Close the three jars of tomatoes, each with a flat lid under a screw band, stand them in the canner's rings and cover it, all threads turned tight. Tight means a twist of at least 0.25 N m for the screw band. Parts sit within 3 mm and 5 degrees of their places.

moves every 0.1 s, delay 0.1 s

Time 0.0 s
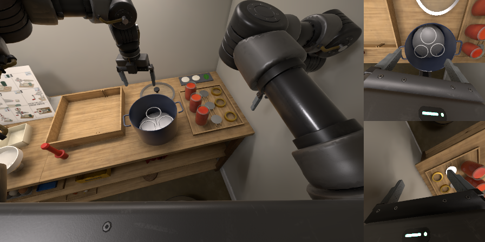C556 R593615340500600499400500501110e537535322 L457604369500600500600500499110e419519322

hold
B501500504
B504500514
B508500529
R497500502 L497501501 B512500542
B515501554
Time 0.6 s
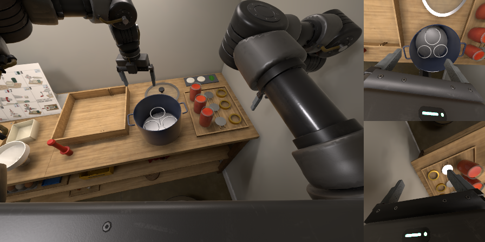C556 R592615341500600500400500501110e538536322 L457604369500600500600500499110e420519323

L496501501 B517501563
B519501569
R499499499 B520501571
R500499499 B520501574
B519501572
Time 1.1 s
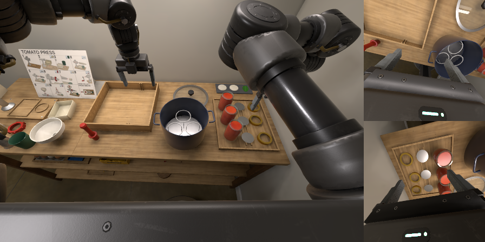C556 R592615341500600499400500501110e540536320 L457604369500600500600500499110e422519323

B518501566
B516501557
B513501546
R502500498 B509501533
B505501519
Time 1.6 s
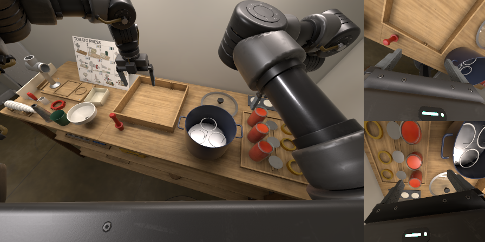C556 R592615341500600499400500501110e539535320 L457604368500600500600500499110e421519322

R503500497 L503499498
R503500498 L504499499
hold
R501500500
hold
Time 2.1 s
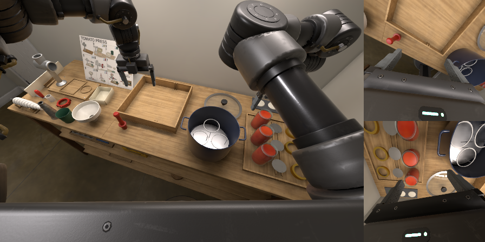C556 R593615341500600499400500501110e536536322 L457604369500600500600500499110e419519322

hold
hold
hold
R506505492500509500500e504493500 B500500500
R512510484501518500500e510485500
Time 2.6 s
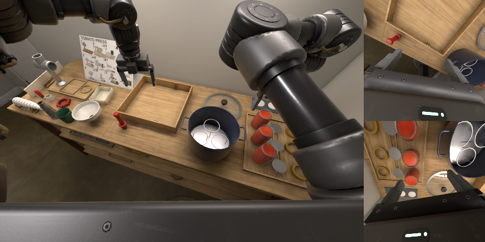C556 R593615340500600499400500503110e537536322 L457604369500600500600500499110e419519322

R518516475501528500500e519480501
R522520467500535500468e527478502
R523522463500537500500e530488504
R523523464500537500500
R524525465499538500500
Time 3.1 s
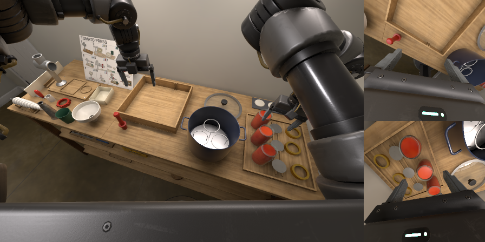C556 R603625325500600500418499557084e548527323 L457604369500600500600500499110e419519322

R523526467499537500500
R522528468500534500500
R521531468500531500500
R520534470500522500500
R519537473500513500500e534532503
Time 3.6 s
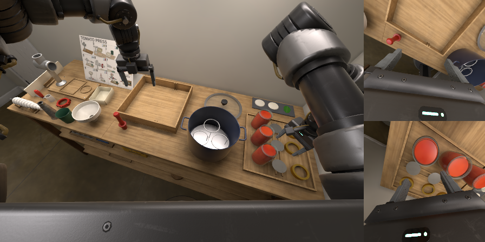C556 R615640307499600500467500594078e565538327 L457604369500600500600500499110e419519322

R515539478e528536501
R512540483500501499500e522537499 Le500500500
R508536488
R504531493500500500500
R501523496
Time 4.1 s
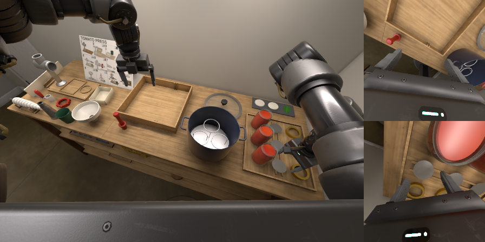C556 R621661297500600500474500597078e579557327 L457604369500600500600500499110e419519322

R500515498
R500507500
hold
hold
hold
hold
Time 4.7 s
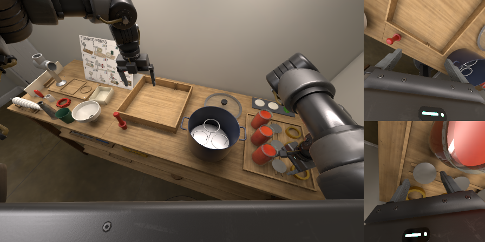C556 R621666297500600500474500597078e580564326 L457604369500600500600500499110e419519322

R500507500
R500513500
R500515500
R500512501
R500507500
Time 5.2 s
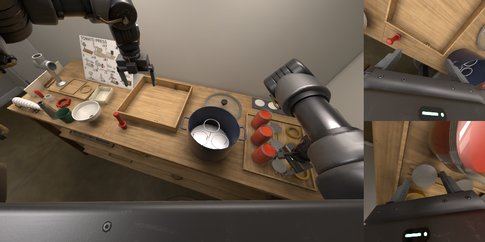C556 R621671297499600500474500597078e580567326 L457604369500600500600500499110e419519322

R500503500
hold
hold
R500500499500500500485
hold
hold
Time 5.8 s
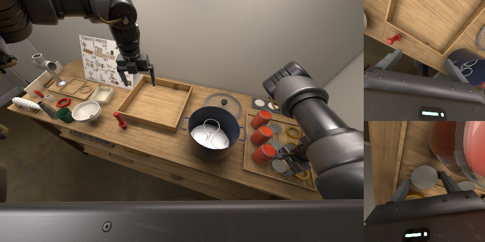C556 R621673297500600500474500597078e580569326 L457604369500600500600500499110e419519322

hold
hold
hold
R500486500500500500497
R500472500
R500458500e501463504
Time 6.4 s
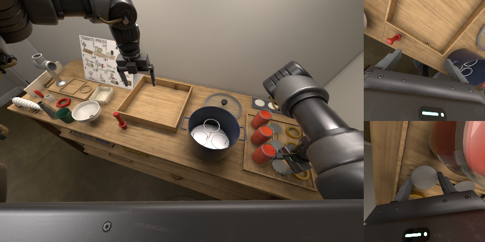C556 R621671297500600500474500597065e580568326 L457604369500600500600500499110e419519322

R499449500500499500500e499454504
R496444502e494449501
R490446504500499500500e485449500
R478455510e469458499
R467466516500499500500e456468498
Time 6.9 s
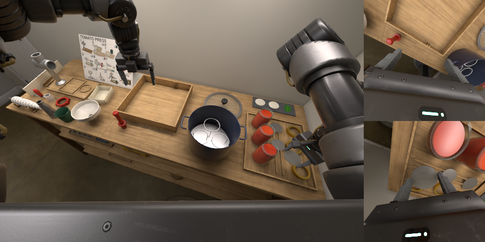C556 R619643298500600500473500596065e577543327 L457603369500600500600500499110e419519322

R461484518e451485497
R463496518499499500500e455495496
R472504513
R483505508
R492503504
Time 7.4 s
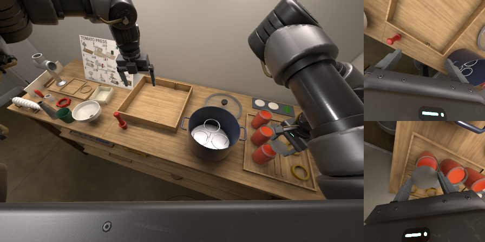C556 R603636306500600500471501596065e555536326 L458604369500600500600500499110e420519322

hold
hold
R500500500
hold
hold
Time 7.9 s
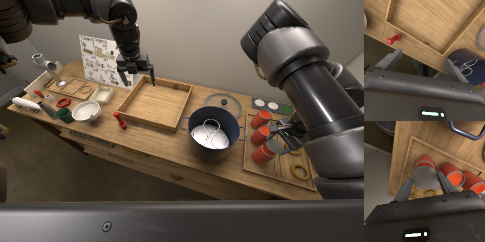C556 R600637308500600500471500596065e551536326 L457604369500600500600500499110e419519322

hold
R500508500
R500515500
R500517500
R500514500
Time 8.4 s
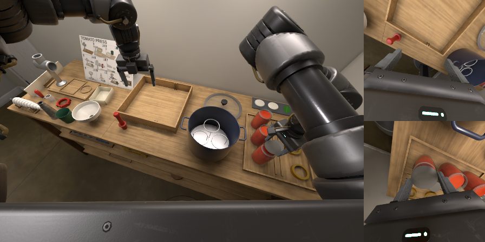C556 R600641308500600500471500596065e552539326 L457604369500600500600500499110e419519322

R500509499
R500505499501500500512
hold
hold
hold
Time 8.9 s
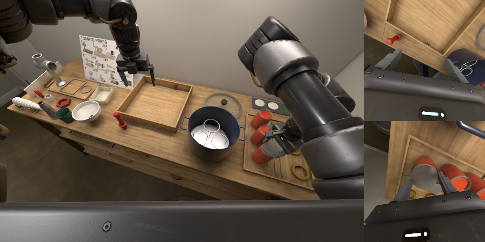C556 R600645308500600500471500596074e552544327 L457604369500600500600500499110e419519322

hold
hold
R502488499
R506477497
R520478492500499500500
R535489486500498500508
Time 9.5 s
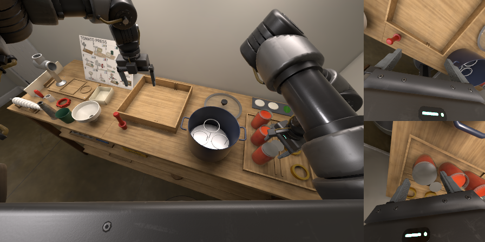C556 R601640307500600501471500596077e553539326 L457604369500600500600500499110e419519322

R544506483500498500500
R544522483499497500500e555519501
R542531484499497500500e551528499
R539533485500497500500
R537534485500497500500
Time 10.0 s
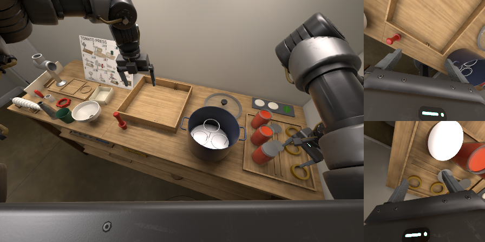C556 R622645299499600500467500594085e578544327 L457604369500600500600500499110e419519322

R535533485500497499500
R533531486501498499500
R528526489
R520519492
R512512495
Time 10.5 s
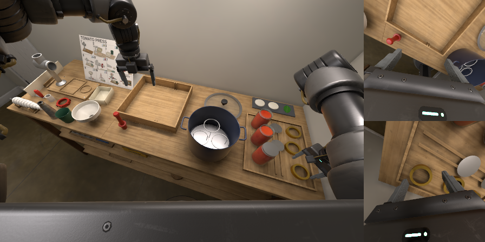C556 R640662291500600500463500593085e598561322 L457604369500600500600500499110e419519322

R505505498
R501501499
hold
hold
hold
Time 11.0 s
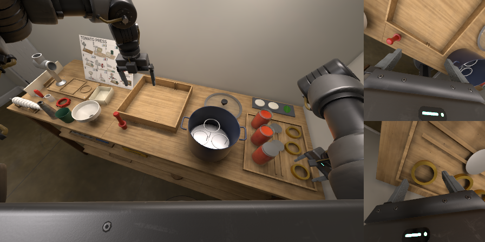C556 R643665290500600500463500593085e602565320 L457604369500600500600500499110e419519322

R500507500
R500514500
R500516499e502511497
R500513500e502506498
R500508500e501503499
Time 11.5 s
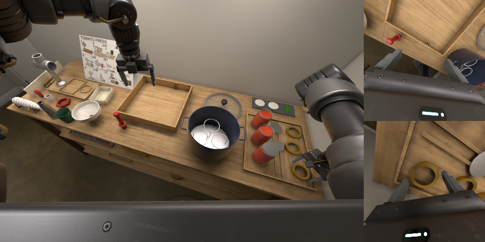C556 R643670290500600500463500593085e602568320 L457604369500600500600500499110e419519322

Re499503500
hold
hold
hold
R500500500500499500475
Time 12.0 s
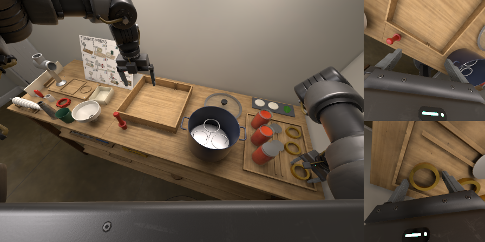C556 R643672290500600500463500593085e602570319 L457604369500600500600500499110e419519322

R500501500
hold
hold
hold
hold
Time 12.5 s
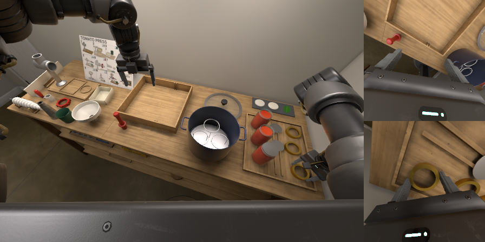C556 R643672290500600500462500593072e602570319 L457604369500600500600500499110e419519322

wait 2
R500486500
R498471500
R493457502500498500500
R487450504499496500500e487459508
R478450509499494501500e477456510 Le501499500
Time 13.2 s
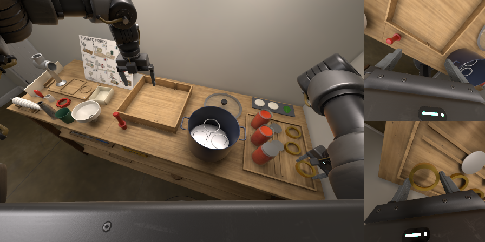C556 R642659290500600500461500592073e600562321 L457604369500600500600500499110e419519322

R469455512500492501500e467460510
R461464515500491500500e455468510
R455471518500491500500e448473508
R450481520499491500500e441481505
R449488520499492500500
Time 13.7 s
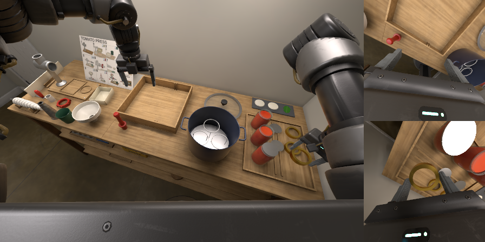C556 R623639298500600500447500585072e580543327 L457604369500600500600500499110e419519322

R453494518500495501500
R460498515500497501500
R470500512
R481500508
R491500504
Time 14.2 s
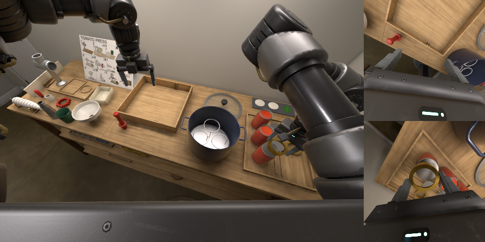C556 R602636307500600500441500581072e553539326 L457604369500600500600500499110e420519322

hold
hold
R500500500
hold
hold
R500507500
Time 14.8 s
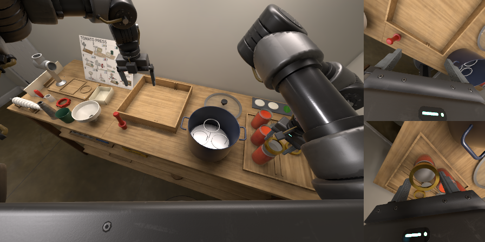C556 R600636308500600500441500581072e550538326 L457604369500600500600500499110e419519322

R500513500
R500514500
R500511499
R500509500
R499507500
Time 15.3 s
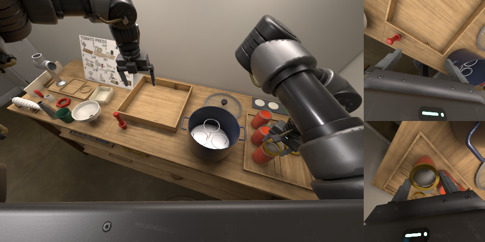C556 R600641308500600500441500581072e550543326 L457604369500600500600500499110e419519322

R499506499
R500505499501501500500
R500505500500508500500
R499506500500517500500e502503500
R499506500500532501500e502500501
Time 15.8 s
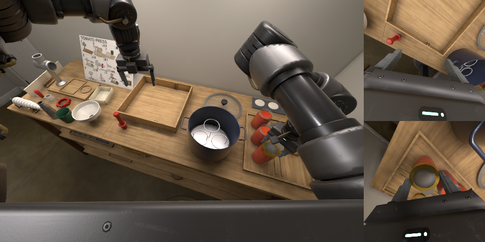C556 R600644308500600500445500584072e551546327 L457604369500600500600500499110e420519322

R499506500500545501500e503502500
R499506500500551501500e504502500
R499506500500554501500e502501501
R499506500500554501500
R499506500500553501500
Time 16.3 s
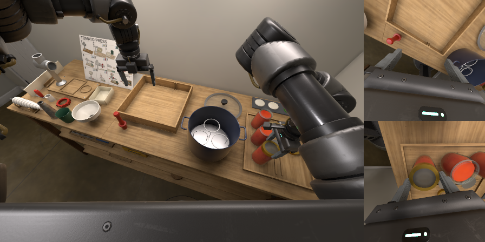C556 R601644308501600500520500598072e551545327 L457604369500600500600500499110e420519322

R499505500500553501500
R499505500500552501500
R499505500501554501500e502500501
R499505500500553500500e502498500
R500505500500553501500
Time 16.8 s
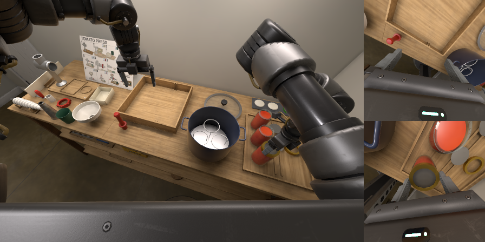C556 R600645308500600500592500539072e552545327 L457605369500600500600500499110e420520323

R500505500500553501500
R500505500500553500500
R500504500500554501500
R500504500500553501500
R500504500500553501500e501499501
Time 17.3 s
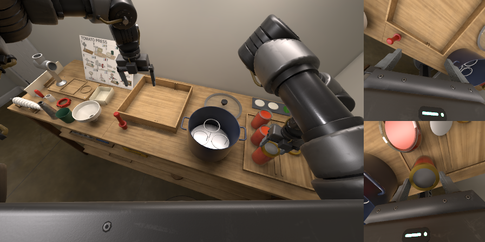C556 R601645308500600500584500446072e553543327 L457604369500600500600500499110e420519322

R500504500500554501500e506499500
R500504500500554501500e505499500
R500504500500554501500e503499501
R500503500501553501500e504500501
R500503500501552501500
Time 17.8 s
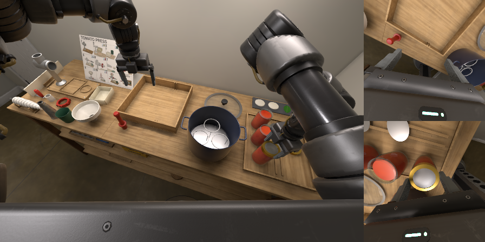C556 R600645308500600499502499400072e553541327 L457604369500600500600500499110e420519322

R500503500501553500500
R500503500500554500500e503499500
R500503500501552500500
R500503500501542500500
R500503500500531500500
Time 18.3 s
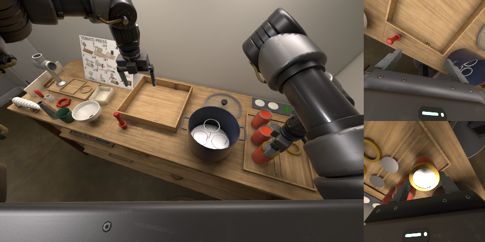C556 R600645308500600500419500441072e554540327 L457604369500600500600500499110e420519322

R500502500500518500500
hold
hold
R500500500
hold
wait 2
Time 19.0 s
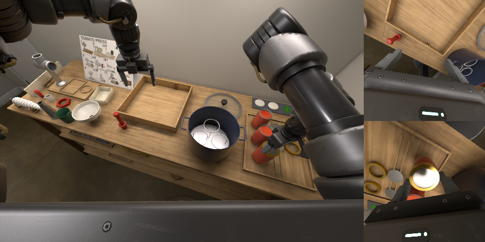C556 R600645308500600500406500466072e554540327 L457604369500600500600500499110e419519322

R500500500500500500511
hold
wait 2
R500500500500499500500
R500502500500489500500
R500504500501475500500
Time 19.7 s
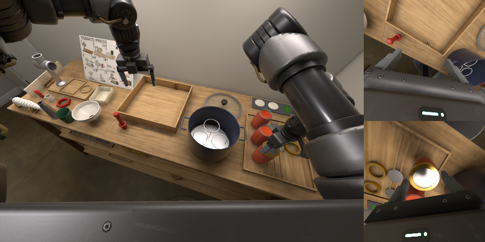C556 R600645308500600500406499466083e554540327 L457604369500600500600500499110e419519322

R500503499501461500500
R500501499500452499500
R500500500500447499500
R500500500500446500500e501501500
R500500500500445500500
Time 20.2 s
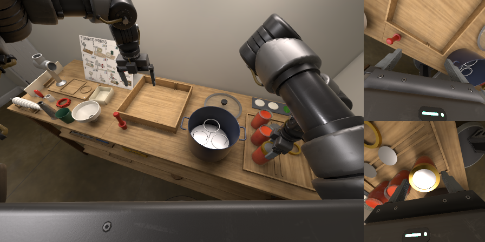C556 R600646308500600500452500412083e553543327 L457604369500600500600500499110e419519322

R500500500500446500500
R500500500500446500500
R500500500500445500500e500502500
R500500499500445499500
R500500499500445499500
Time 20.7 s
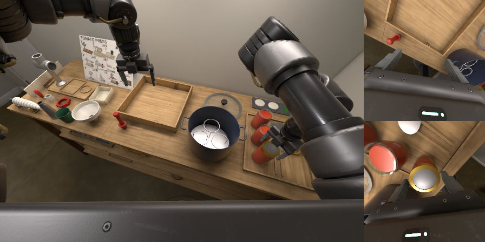C556 R600646308499600500549500413083e553544327 L457604369500600500600500499110e419519322

R500500500500446500500e500501500
R500500500500446500500
R500500500500446500500
R500500500500446500500
R500500500500453500500e502500500
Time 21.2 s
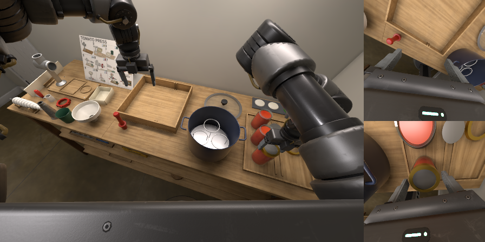C556 R600646308500600500600500494083e551545327 L457604369500600500600500499110e419519322

R500500500500464500460
R500500500500478500460
R500500499500490500460
R500500500500497500500
R500500500500499500490
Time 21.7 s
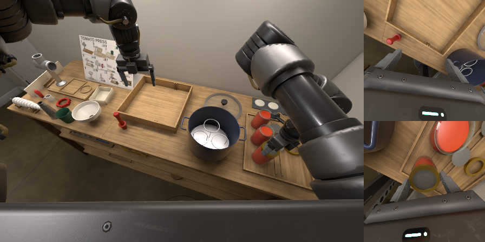C556 R600646308500600500587500549073e551546327 L457604369500600500600500499110e419519322

R500500500500500500490
R500500500500501500490
R500500500500510500500
R500500500500522500500
R500501500500538500500
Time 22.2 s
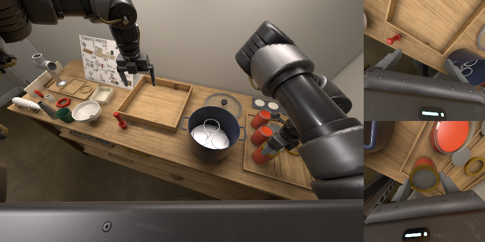C556 R600646308500600500589500545072e551546327 L457604369500600500600500499110e419519322

R500501500500550500500
R500502499500556500500e505497500
R500502499500559500500
R500503500500559501500
R499503500500559501500
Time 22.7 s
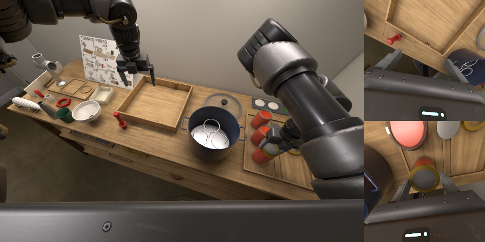C556 R600646308500600500591500459072e553545327 L457604369500600500600500499110e420519322

R499504500500558500500
R499505500501558500500e504501500
R499505500501559501500e504499501
R499506500501558501500e503501501
R499507500501558501500e503501501
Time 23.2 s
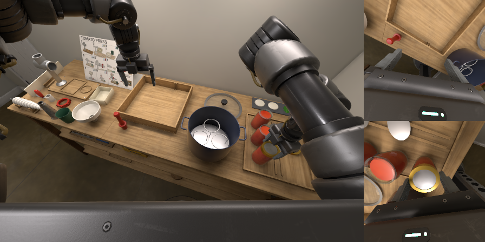C556 R601647308500600500506500400072e553544327 L457604369500600500600500499110e420519322

R499508500501557501500
R499509500501551501500
R499509501500541501500
R499509501500531501500
R499509501500523501500
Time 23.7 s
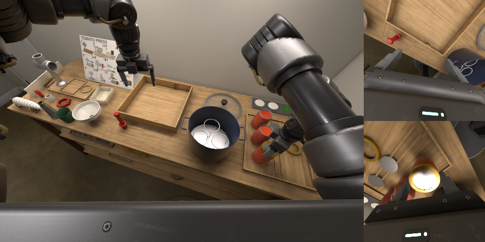C556 R601647308500600500422500437072e555543328 L458604369500600500600500499110e420519323

R500508500499515501500
R500507500499510500500
R500507500500506500500
hold
hold
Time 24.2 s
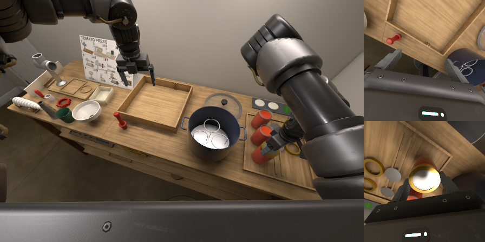C556 R600647308500600500409500459072e554543327 L457604369500600500600500499110e420519322

R500504500
R500501500500500500513
R500500500
hold
hold
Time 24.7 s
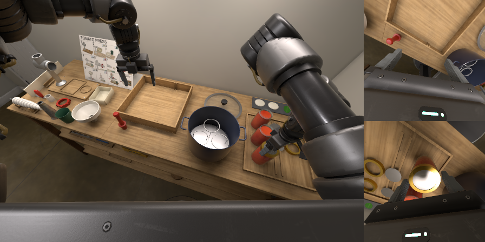C556 R600647308500600500409500460085e554543327 L457604369500600500600500499110e419519322

R500498500
R501487501
R504474502500499500500e502473497
R511463505500493500500
R520459510500485500493
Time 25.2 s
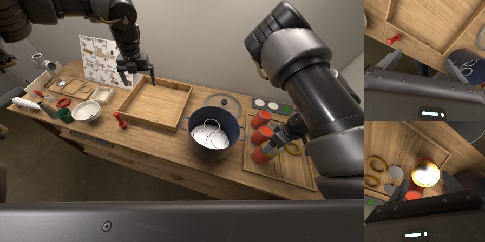C556 R601640308500600500409500458085e554538326 L457604369500600500600500499110e419519322

R531467517499476501500
R541482523499470500500
R544501525500468500500
R542518524500468500500
R534534519500468500500
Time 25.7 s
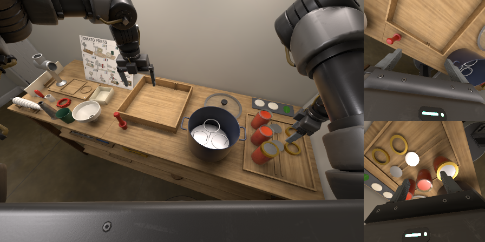C556 R620630319499600500440499420078e566528325 L457604369500600500600500499110e419519322

R524545513501468500500
R514552508501470499500
R508553505501474499500
R504548502501482499500
R501542501501489500500
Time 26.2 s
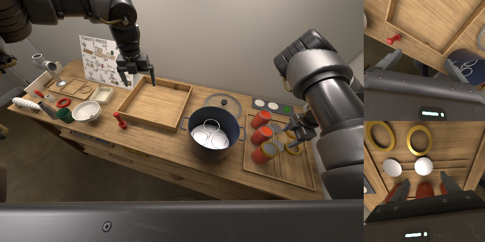C556 R630655324500600499489499401078e579550327 L457604369500600500600500499110e419519322

R500531500501495500500
R500521500
R500510499
R499503500500500500500
hold
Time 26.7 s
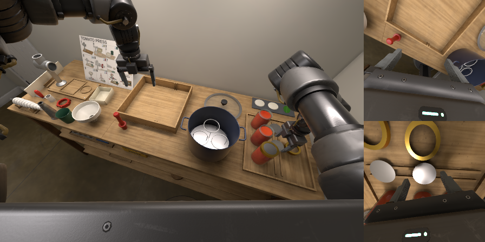C556 R631667324500600500496500400078e581562326 L457604369500600500600500499110e419519322

hold
hold
R500506499
R499513499
R499515499
R500511500e503505499
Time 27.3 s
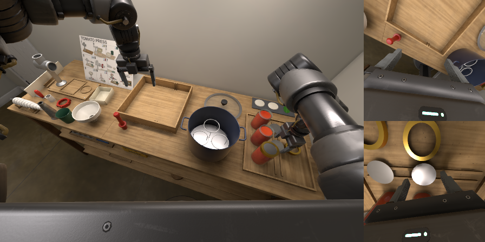C556 R630670324500600500496500400078e581564326 L457604369500600500600500499110e419519322

R500507500
R500503500
hold
R500500500500500499485
hold
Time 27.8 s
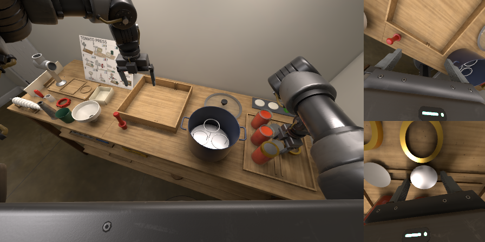C556 R630673324500600500496500400078e582566326 L457604369500600500600500499110e419519322

R500500500500500500500
hold
hold
hold
R500486500500500500497
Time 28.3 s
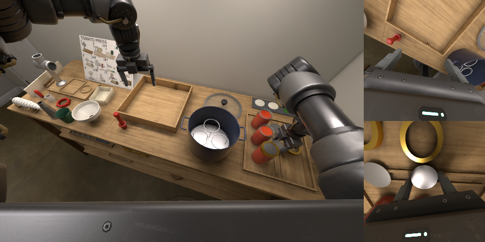C556 R630673324500600500496500400065e582566326 L457604369500600500600500499110e419519322

R500471500500498500500
R498457500500491500500
R496448501500481500500
R492443502500470500500
R486445504500462500500
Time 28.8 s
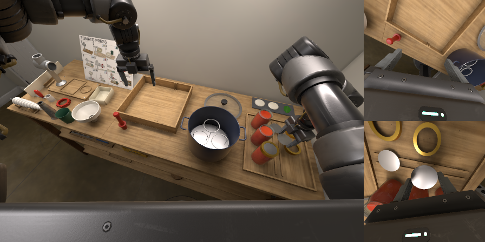C556 R629653325500600500516500401065e578554327 L457604369500600500600500499110e419519322

R475455508499459500500
R465465512499459500500e462476498
R459483513500462500500e464478496
R461498512500467500500e468489496
R470506509499475500500
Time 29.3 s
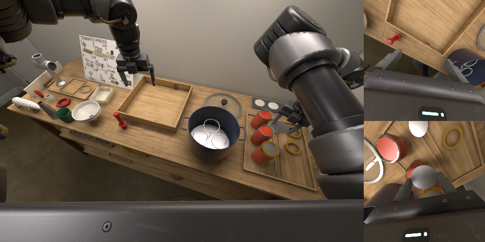C556 R614635330500600501577500436065e561539327 L457604369500600500600500499110e420519322

R481507507500485500500
R491505503500494501500
hold
hold
R500500500500500500500
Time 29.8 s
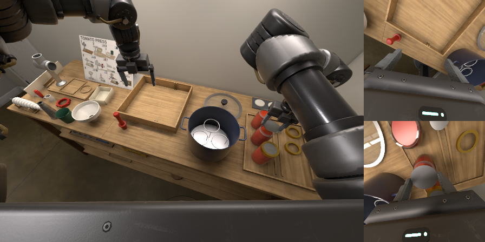C556 R606637332500600500588500452065e553540327 L457604369500600500600500499110e419519322

hold
hold
hold
hold
R500507499
R499514499
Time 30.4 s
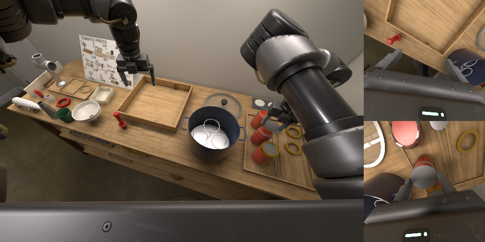C556 R606637332500600500588500452065e553540327 L457604369500600500600500499110e419519322

R499517500
R500514500
R500509500
R501504500501500500512
hold
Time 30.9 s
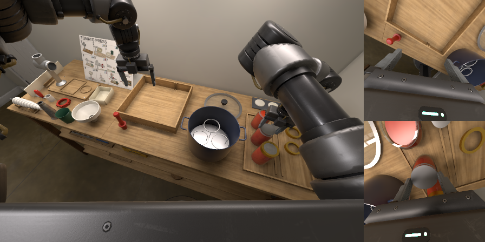C556 R606644332500600500588500452065e553546327 L457604369500600500600500499110e419519322

R500500499
hold
hold
hold
R504490499
R511481497500498500500
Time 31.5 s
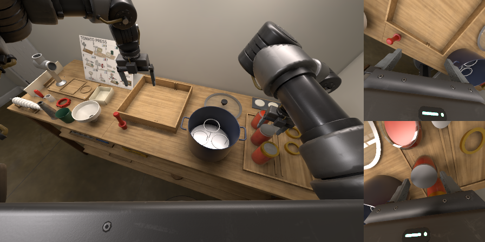C556 R606645332500600501588500452077e553546327 L457604369500600500600500499110e419519322

R525479493500492500500
R537482489499484500508
R546488488500474500500
R549495487500467500500e546496500
R549503487500464500500e548498498
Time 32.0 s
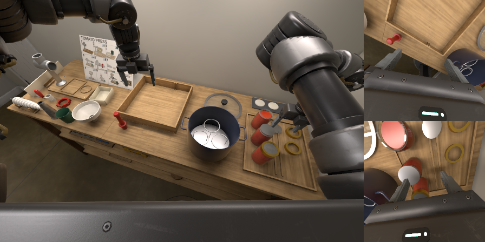C556 R621636328500600500596500473085e566542328 L457604369500600500600500499110e420519322

R546510487500464500500e547507496
R542521488500464499500
R535531491500464499500
R526540493500466499500
R518543496501471500500
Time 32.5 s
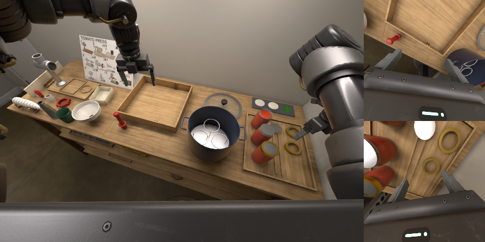C556 R644644322500600500592500538085e589549326 L457604369500600500600500499110e419519322

R510541497501479500500
R504533498500488500500
R501524499500494499500
R500516500
R500508500
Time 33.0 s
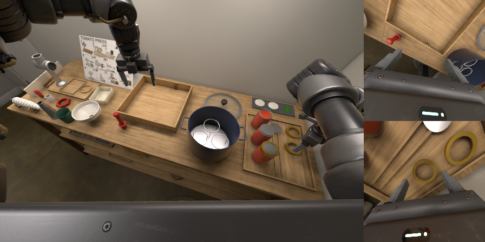C556 R649663320500600500574500567085e595566322 L457604369500600500600500499110e419519322

hold
R500500500
hold
hold
R500507500
R500514500
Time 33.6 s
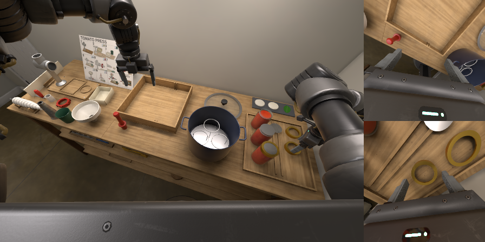C556 R649665320500600500574500567085e595568322 L457604369500600500600500499110e419519322

R500515500
R500512500
R500508500
hold
R499501499
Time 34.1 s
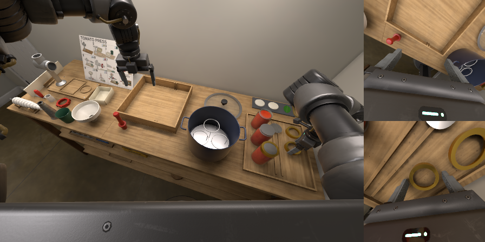C556 R649672320500600500574500567085e596572321 L457604369500600500600500499110e419519322

R499500500500500500475
R500500500
hold
hold
hold
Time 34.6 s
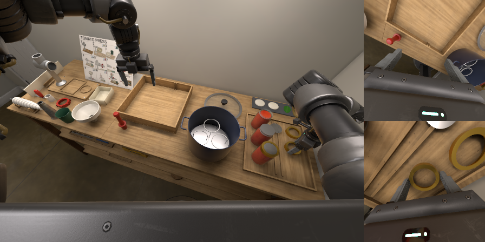C556 R649672320500600500574500567073e596573321 L457604369500600500600500499110e419519322

hold
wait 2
R499489500
R499477500500499500500
R496465501500491500500e493475507
R492458502500481500500e489471508
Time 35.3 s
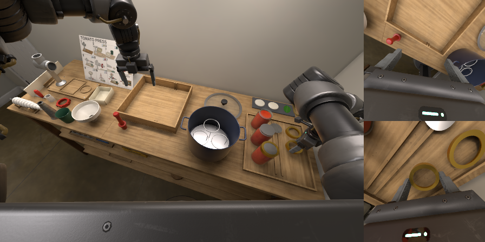C556 R649669320500600500574500567072e595570322 L457604369500600500600500499110e419519322

R486455503500470500500e483464508
R479457505500462500500e480459508
R471463508499458500500e473461507 Le500500500
R465469509499458500500e465467506
R460475510499458500500e461477504
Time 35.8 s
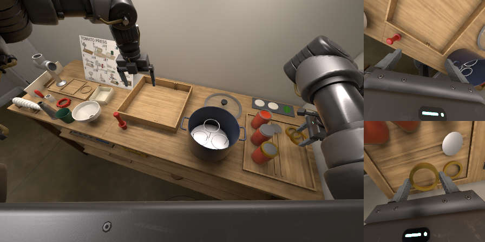C556 R640646323500600501526499597072e585551326 L457604369500600500600500499110e419519322

R457482511499458500500e459478502
R455488512500458500500e459482500
R455492512500459500500
R462496510500462500500
R468498509500466500500e470498497
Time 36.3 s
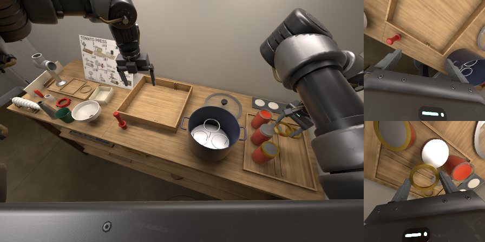C556 R618636329500600501451500587072e563541328 L457604369500600500600500499110e420519322

R477500507500476500500e481492497
R485500505500485500500e489491497
R493500501e495496499
hold
R500500500500500500500
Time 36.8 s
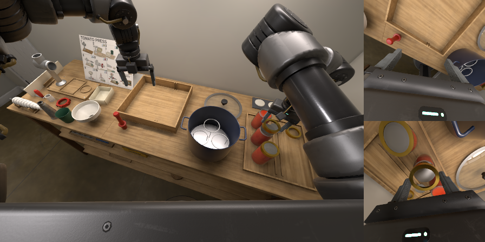C556 R606636333500600500422500562072e553539326 L457604369500600500600500499110e419519322

R500501500
hold
hold
R500506500
R500512500
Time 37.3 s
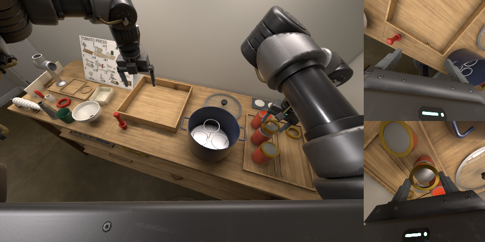C556 R606637333500600500421500562072e553539326 L457605369500600500600500499110e419519322

R500514499
R500511500
R500509500
R500507499
R500506499
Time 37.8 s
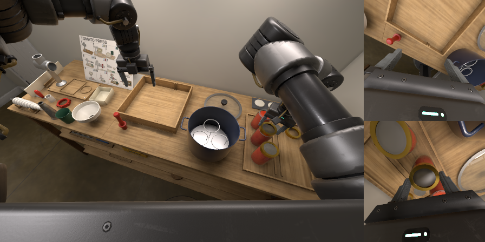C556 R606643333500600500421500562072e553544327 L457604369500600500600500499110e419519322

R500505500500501500500
R500504500500508500500
R499505500500517500500
R499506500499532501500
R499506500499545501500e506493500
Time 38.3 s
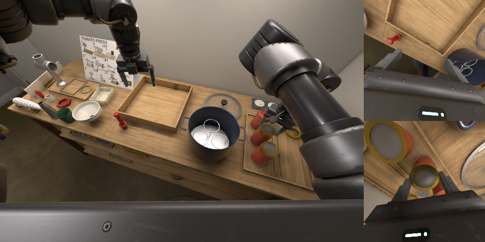C556 R607644333500600501434500575072e554545328 L457604369500600500600500499110e420519323

R499505500500552501500
R499505500500553501500
R499505500500553501500
R499505500500553501500e508492500
R499505500500553501500e508492500
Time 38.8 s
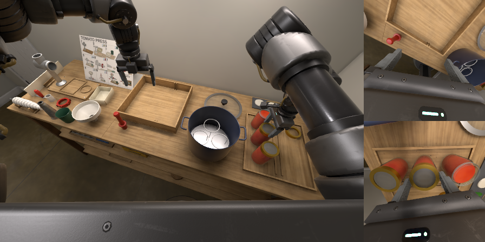C556 R607644333501600500512500599072e556540327 L457604369500600500600500499110e420519322

R499505500500554501500e508493500
R499505500500553501500e510491499
R499504500500554501500e509491499
R499504500500553501500e508492499
R499504500500552501500e503498500
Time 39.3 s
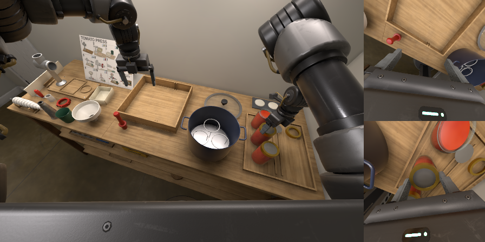C556 R607644333500600500593500538072e560534327 L457604369500600500600500499110e420519322

R499504500500553501500e500503501
R499504500500553501500
R499504500500553501500e500504501
R499503500500553501500e501502500
R499503500500553501500e503501500
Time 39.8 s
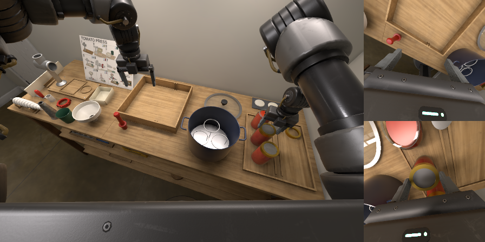C556 R607644333501600500583500445072e561534327 L457604369500600500600500499110e420519322

R499503500500553501500e500505501
R499503500500554501500
R499503500501553501500
R499503500501554501500e503501500
R499503500501553501500
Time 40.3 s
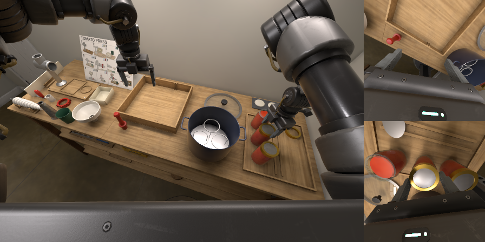C556 R607645333501600500501500400072e561533326 L457604369500600500600500499110e420519322

R499502500501552501500e500504501
R499502500501552501500
R500502500501544501500
R500502500501531500500
R499502500500517500500
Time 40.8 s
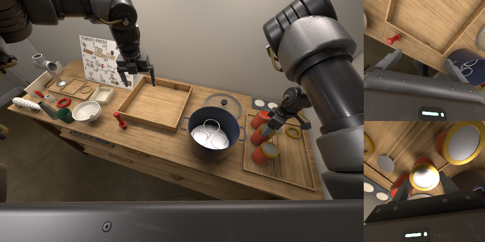C556 R606645333500600500425500434072e562533326 L457604369500600500600500499110e419519322

hold
hold
hold
R500500500
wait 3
R500500500500500500511
hold
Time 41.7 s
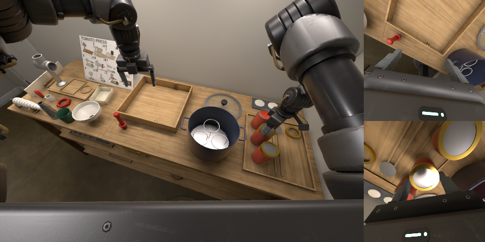C556 R606645333500600500419499442072e562532326 L457604369500600500600500499110e419519322

hold
hold
R500501500500495500500
R499503500501483500500
R499504500501468500500
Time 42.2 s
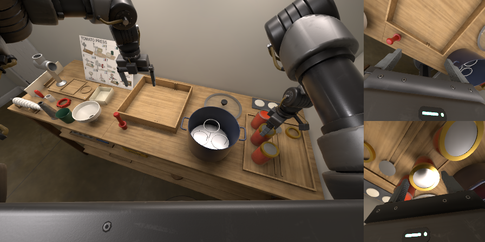C556 R606645333499600500422499437083e563533326 L457604369500600500600500499110e419519322

R500502499500456499500
R500501500500449499500
R500500500500445500500
R500500500500445500500
R500500500500445500500e494509501
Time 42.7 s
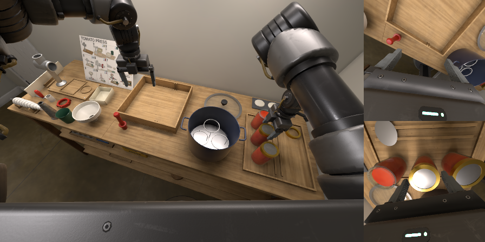C556 R606646333500600500498500400083e559538327 L457604369500600500600500499110e419519322

R500500500500446500500
R500500500501446500500
R500501499501446500500
R500500499500446500500e496508500
R500500500500445500500
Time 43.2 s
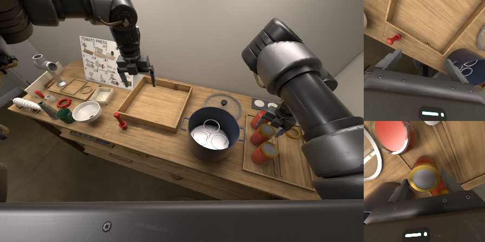C556 R606647332500600500583500445083e555545327 L457605369500600500600500499110e419520322

R500499500500445500500
R500499500500445500500
R500500500500446500500
R500500500501449500500e497507500
R500501499501458500500
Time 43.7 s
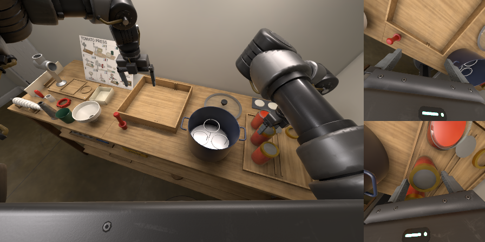C556 R606646333500600500591500541083e553549327 L457604369500600500600500499110e419519322

R500500500500471500460
R500500500500485500460
R500500500500494500460
R500500500500498500460
R500500500500500500490
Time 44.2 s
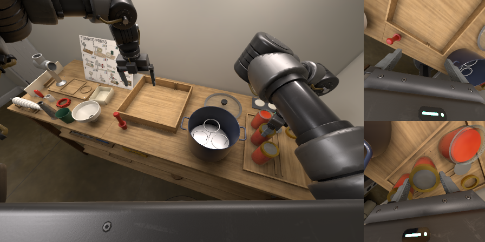C556 R606646333499600500570500572073e552551327 L457604369500600500600500499110e419519322

R500500500500500500490
R500500500500505500490
R500500499500516500500
R500501499500530500500
R500501500500544500500e504492500
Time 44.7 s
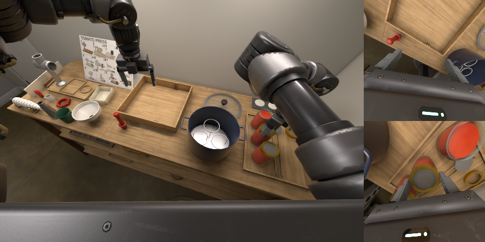C556 R606646333500600500580500559072e552551327 L457604369500600500600500499110e419519322

R500502499500554500500
R499502499500558500500
R499503499500558501500e506490500
R499504500499558501500
R499504499499558501500
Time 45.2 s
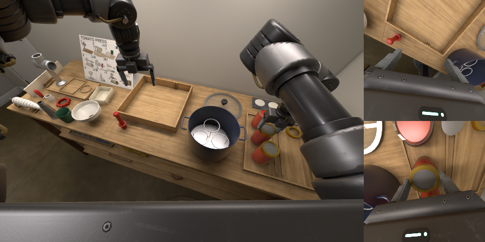C556 R607645333500600500593500464072e554545327 L457603369500600500600500499110e420518322

R499505499500558501500
R498506500500559501500e508491501
R498507500500559501500e509492501
R498508500500559501500e511493500
R498509500500558501500
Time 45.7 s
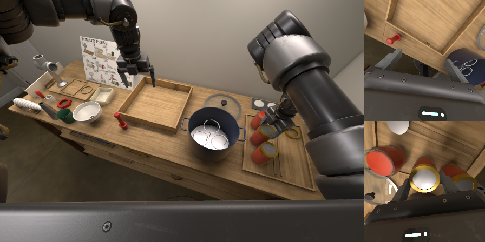C556 R607648333501600500512500401072e558541328 L457605369500600500600500499110e420520323

R498510500501554501500
R498511500501546501500
R498512500500536502500e503508502
R498511501500526502500e500512502
R500511501499519501500
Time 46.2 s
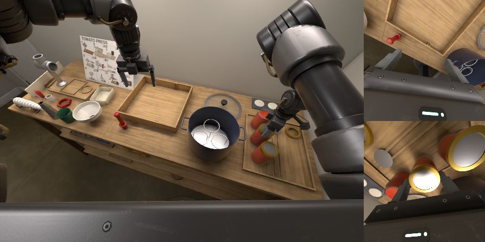C556 R607648333500600501435501424073e561538328 L458605369500600500600500499110e420520323

R500511501499513500500
R500510500499508500500
hold
hold
R501505500
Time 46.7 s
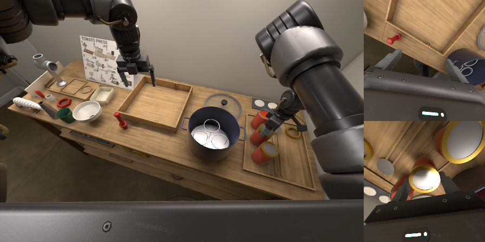C556 R607648333500600500423501436072e561538328 L458605369500600500600500499110e420520323

R501500500500501501512
R500499500500500501500
R500499500
hold
R500497499
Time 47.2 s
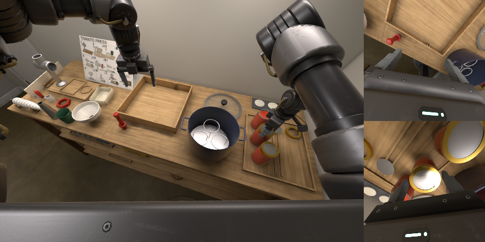C556 R606648332500600500423500436084e560537327 L457605369500600500600500499110e419519322

R501487500
R504474503500499500500
R513463508500494500500
R523459513500487500493
R534469519500481500500
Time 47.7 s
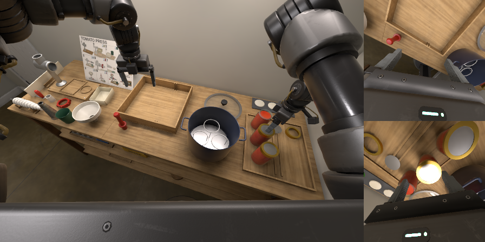C556 R610635335500600500427500432084e561530325 L457605369500600500600500499110e420519322

R543482525500476500500
R547501527500473500500
R545516526500473500500
R537532521500473500500
R526544515501474500500
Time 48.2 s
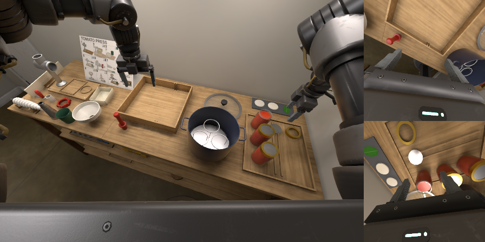C556 R632633347499600500465499406077e580532325 L457605369500600500600500499110e419519322

R516552510501475499500
R510553507501479499500
R505550504501485500500
R502544502501491500500
R501534501501495500500
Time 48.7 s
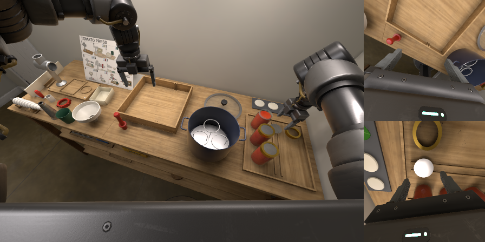C556 R640659351500600499502499400077e594556324 L457605369500600500600500499110e419519322

R500522500
R499510500
hold
hold
hold
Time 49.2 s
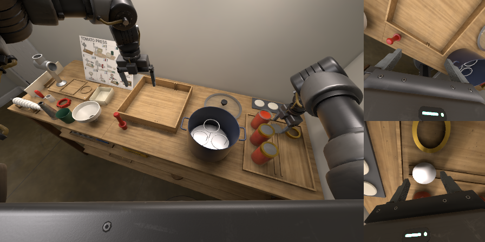C556 R640667352500600500505500400077e596564322 L457605369500600500600500499110e419519322

hold
R500507499
R500513499
R500515500
R501512500
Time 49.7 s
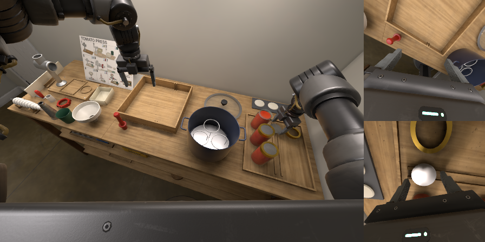C556 R640671351500600500505500400077e597566322 L457605369500600500600500499110e419519322

R500508500
R500504500e498507498
Re497506499
hold
hold
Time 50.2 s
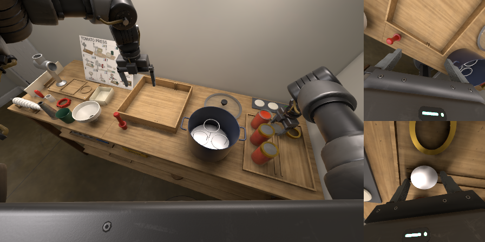C556 R640673352500600500505500400077e598570321 L457604369500600500600500499110e419519322

R500500499500500500485
hold
hold
hold
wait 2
R500488500
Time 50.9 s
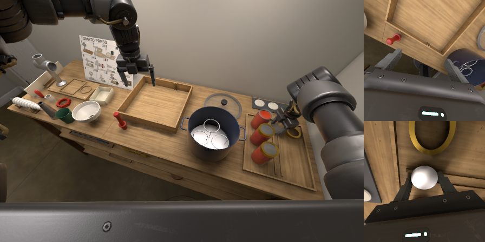C556 R640673351500600500505500400065e597570321 L457604369500600500600500499110e419519322

R499474500500499500500
R498460501500490500500
R496452501500478500500
R495448501500466500500
R492447502500458500500e482469506
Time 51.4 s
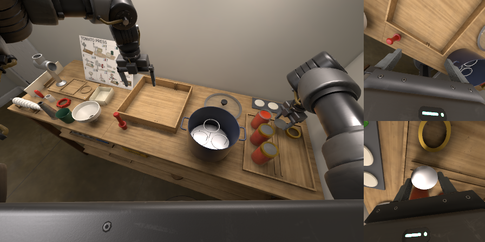C556 R639658352500600500520500402065e592560324 L457604369500600500600500499110e419519322

R487449503500454500500e481463504
R480454505500454500500e477463503
R468468507500457500500e469472503
R458482510499461500500e463484503
R459499510499473499500e464499503
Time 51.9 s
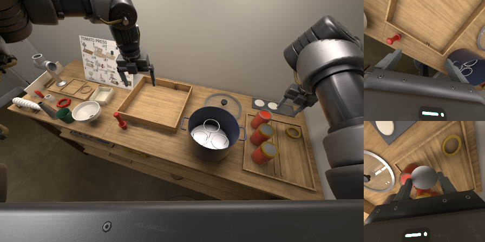C556 R629633354500600501585501447065e579543327 L457604369500600500600500499110e419519322

R466510509500484500500e472507502
R480514505500493500500
R491514502
R497509500500500501500
hold
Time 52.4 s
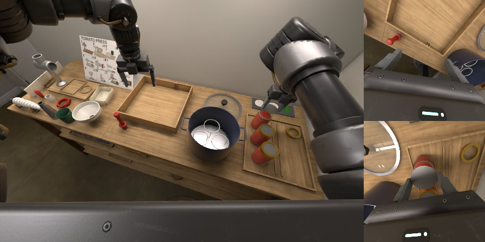C556 R615637358500600500596500473065e567545328 L457605369500600500600500499110e420519322

hold
hold
hold
hold
hold
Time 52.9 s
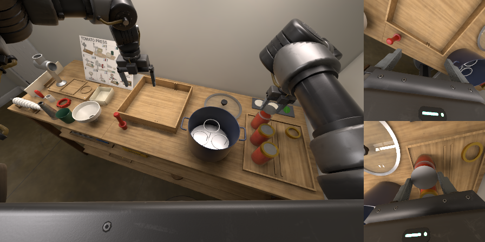C556 R615638358500600500596500473065e567545328 L457605369500600500600500499110e420519322

R501507500
R501515500
R500517500
R500514500
R500510500
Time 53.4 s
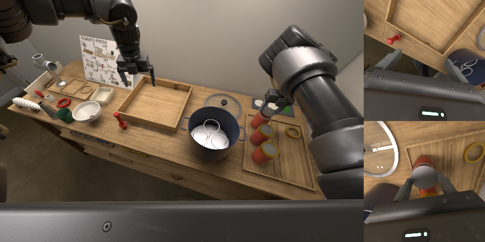C556 R615643358500600500596500473065e568549328 L457605369500600500600500499110e419519322

R500505500500500499512
hold
hold
hold
hold
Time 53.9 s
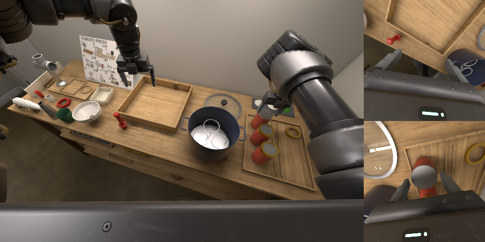C556 R615645358500600500596499473077e568551328 L457605369500600500600500499110e419519322

hold
R505490498
R512480496500498500500
R526478492500492500500
R540483488500483500508e533486497
R549489486500473501500e543491495
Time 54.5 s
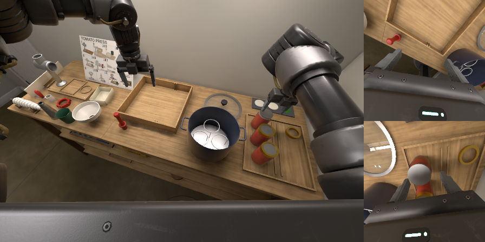C556 R621639357501600500598499478077e572547328 L457605369500600500600500499110e420519322

R551495486500467501500e546499493
R551502485500464500500e546506491
R549508486500463499500e545508489
R544518487500463499500e543517487
R538528489500464500500e543527486
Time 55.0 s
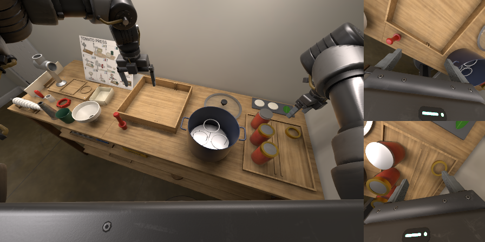C556 R647638349500600500593500536085e595547323 L457604369500600500600500499110e419519322

R530538492500467500500
R522544494501470500500
R513543496501479500500
R506536498501487500500
R501526500
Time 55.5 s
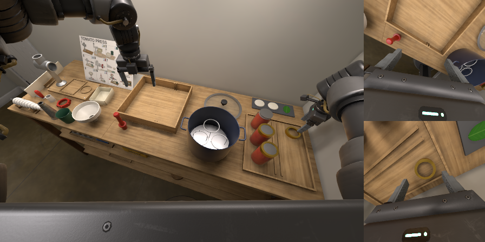C556 R661657344500600500559500581085e613565314 L457604369500600500600500499110e419519322

R500517500
R500509500500500499500
hold
R500500500500500500500
hold
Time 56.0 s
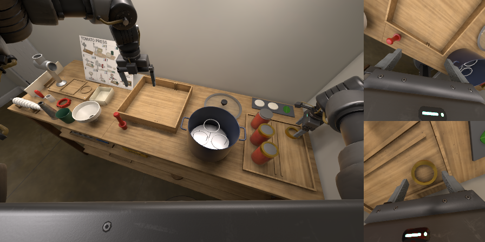C556 R662666344500600500555500584085e616571311 L457604369500600500600500499110e419519322

hold
R500506500
R500514500
R500516500
R500513500
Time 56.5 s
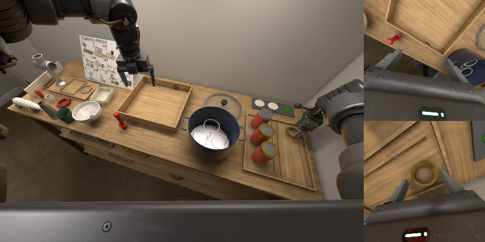C556 R662669344500600500555500584085e618574310 L457605369500600500600500499110e420519322

R500508500
hold
hold
R500500500500500500475
hold
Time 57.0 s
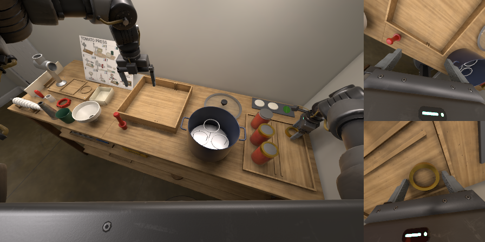C556 R662672344500600500555500583085e620577307 L457604369500600500600500499110e419519322

R500500500
hold
hold
hold
R499489500
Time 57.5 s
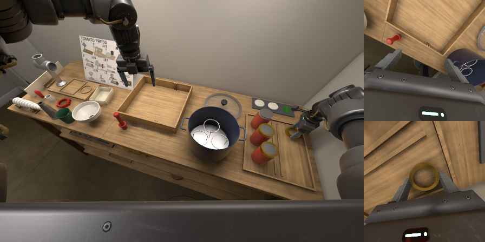C556 R662673344500600500555500583072e620577307 L457605369500600500600500499110e419519322

R499476500500498500500
R495462501500490500500
R490454502500480500500
R482452505500469500500e470463522
R475456506499461500500e467460519
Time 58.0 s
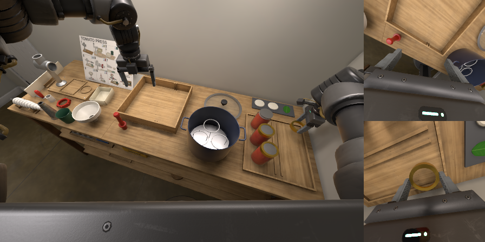C556 R659656345500600501537499593072e611567315 L457605369500600500600500499110e419519322

R467462508499457500500e463461517
R461469510499456499500e458467517
R456477512500456500500e457475513
R454484513500456500500e457481510
R452490513499456500500e456488508
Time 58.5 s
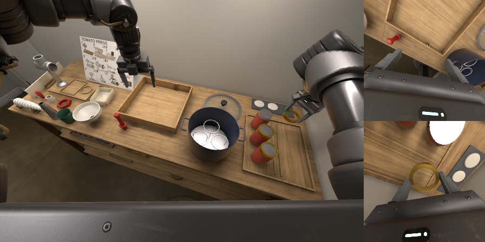C556 R640639351500600501459499591072e591549325 L457605369500600500600500499110e419519323

R453493513499458500500e460489505
R458498510500461500500
R465499509500465500500
R474500507500474500500
R484500505500485500500
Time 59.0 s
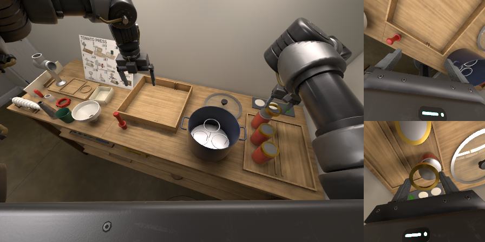C556 R619636357500600500411500546072e570545328 L457604369500600500600500499110e420519322

R492500502500493500500
hold
hold
hold
R500500500
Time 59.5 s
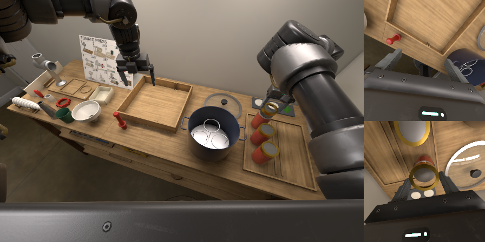C556 R615636358500600500406500533072e566546328 L457604369500600500600500499110e419519322

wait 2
R500507499
R499513499
R499514499
R500511499
R500509499
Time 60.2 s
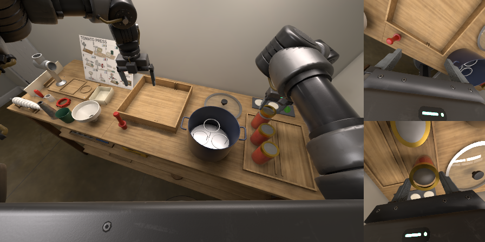C556 R614640358500600500406500533072e566549328 L457604369500600500600500499110e419519322

R500507500
R499506500
R500506500500501501500
R500506500500508501500
R501506500500517500500e503498500
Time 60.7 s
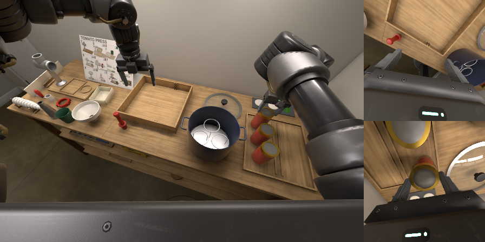C556 R614644358499600500406499534072e567551328 L457604369500600500600500499110e420519322

R501506500499532500500e504493501
R501506500499546500500e504490500
R501506500499552500500e503489500
R501506500499554500500e506489499
R501505500500553500500
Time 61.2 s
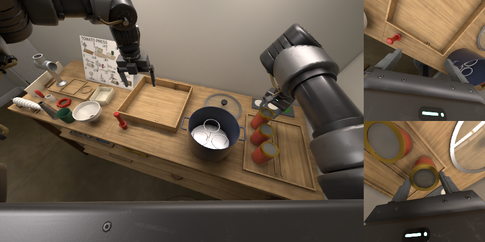C556 R615645358500600500444500583072e569547329 L457605369500600500600500499110e420520323

R501505500500553501500
R501505500500553501500
R501505500500553501500e504498500
R501505500500553500500e499504501
R501505500499553500500e498505501
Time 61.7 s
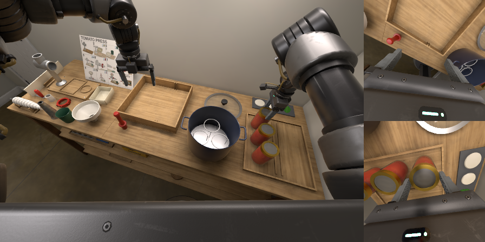C556 R614644358500600500536500593072e572541328 L457604369500600500600500499110e420519323

R501504500500553500500e501501500
R501504500500554500500e500502500
R501504500500554501500e502501500
R501504499500553501500e502501500
R500504499499552501500e501502500
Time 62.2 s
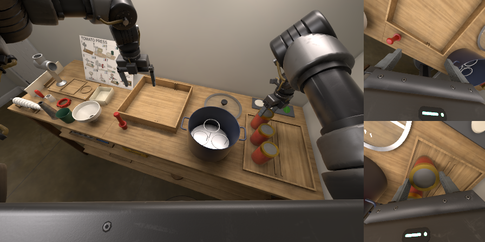C556 R615645358500600501598500522072e572542328 L457604369500600500600500499110e420519322

R500504500499553501500e502502500
R500504500499554501500e503501500
R500503500500553501500e503503500
R500503500500552501500e503501500
R500503500500553501500e503501500
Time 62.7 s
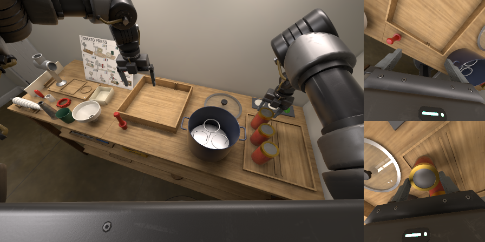C556 R614644358501600500574499433072e571541328 L457604369500600500600500499110e420519322

R500503500500554501500e500505501
R500503500501554501500
R500503500501553501500e502500500
R500502500501551501500e501502500
R500502500501542500500
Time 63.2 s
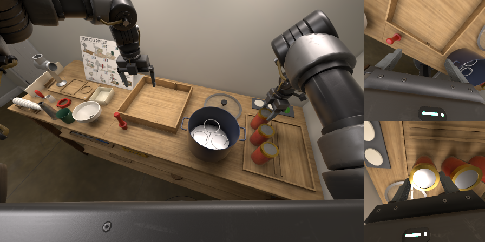C556 R614645358500600499485500401072e572542328 L457605369500600500600500499110e420520322

R501502500500532500500e500500500
R501502500501518500500
R500502500501507500500
hold
hold
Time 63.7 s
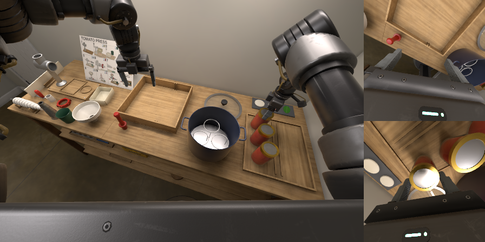C556 R614645358500600500442500419072e572542328 L457604369500600500600500499110e420519322

R500500500500500500500
hold
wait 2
R500500500500500500511
hold
hold
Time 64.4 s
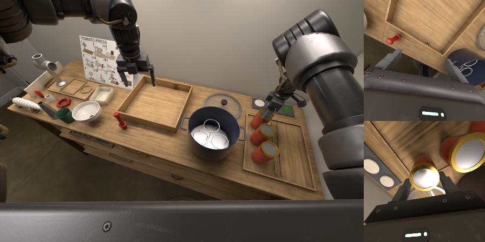C556 R614645358499600499442499419074e572542327 L457604369500600500600500499110e419519322

hold
R500501500501495500500
R501503499501482500500
R501504499500468499500
R500502500500456499500
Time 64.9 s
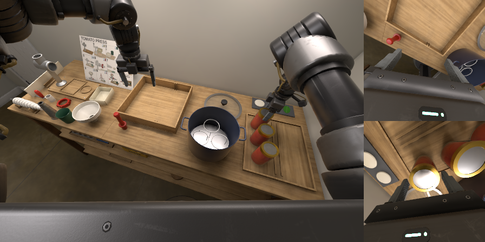C556 R615646358500600500457500410083e572543328 L457604369500600500600500499110e419519322

R500500500500449500500
R500500500500446500500
R500500500500446500500
R500500500500446500500
R500500500500446500500
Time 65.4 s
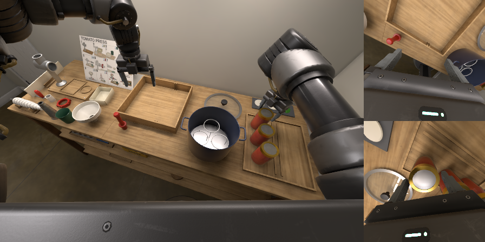C556 R615646358500600500549500413083e568550328 L457604369500600500600500499110e419519322

R500500500501446500500e498505501
R499500500501446500500e499500501
R500499499500445500500e500500500
R500500499500446500500e500503500
R501500500500445500500e501501499
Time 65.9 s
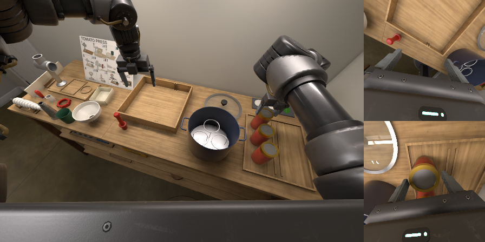C556 R614647358500600500599500485083e567553328 L457605369500600500600500499110e419519322

R500500500500445500500e501498500
R500500500500445500500e501500501
R500500500500450500500e501499500
R500499500501459500500
R500499500501471500460
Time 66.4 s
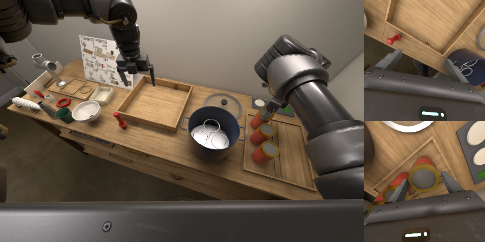C556 R614646358500600500561500579083e567553328 L457604369500600500600500499110e419519322

R499500499500484500460
R500500500500494500460
R500500500500499500460
R500500500500500500490
R500500500500500500490
R500500500500505500490
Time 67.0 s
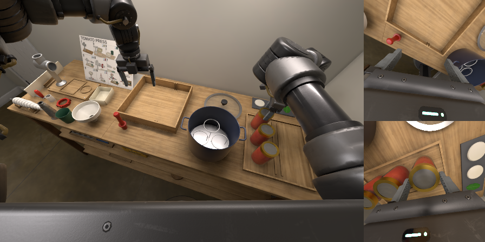C556 R614646358500600500543500590072e567554328 L457604369500600500600500499110e419519322

R500501500500516500500e502495501
R500502500500530500500
R501502500500545500500
R501503500500554500500
R501503500500558500500e507486499
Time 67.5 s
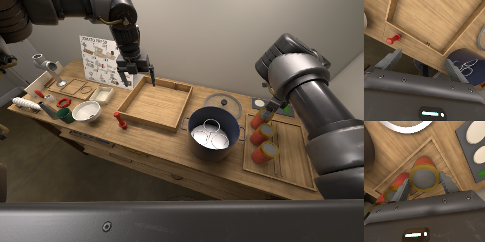C556 R615647358500600500576500565072e568552329 L457604369500600500600500499110e420519322

R501504500500559501500
R501505500500559501500
R501505500500558501500
R501507500500558501500e508494499
R501508500500558501500e504502500
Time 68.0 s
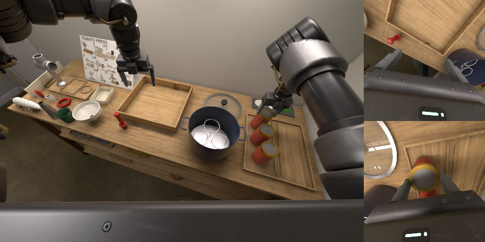C556 R615647358501600500593500464072e571544328 L458604369500600500600500499110e420519323

R501509500500558501500e500509501
R501510500500559501500e501508501
R501512500500559501500e505507500
R501513500500555501500e504509500
R501514499500546501500e503509500
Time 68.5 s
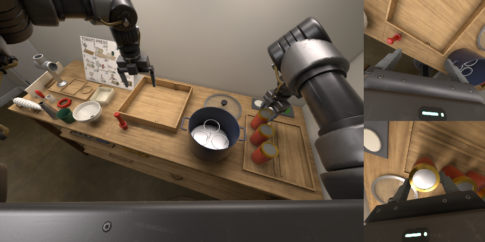C556 R615648359501600500512500401072e573545328 L458605369500600500600500499110e420520323

R501514499499536501500e500508501
R501514499499527501500e500509501
R501513500499519501500e501508501
R501512499499513501500
R501512499499508501500
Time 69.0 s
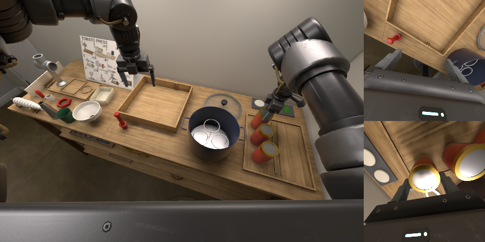C556 R615648359500600501454501411073e573545329 L458604369500600500600500499110e420519323

R501512500499504500500
hold
hold
hold
R500500500
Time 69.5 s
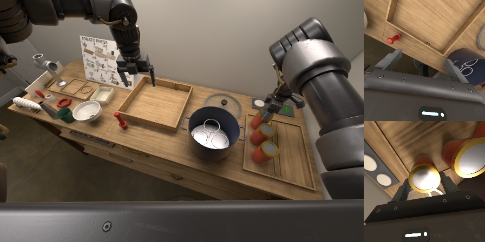C556 R615648359500600500448500415072e573545329 L458604369500600500600500499110e420519323

R500487500
R501467500500501500500
R500448498501502500500
R496439494501503500500
R496439493500503500500
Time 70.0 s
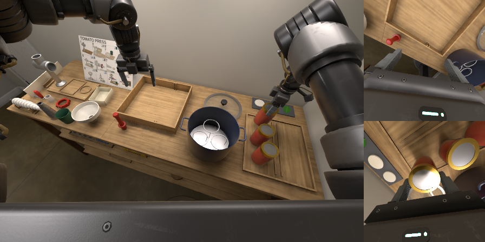C556 R614634357500600500445500416072e569536326 L457605369500600500600500499110e419519321

R495444491500503500500
R495448487500504500500
R491453478500504500500
R487461468500504500500
R482475459500503500500
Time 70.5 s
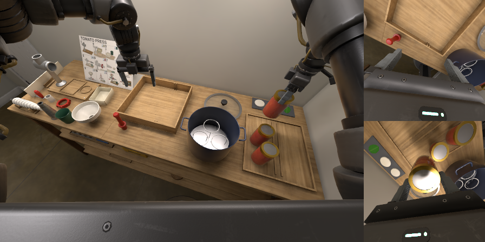C556 R611607349499600500439499421072e562515320 L457605369500600500600500499110e419519321

R480488455500503500500
R483497459
R487501467500501499500
R491504478
R495504486
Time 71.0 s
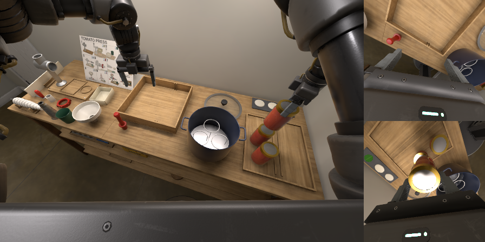C556 R602604330500600501436501423072e548508316 L457605369500600500600500499110e419519322

R497502492
hold
hold
hold
B499500503
B495500512
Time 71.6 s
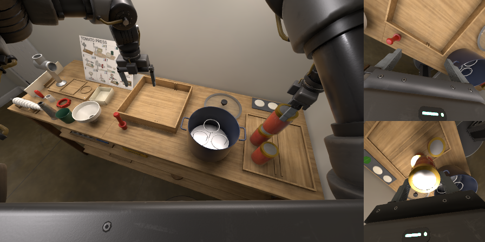C556 R601605327500600500436500423072e546509315 L457605369500600500600500499110e419519322

B490500525
R497496498500500500500 L497499497 B485499538
B480499550
R496495498 B476499558
L497499497 B473498565
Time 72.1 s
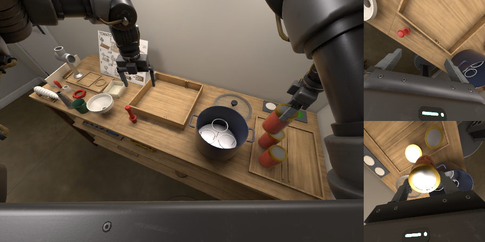C556 R601605327500600500436500423072e545509315 L457605368500600500600500499110e419519321

R499497498 B471498571
B470498574
B470498573
R500497499 B470498572
B472498569
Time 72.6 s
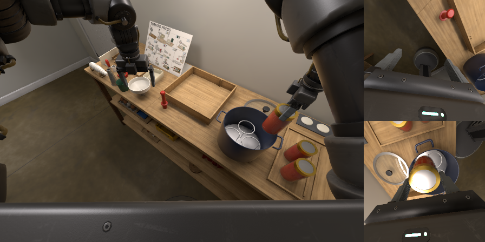C556 R601605327500600500436500423072e546509315 L457605368500600500600500499110e419519322

B475498562
B477499554
B481499543
L502500501 B486499533
R502499500 L502500501 B492499522
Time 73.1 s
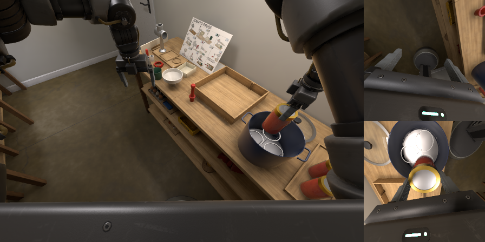C556 R601605327500600500436500423072e546509316 L457605369500600500600500499110e419519322

R502499500 L502500501
L503501502
R502499501
hold
hold
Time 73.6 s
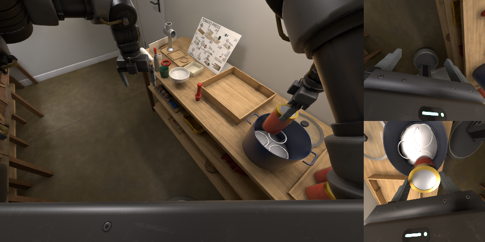C556 R601605327500600500436500423072e546509315 L457605369500600500600500499110e419519322

hold
L498499498
hold
hold
hold
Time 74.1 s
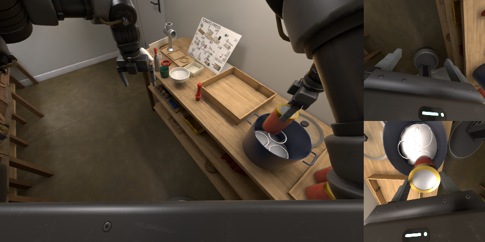C556 R601605327500600500436500423072e546509316 L457605369500600500600500499110e419519322

hold
hold
R499507499
R500519499
R501531499
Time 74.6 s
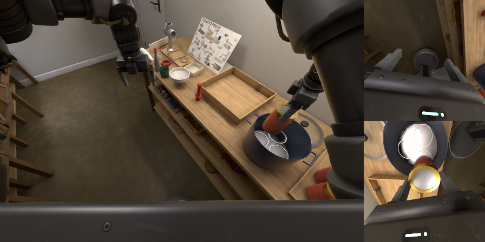C556 R601606327500600500436500423072e546510316 L457605369500600500600500499110e419519322

R501537500
R500536500
R499531499
R499524498
R499519498
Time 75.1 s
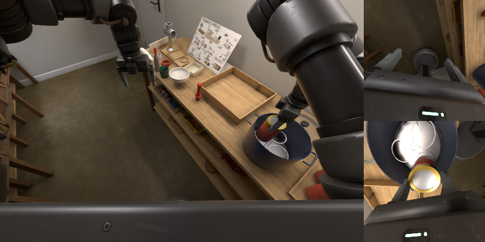C556 R601625327500600500436500423072e548524322 L457605369500600500600500499110e419519322

R500517499
R500518500
R500522500
R500525499e504520505
R499523499e504517504
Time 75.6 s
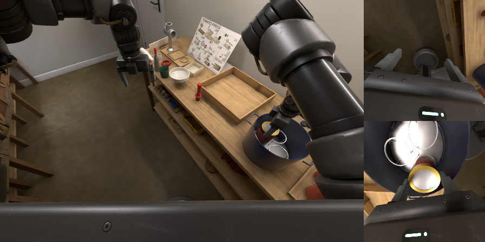C556 R601638327500600500436500423072e550534325 L457605369500600500600500499110e419519322

R499518499e504512502
R500511499
R499506499
R499501499
R499501499
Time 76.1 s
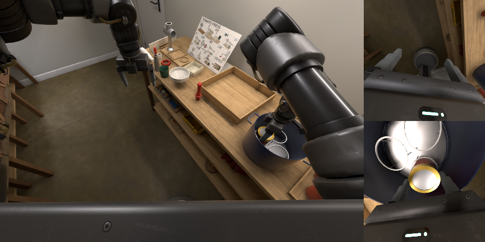C556 R601646327500600500436500423072e552540326 L457604369500600500600500499110e419519322

hold
hold
R500498500
hold
hold
hold
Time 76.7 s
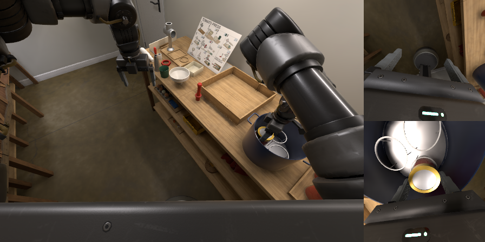C556 R601646327500600500436500423072e552540326 L457604369500600500600500499110e419519322

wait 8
R500500499500500500512
hold
hold
hold
R500498500
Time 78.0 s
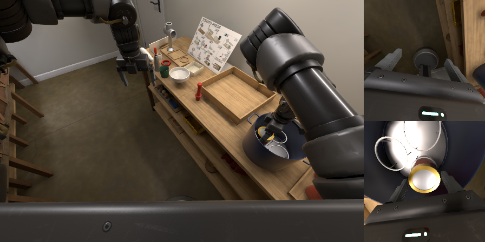C556 R601646327500600500436500423084e552540327 L457604369500600500600500499110e419519322

R501489498
R503478495
R510468486500498500500
R518463475500495500500
R526468465500492500500
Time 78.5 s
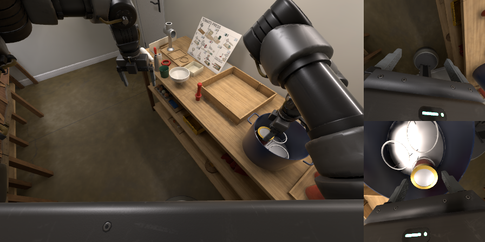C556 R604638324500600500437500422084e553534325 L457604369500600500600500499110e419519322

R531477459500491500500
R533486457499490500500
R534492456499490500500e548491497
R534496455499489500500
R534499454500489500500
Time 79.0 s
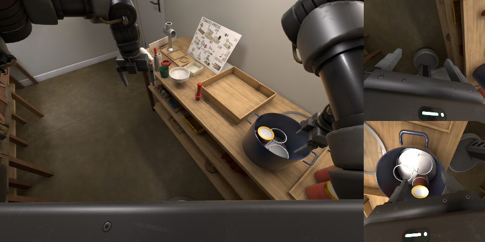C556 R619627303500600500451500413084e571525324 L457604369500600500600500499110e419519322

R534501454500489500500
R535503454500490499500
R534507455499491499500
R533511455499491500500
R528515462500493500500
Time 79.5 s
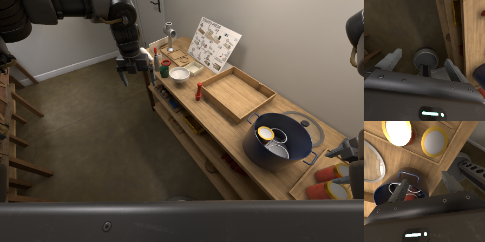C556 R637628278500600500468500405084e602527317 L457604369500600500600500499110e419519322

R523520470500496500500
R514520482e525516489
R506516492
R501509498500500499500
hold
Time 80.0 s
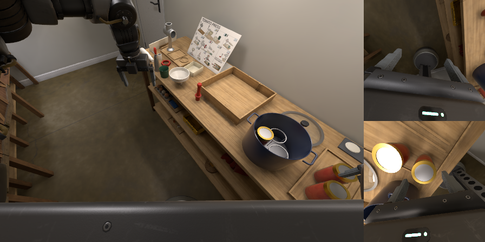C556 R647638265499600500475500403084e620536309 L457604369500600500600500499110e419519322

hold
R499500500
hold
R500500500
hold
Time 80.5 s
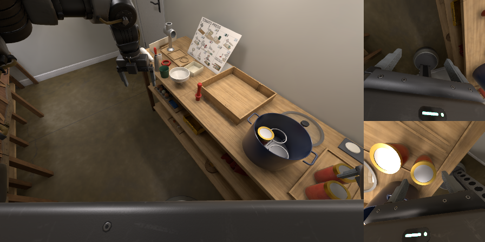C556 R647638264500600500475500403084e621536309 L457604369500600500600500499110e419519322

hold
R500510501
R500520501
R500523501
R501519501
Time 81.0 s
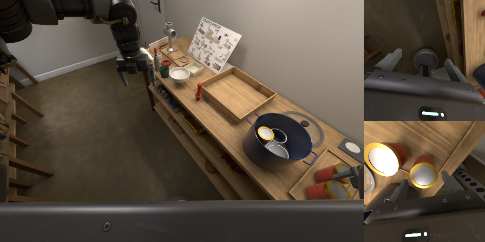C556 R647644265500600500475500403084e622540309 L457604369500600500600500499110e419519322

R500511500
R499504499
hold
hold
R500500500500500500475
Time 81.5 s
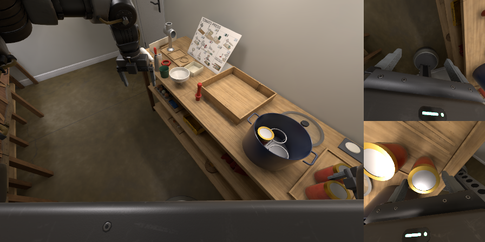C556 R647648265500600500475500403084e622545309 L457604369500600500600500499110e419519322

hold
hold
hold
hold
hold
R500490500
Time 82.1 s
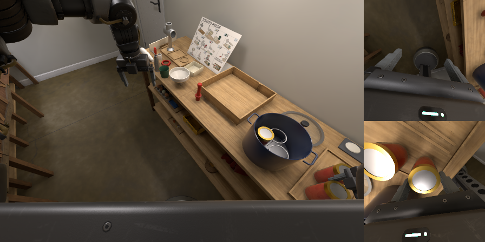C556 R647648265500600500475500403073e622545309 L457604369500600500600500499110e419519322

R500478500
R499463501500497500500
R497452503500495500500
R496448507500492499500
R495450512500490499500
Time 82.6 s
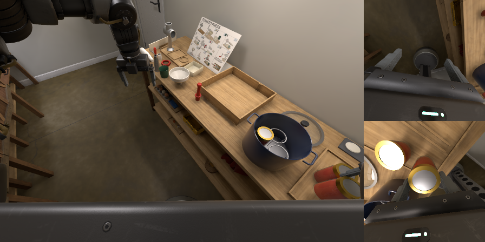C556 R646632266500600500480499402073e618534310 L457604369500600500600500499110e419519322

R493453519500489500500
R492457526501489500500
R489463533501489500500e460471506
R487470538500489499500e456478507
R486477542500489499500e457485508
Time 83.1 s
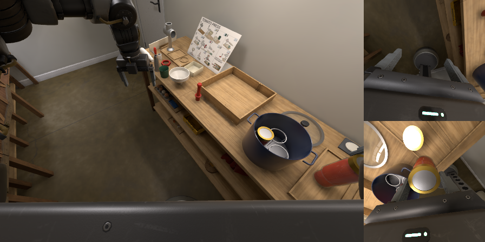C556 R642610279499600500500500400073e601515313 L457604369500600500600500499110e419519322

R484483545500490500500e461491507
R484489547500490500500e465496506
R484494547501489500500e468501506
R484497548501489500500e472503506
R484499547500489500500e475504505
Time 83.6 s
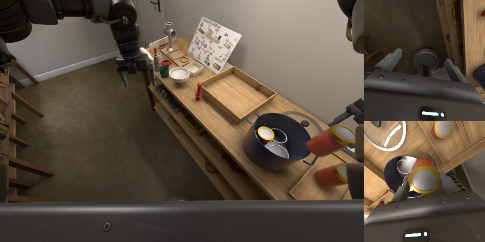C556 R635604304500600500520500402073e581511317 L457604369500600500600500499110e419519322

R484499546500490500500e479504504
R485499542501491500500e484504503
R487498536501494500500e488502502
R490498528501496500500e492502501
R492498520e495501500
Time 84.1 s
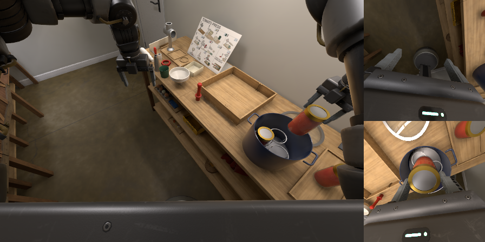C556 R628605326500600500534500406073e570514320 L457604369500600500600500499110e419519322

R495498512e497500500
R497497506e499499500
Re500500500
hold
hold
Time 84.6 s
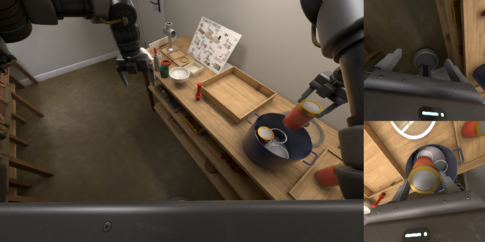C556 R626605332500600500536500407073e569515320 L457604369500600500600500499110e419519322

hold
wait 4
R499507498
R500519498e502512505
R500530499499500500500e504521508
R500536500e504526509
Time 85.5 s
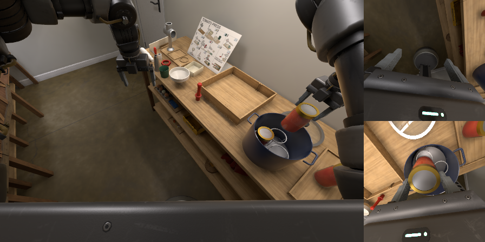C556 R626611331500600500535500406073e569518322 L457604369500600500600500499110e419519322

R500537499e505525508
R500533499e505522506
R499525499e504517504
R498519498
R499516499
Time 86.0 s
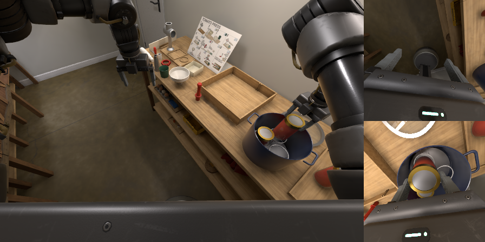C556 R626629331500600500536500407073e572530325 L457604369500600500600500499110e419519322

R499518499
R500522499
R500526499
R499523499
R499517499
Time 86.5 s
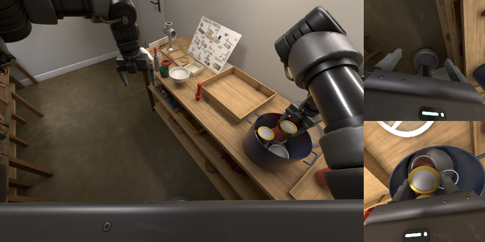C556 R626642331500600500536500407073e573540327 L457604369500600500600500499110e419519322

R499511499
R499506499
R500501499
R500501499
hold
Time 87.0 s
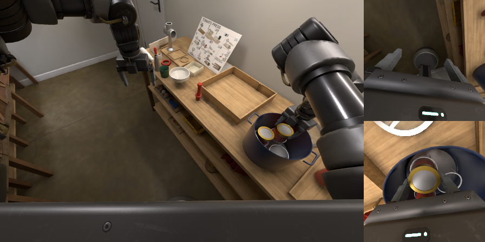C556 R626647331500600500536500407073e575545328 L457604369500600500600500499110e419519322

hold
R500498500 B500500500
hold
hold
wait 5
R500499499500500500512
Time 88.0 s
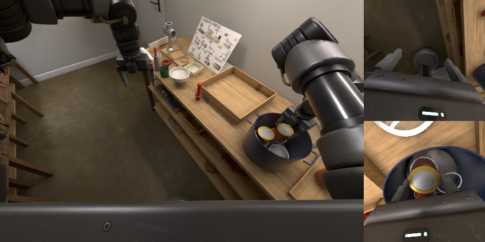C556 R626647331500600500536500407073e574545327 L457604369500600500600500499110e419519322

hold
hold
R499500500
R500498500
R500488500
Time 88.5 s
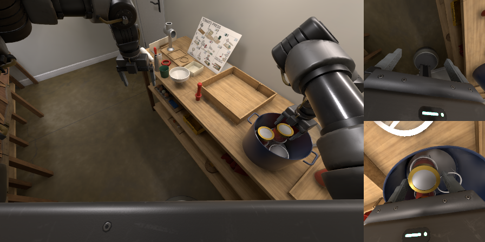C556 R626647331500600500536500407085e575545328 L457604369500600500600500499110e419519322

R501476498
R508467489
R517466479500499500500
R526480467500498500500
R534494460500497500500
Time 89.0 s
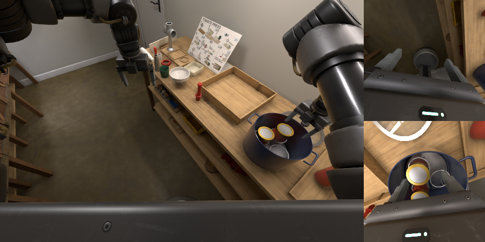C556 R631633325500600500537500407085e576536326 L458604369500600500600500499110e420519322

R537501457500497500500
R538501456500497500500
R537500456500497500500
R536499456500497500500
R536499455
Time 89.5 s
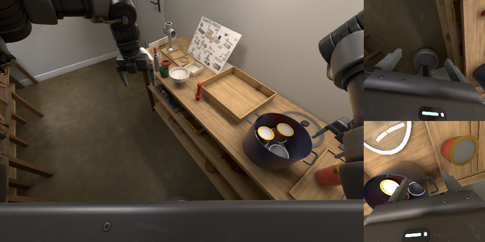C556 R650633302500600500542500409085e596537322 L457604369500600500600500499110e419519322

R534501458499498500500
R532504462
R525508470500499499500
R515512482
R506513493
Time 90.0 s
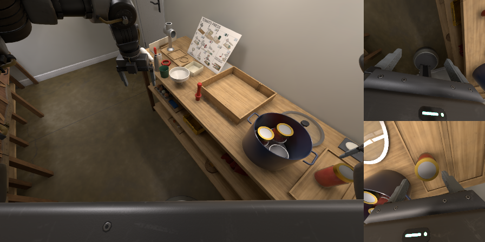C556 R666635282500600500544500410085e617541312 L457604369500600500600500499110e419519322

R501507499e503502498
R499502500
hold
hold
hold
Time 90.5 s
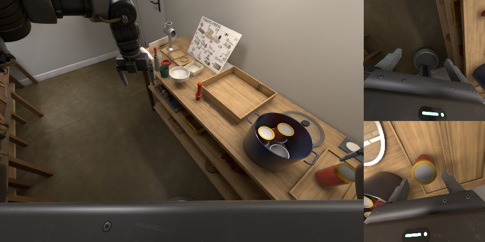C556 R667637281501600500544500410085e620542310 L457603369500600500600500499110e419519322

hold
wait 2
R500501500
R500510500
R500520500
R500523501
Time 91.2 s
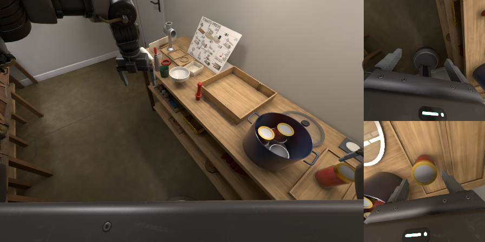C556 R667639281501600500544500410085e620543311 L457603369500600500600500499110e420519322

R500519501
R500511500
R499505499
hold
hold
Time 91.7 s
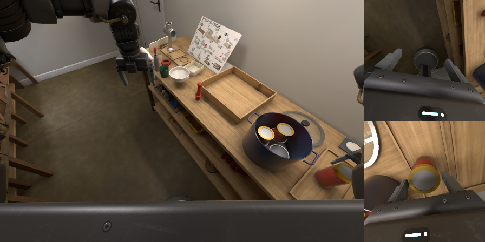C556 R666647281500600500544500410085e621549310 L457603369500600500600500499110e419519322

R500500500500500501475
hold
R500500500500500500500
hold
hold
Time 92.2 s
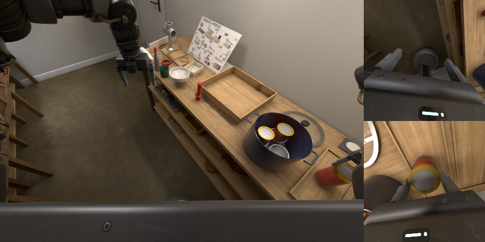C556 R666647281500600500544500410073e621549310 L457603369500600500600500499110e419519322

hold
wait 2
R500488500
R500475500500499500500
R498459501500495500500
R494448502500490499500e488458502
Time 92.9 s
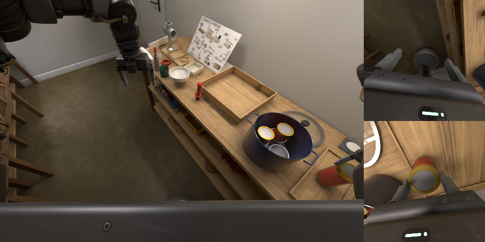C556 R666643281500600500545500411073e620546310 L457603369500600500600500499110e419519322

R489443505500484499500e484451501
R483445508500480500500e479456502
R476451511500478500500e471454502
R471457515500477500500e464458504
R464465519501478500500e457471509
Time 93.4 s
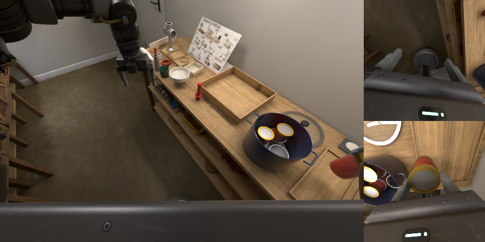C556 R660617285500600499569500428073e610524312 L457604369500600500600500499110e419519322

R458472522500478500500e451482512
R453481524500477500500e447488513
R452488525500478500500e447493511
R453494524500480500500e448498509
R455497523500482500500e450500506
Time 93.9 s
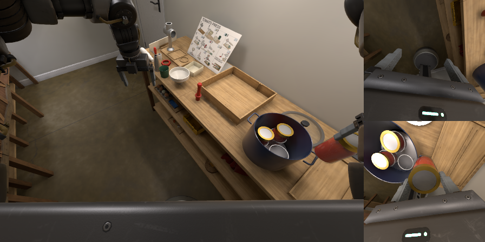C556 R638605297500600500592500462073e585514318 L457604369500600500600500499110e419519322

R460499520500487500500e456497502
R467499516500492500500e466490496
R476498511e477489494
R485498507e486494496
R493498503e492499499
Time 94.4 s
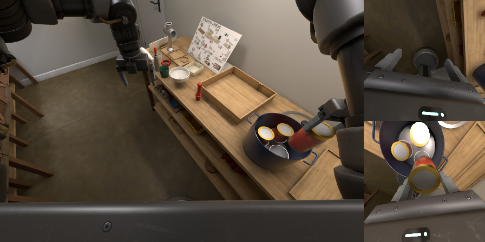C556 R619605307500600500598500482073e564512319 L457604369500600500600500499110e419519322

Re498499499
hold
hold
hold
R499507499
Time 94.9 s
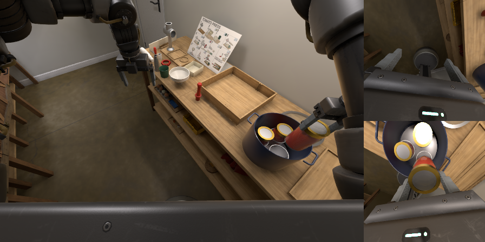C556 R617605308500600500598500482073e561512319 L457604369500600500600500499110e419519322

R499519499
R499530500
R500536500
R500536499
R499531499e508525507
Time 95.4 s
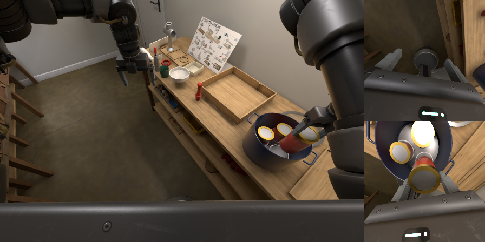C556 R617615308500600500598500482073e564522323 L457604369500600500600500499110e419519322

R498524499e505520505
R499519499e504517504
R500516499e504515503
R499517499e505515502
R499522499e506519502
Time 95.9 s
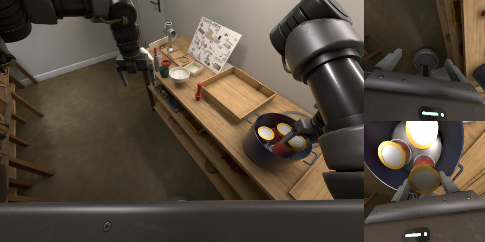C556 R617632308500600500598500482073e567534326 L457604369500600500600500499110e419519322

R499525500e503522503
R500522499e504520502
R499518499e504516501
R499512499
R499507499
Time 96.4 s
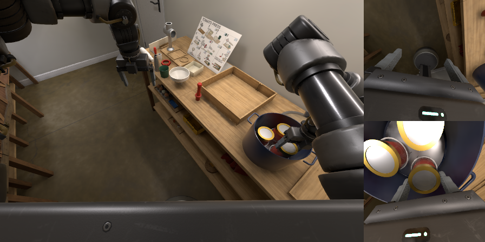C556 R617645308500600500598500482073e569545328 L457604369500600500600500499110e419519322

hold
hold
hold
R500498500
hold
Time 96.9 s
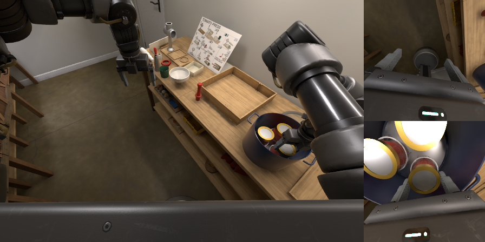C556 R617647308500600500598500482073e569546328 L457604369500600500600500499110e419519322

hold
hold
R500500500500500500512
hold
hold
hold
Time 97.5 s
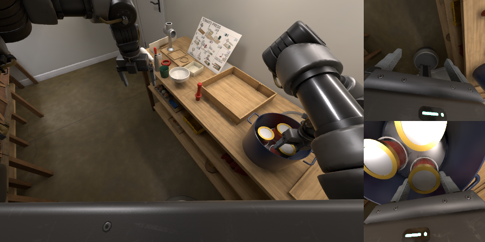C556 R618647308500600500598500482073e570546328 L457604369500600500600500499110e419519322

R500499499
R500491499
R500480500
R507469506502502500500
R516462513503504499471
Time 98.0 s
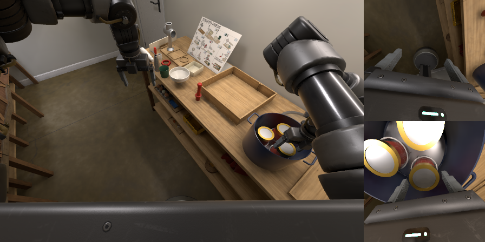C556 R617644308500600500598500482085e569543328 L457604369500600500600500499110e419519322

R527470521503507499500
R537484529504509499500
R542495533505510499500
R544500535505510499500e534498495
R544501534505510498500
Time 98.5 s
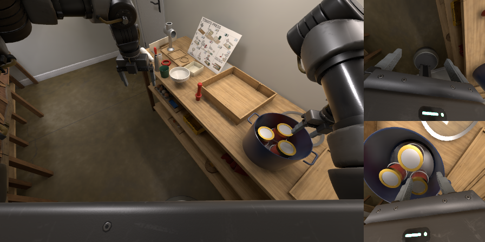C556 R633631320502600506595500469055e579533326 L457604369500600500600500499110e419519322

R543499534506510498500
R542499534506510497500
R542500534506510497500
R543500534505510497500
R544501535505510497500
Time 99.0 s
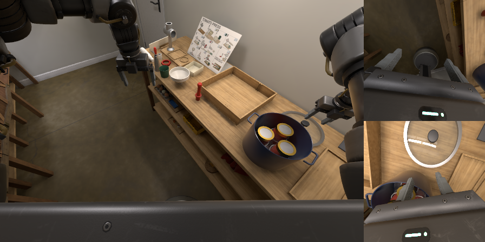C556 R656630338508599514588500452056e596535322 L457604369500600500600500499110e419519322

R541508532505510497500
R538517530506510497500
R528531522505509497500
R516543512504508497500
R506546505503507497500
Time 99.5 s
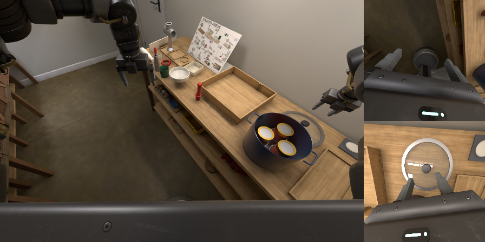C556 R677637353516597520578500437056e614546315 L457604369500600500600500499110e419519322

R501542502503504498500
R499531501502502499500
R500521500
R500510499
R500504499
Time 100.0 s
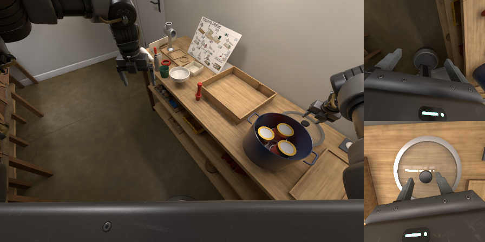C556 R679656354520596522573500431056e616560313 L457604369500600500600500499110e419519322

hold
R499500500
hold
hold
hold
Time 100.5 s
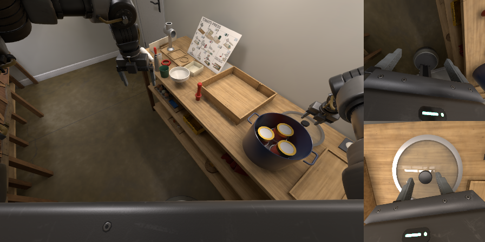C556 R679657354520596522573500431056e616561313 L457604369500600500600500499110e419519322

hold
R500509500
R500518499
R500521499
R500517500e501521495
R501511500
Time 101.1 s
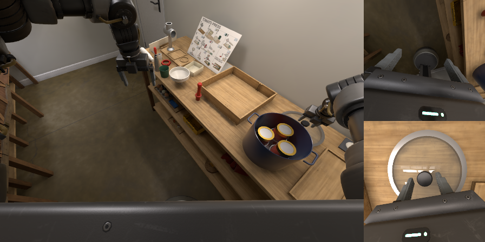C556 R679664354520596522573500431056e618566311 L457604369500600500600500499110e419519322

R499505500
hold
hold
hold
R500500500500500500470
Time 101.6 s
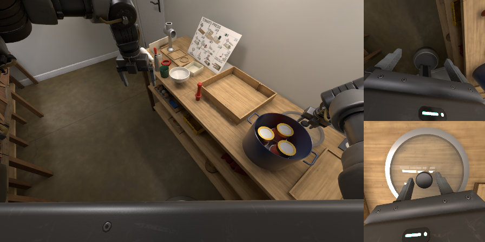C556 R679667354520596522573500431056e618571310 L457604369500600500600500499110e419519322

hold
hold
hold
hold
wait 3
R500490500
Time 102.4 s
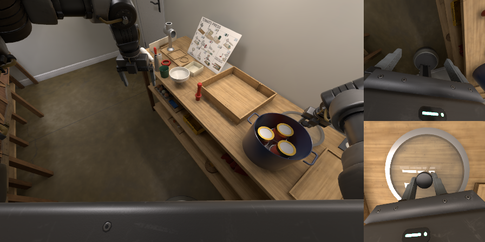C556 R679667354520596522573500431039e618571310 L457604369500600500600500499110e419519322

R500479500
R500465501
R498454499
R498448499
R499448500500500499500
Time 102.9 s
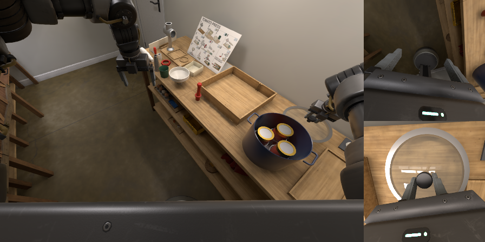C556 R678652354520596522573500431039e614561314 L457604369500600500600500499110e419519322

R500449500
R499450500
R495451497
R488454493
R475465487
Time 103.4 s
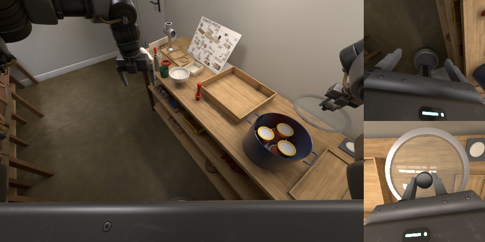C556 R677627353520596521573500431039e609542317 L457604369500600500600500499110e419519322

R464478482
R457490479
R456497478
R456501477
R458501477
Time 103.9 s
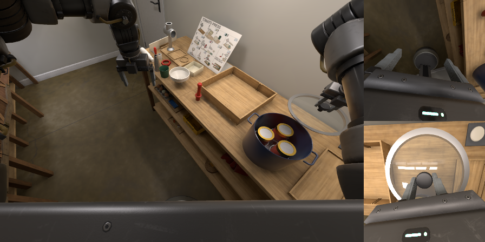C556 R658619344521595522573500432039e589532323 L457604369500600500600500499110e419519322

R457501477
R456500477
R456500477
R457501477
R458501478e466496497
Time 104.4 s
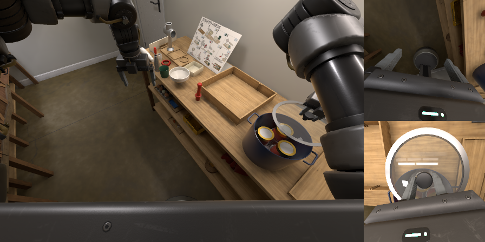C556 R635621332521595522573500431039e567531326 L457604369500600500600500499110e419519322

R463501480e470495496
R469500483
R475500486
R482499490
R487499493
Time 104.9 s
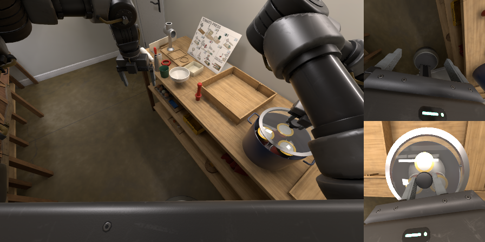C556 R618622324520595522573500432039e551529324 L457604369500600500600500499110e419519322

R493499497
hold
R500498499
hold
hold
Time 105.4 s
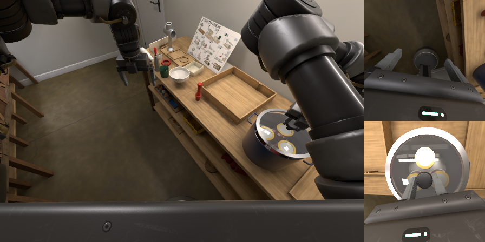C556 R615622323520596521573500432039e548530324 L457604369500600500600500499110e419519322

hold
R499504499
R499510499
R500513499
R500511500
R499508500
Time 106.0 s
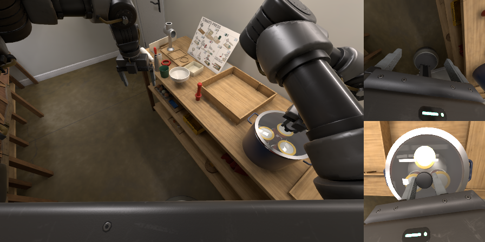C556 R615626323520596521573500431039e549533325 L457604369500600500600500499110e419519322

R499506499
hold
hold
hold
hold
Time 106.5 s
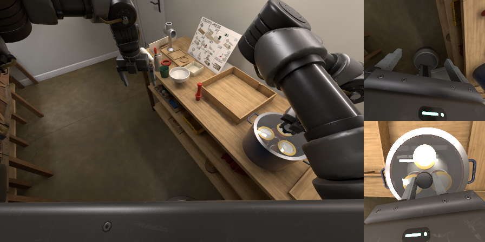C556 R615629323520596522573500432039e550536326 L457604369500600500600500499110e419519322

R500498500500500500500
hold
hold
hold
R500500500500500500519
hold
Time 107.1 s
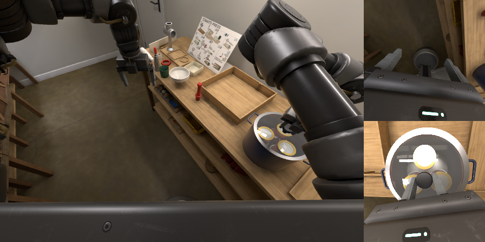C556 R615629323520596522573500432039e549536325 L457604369500600500600500499110e419519322

hold
hold
hold
hold
R500499499500500500512
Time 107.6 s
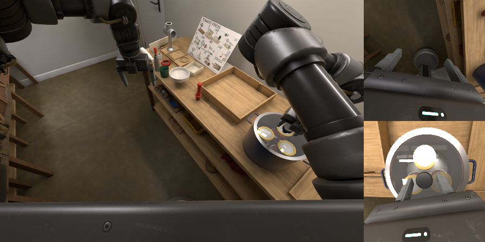C556 R615629323520596522573500432058e550536325 L457604369500600500600500499110e419519322

R500491499
R500480499500500499500
R503468497
R509460494
R517461490
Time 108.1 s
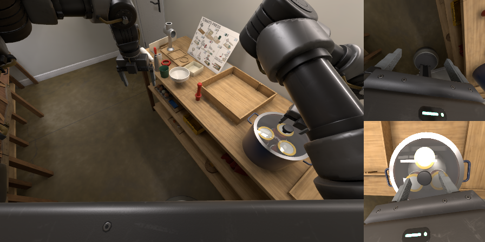C556 R616621322521595522573500432070e549530324 L457604369500600500600500499110e419519322

R523469488
R522480489
R517487492
R509493495
hold
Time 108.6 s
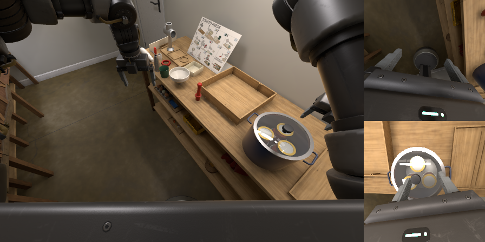C556 R625606317521595522573500432070e558516321 L457604369500600500600500499110e419519322

R499499500
hold
hold
hold
hold
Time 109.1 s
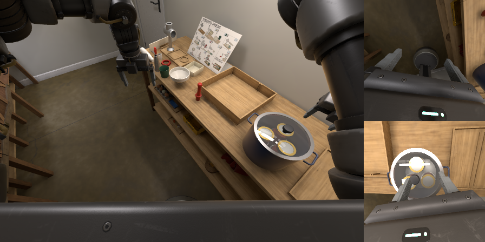C556 R626605317521595522573500432070e560516321 L457604369500600500600500499110e419519322

R501501500
hold
hold
hold
hold
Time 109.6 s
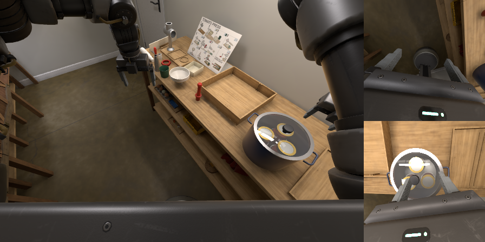C556 R627606317521595522573500432070e560516321 L457604369500600500600500499110e419519322

hold
hold
hold
hold
hold
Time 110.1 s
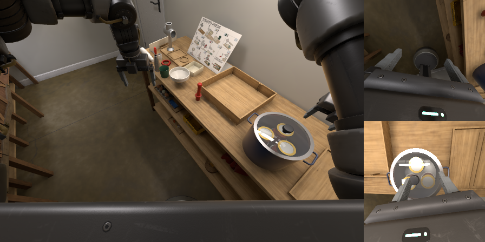C556 R627606317521595522573500432070e560516321 L457604369500600500600500499110e419519322

done
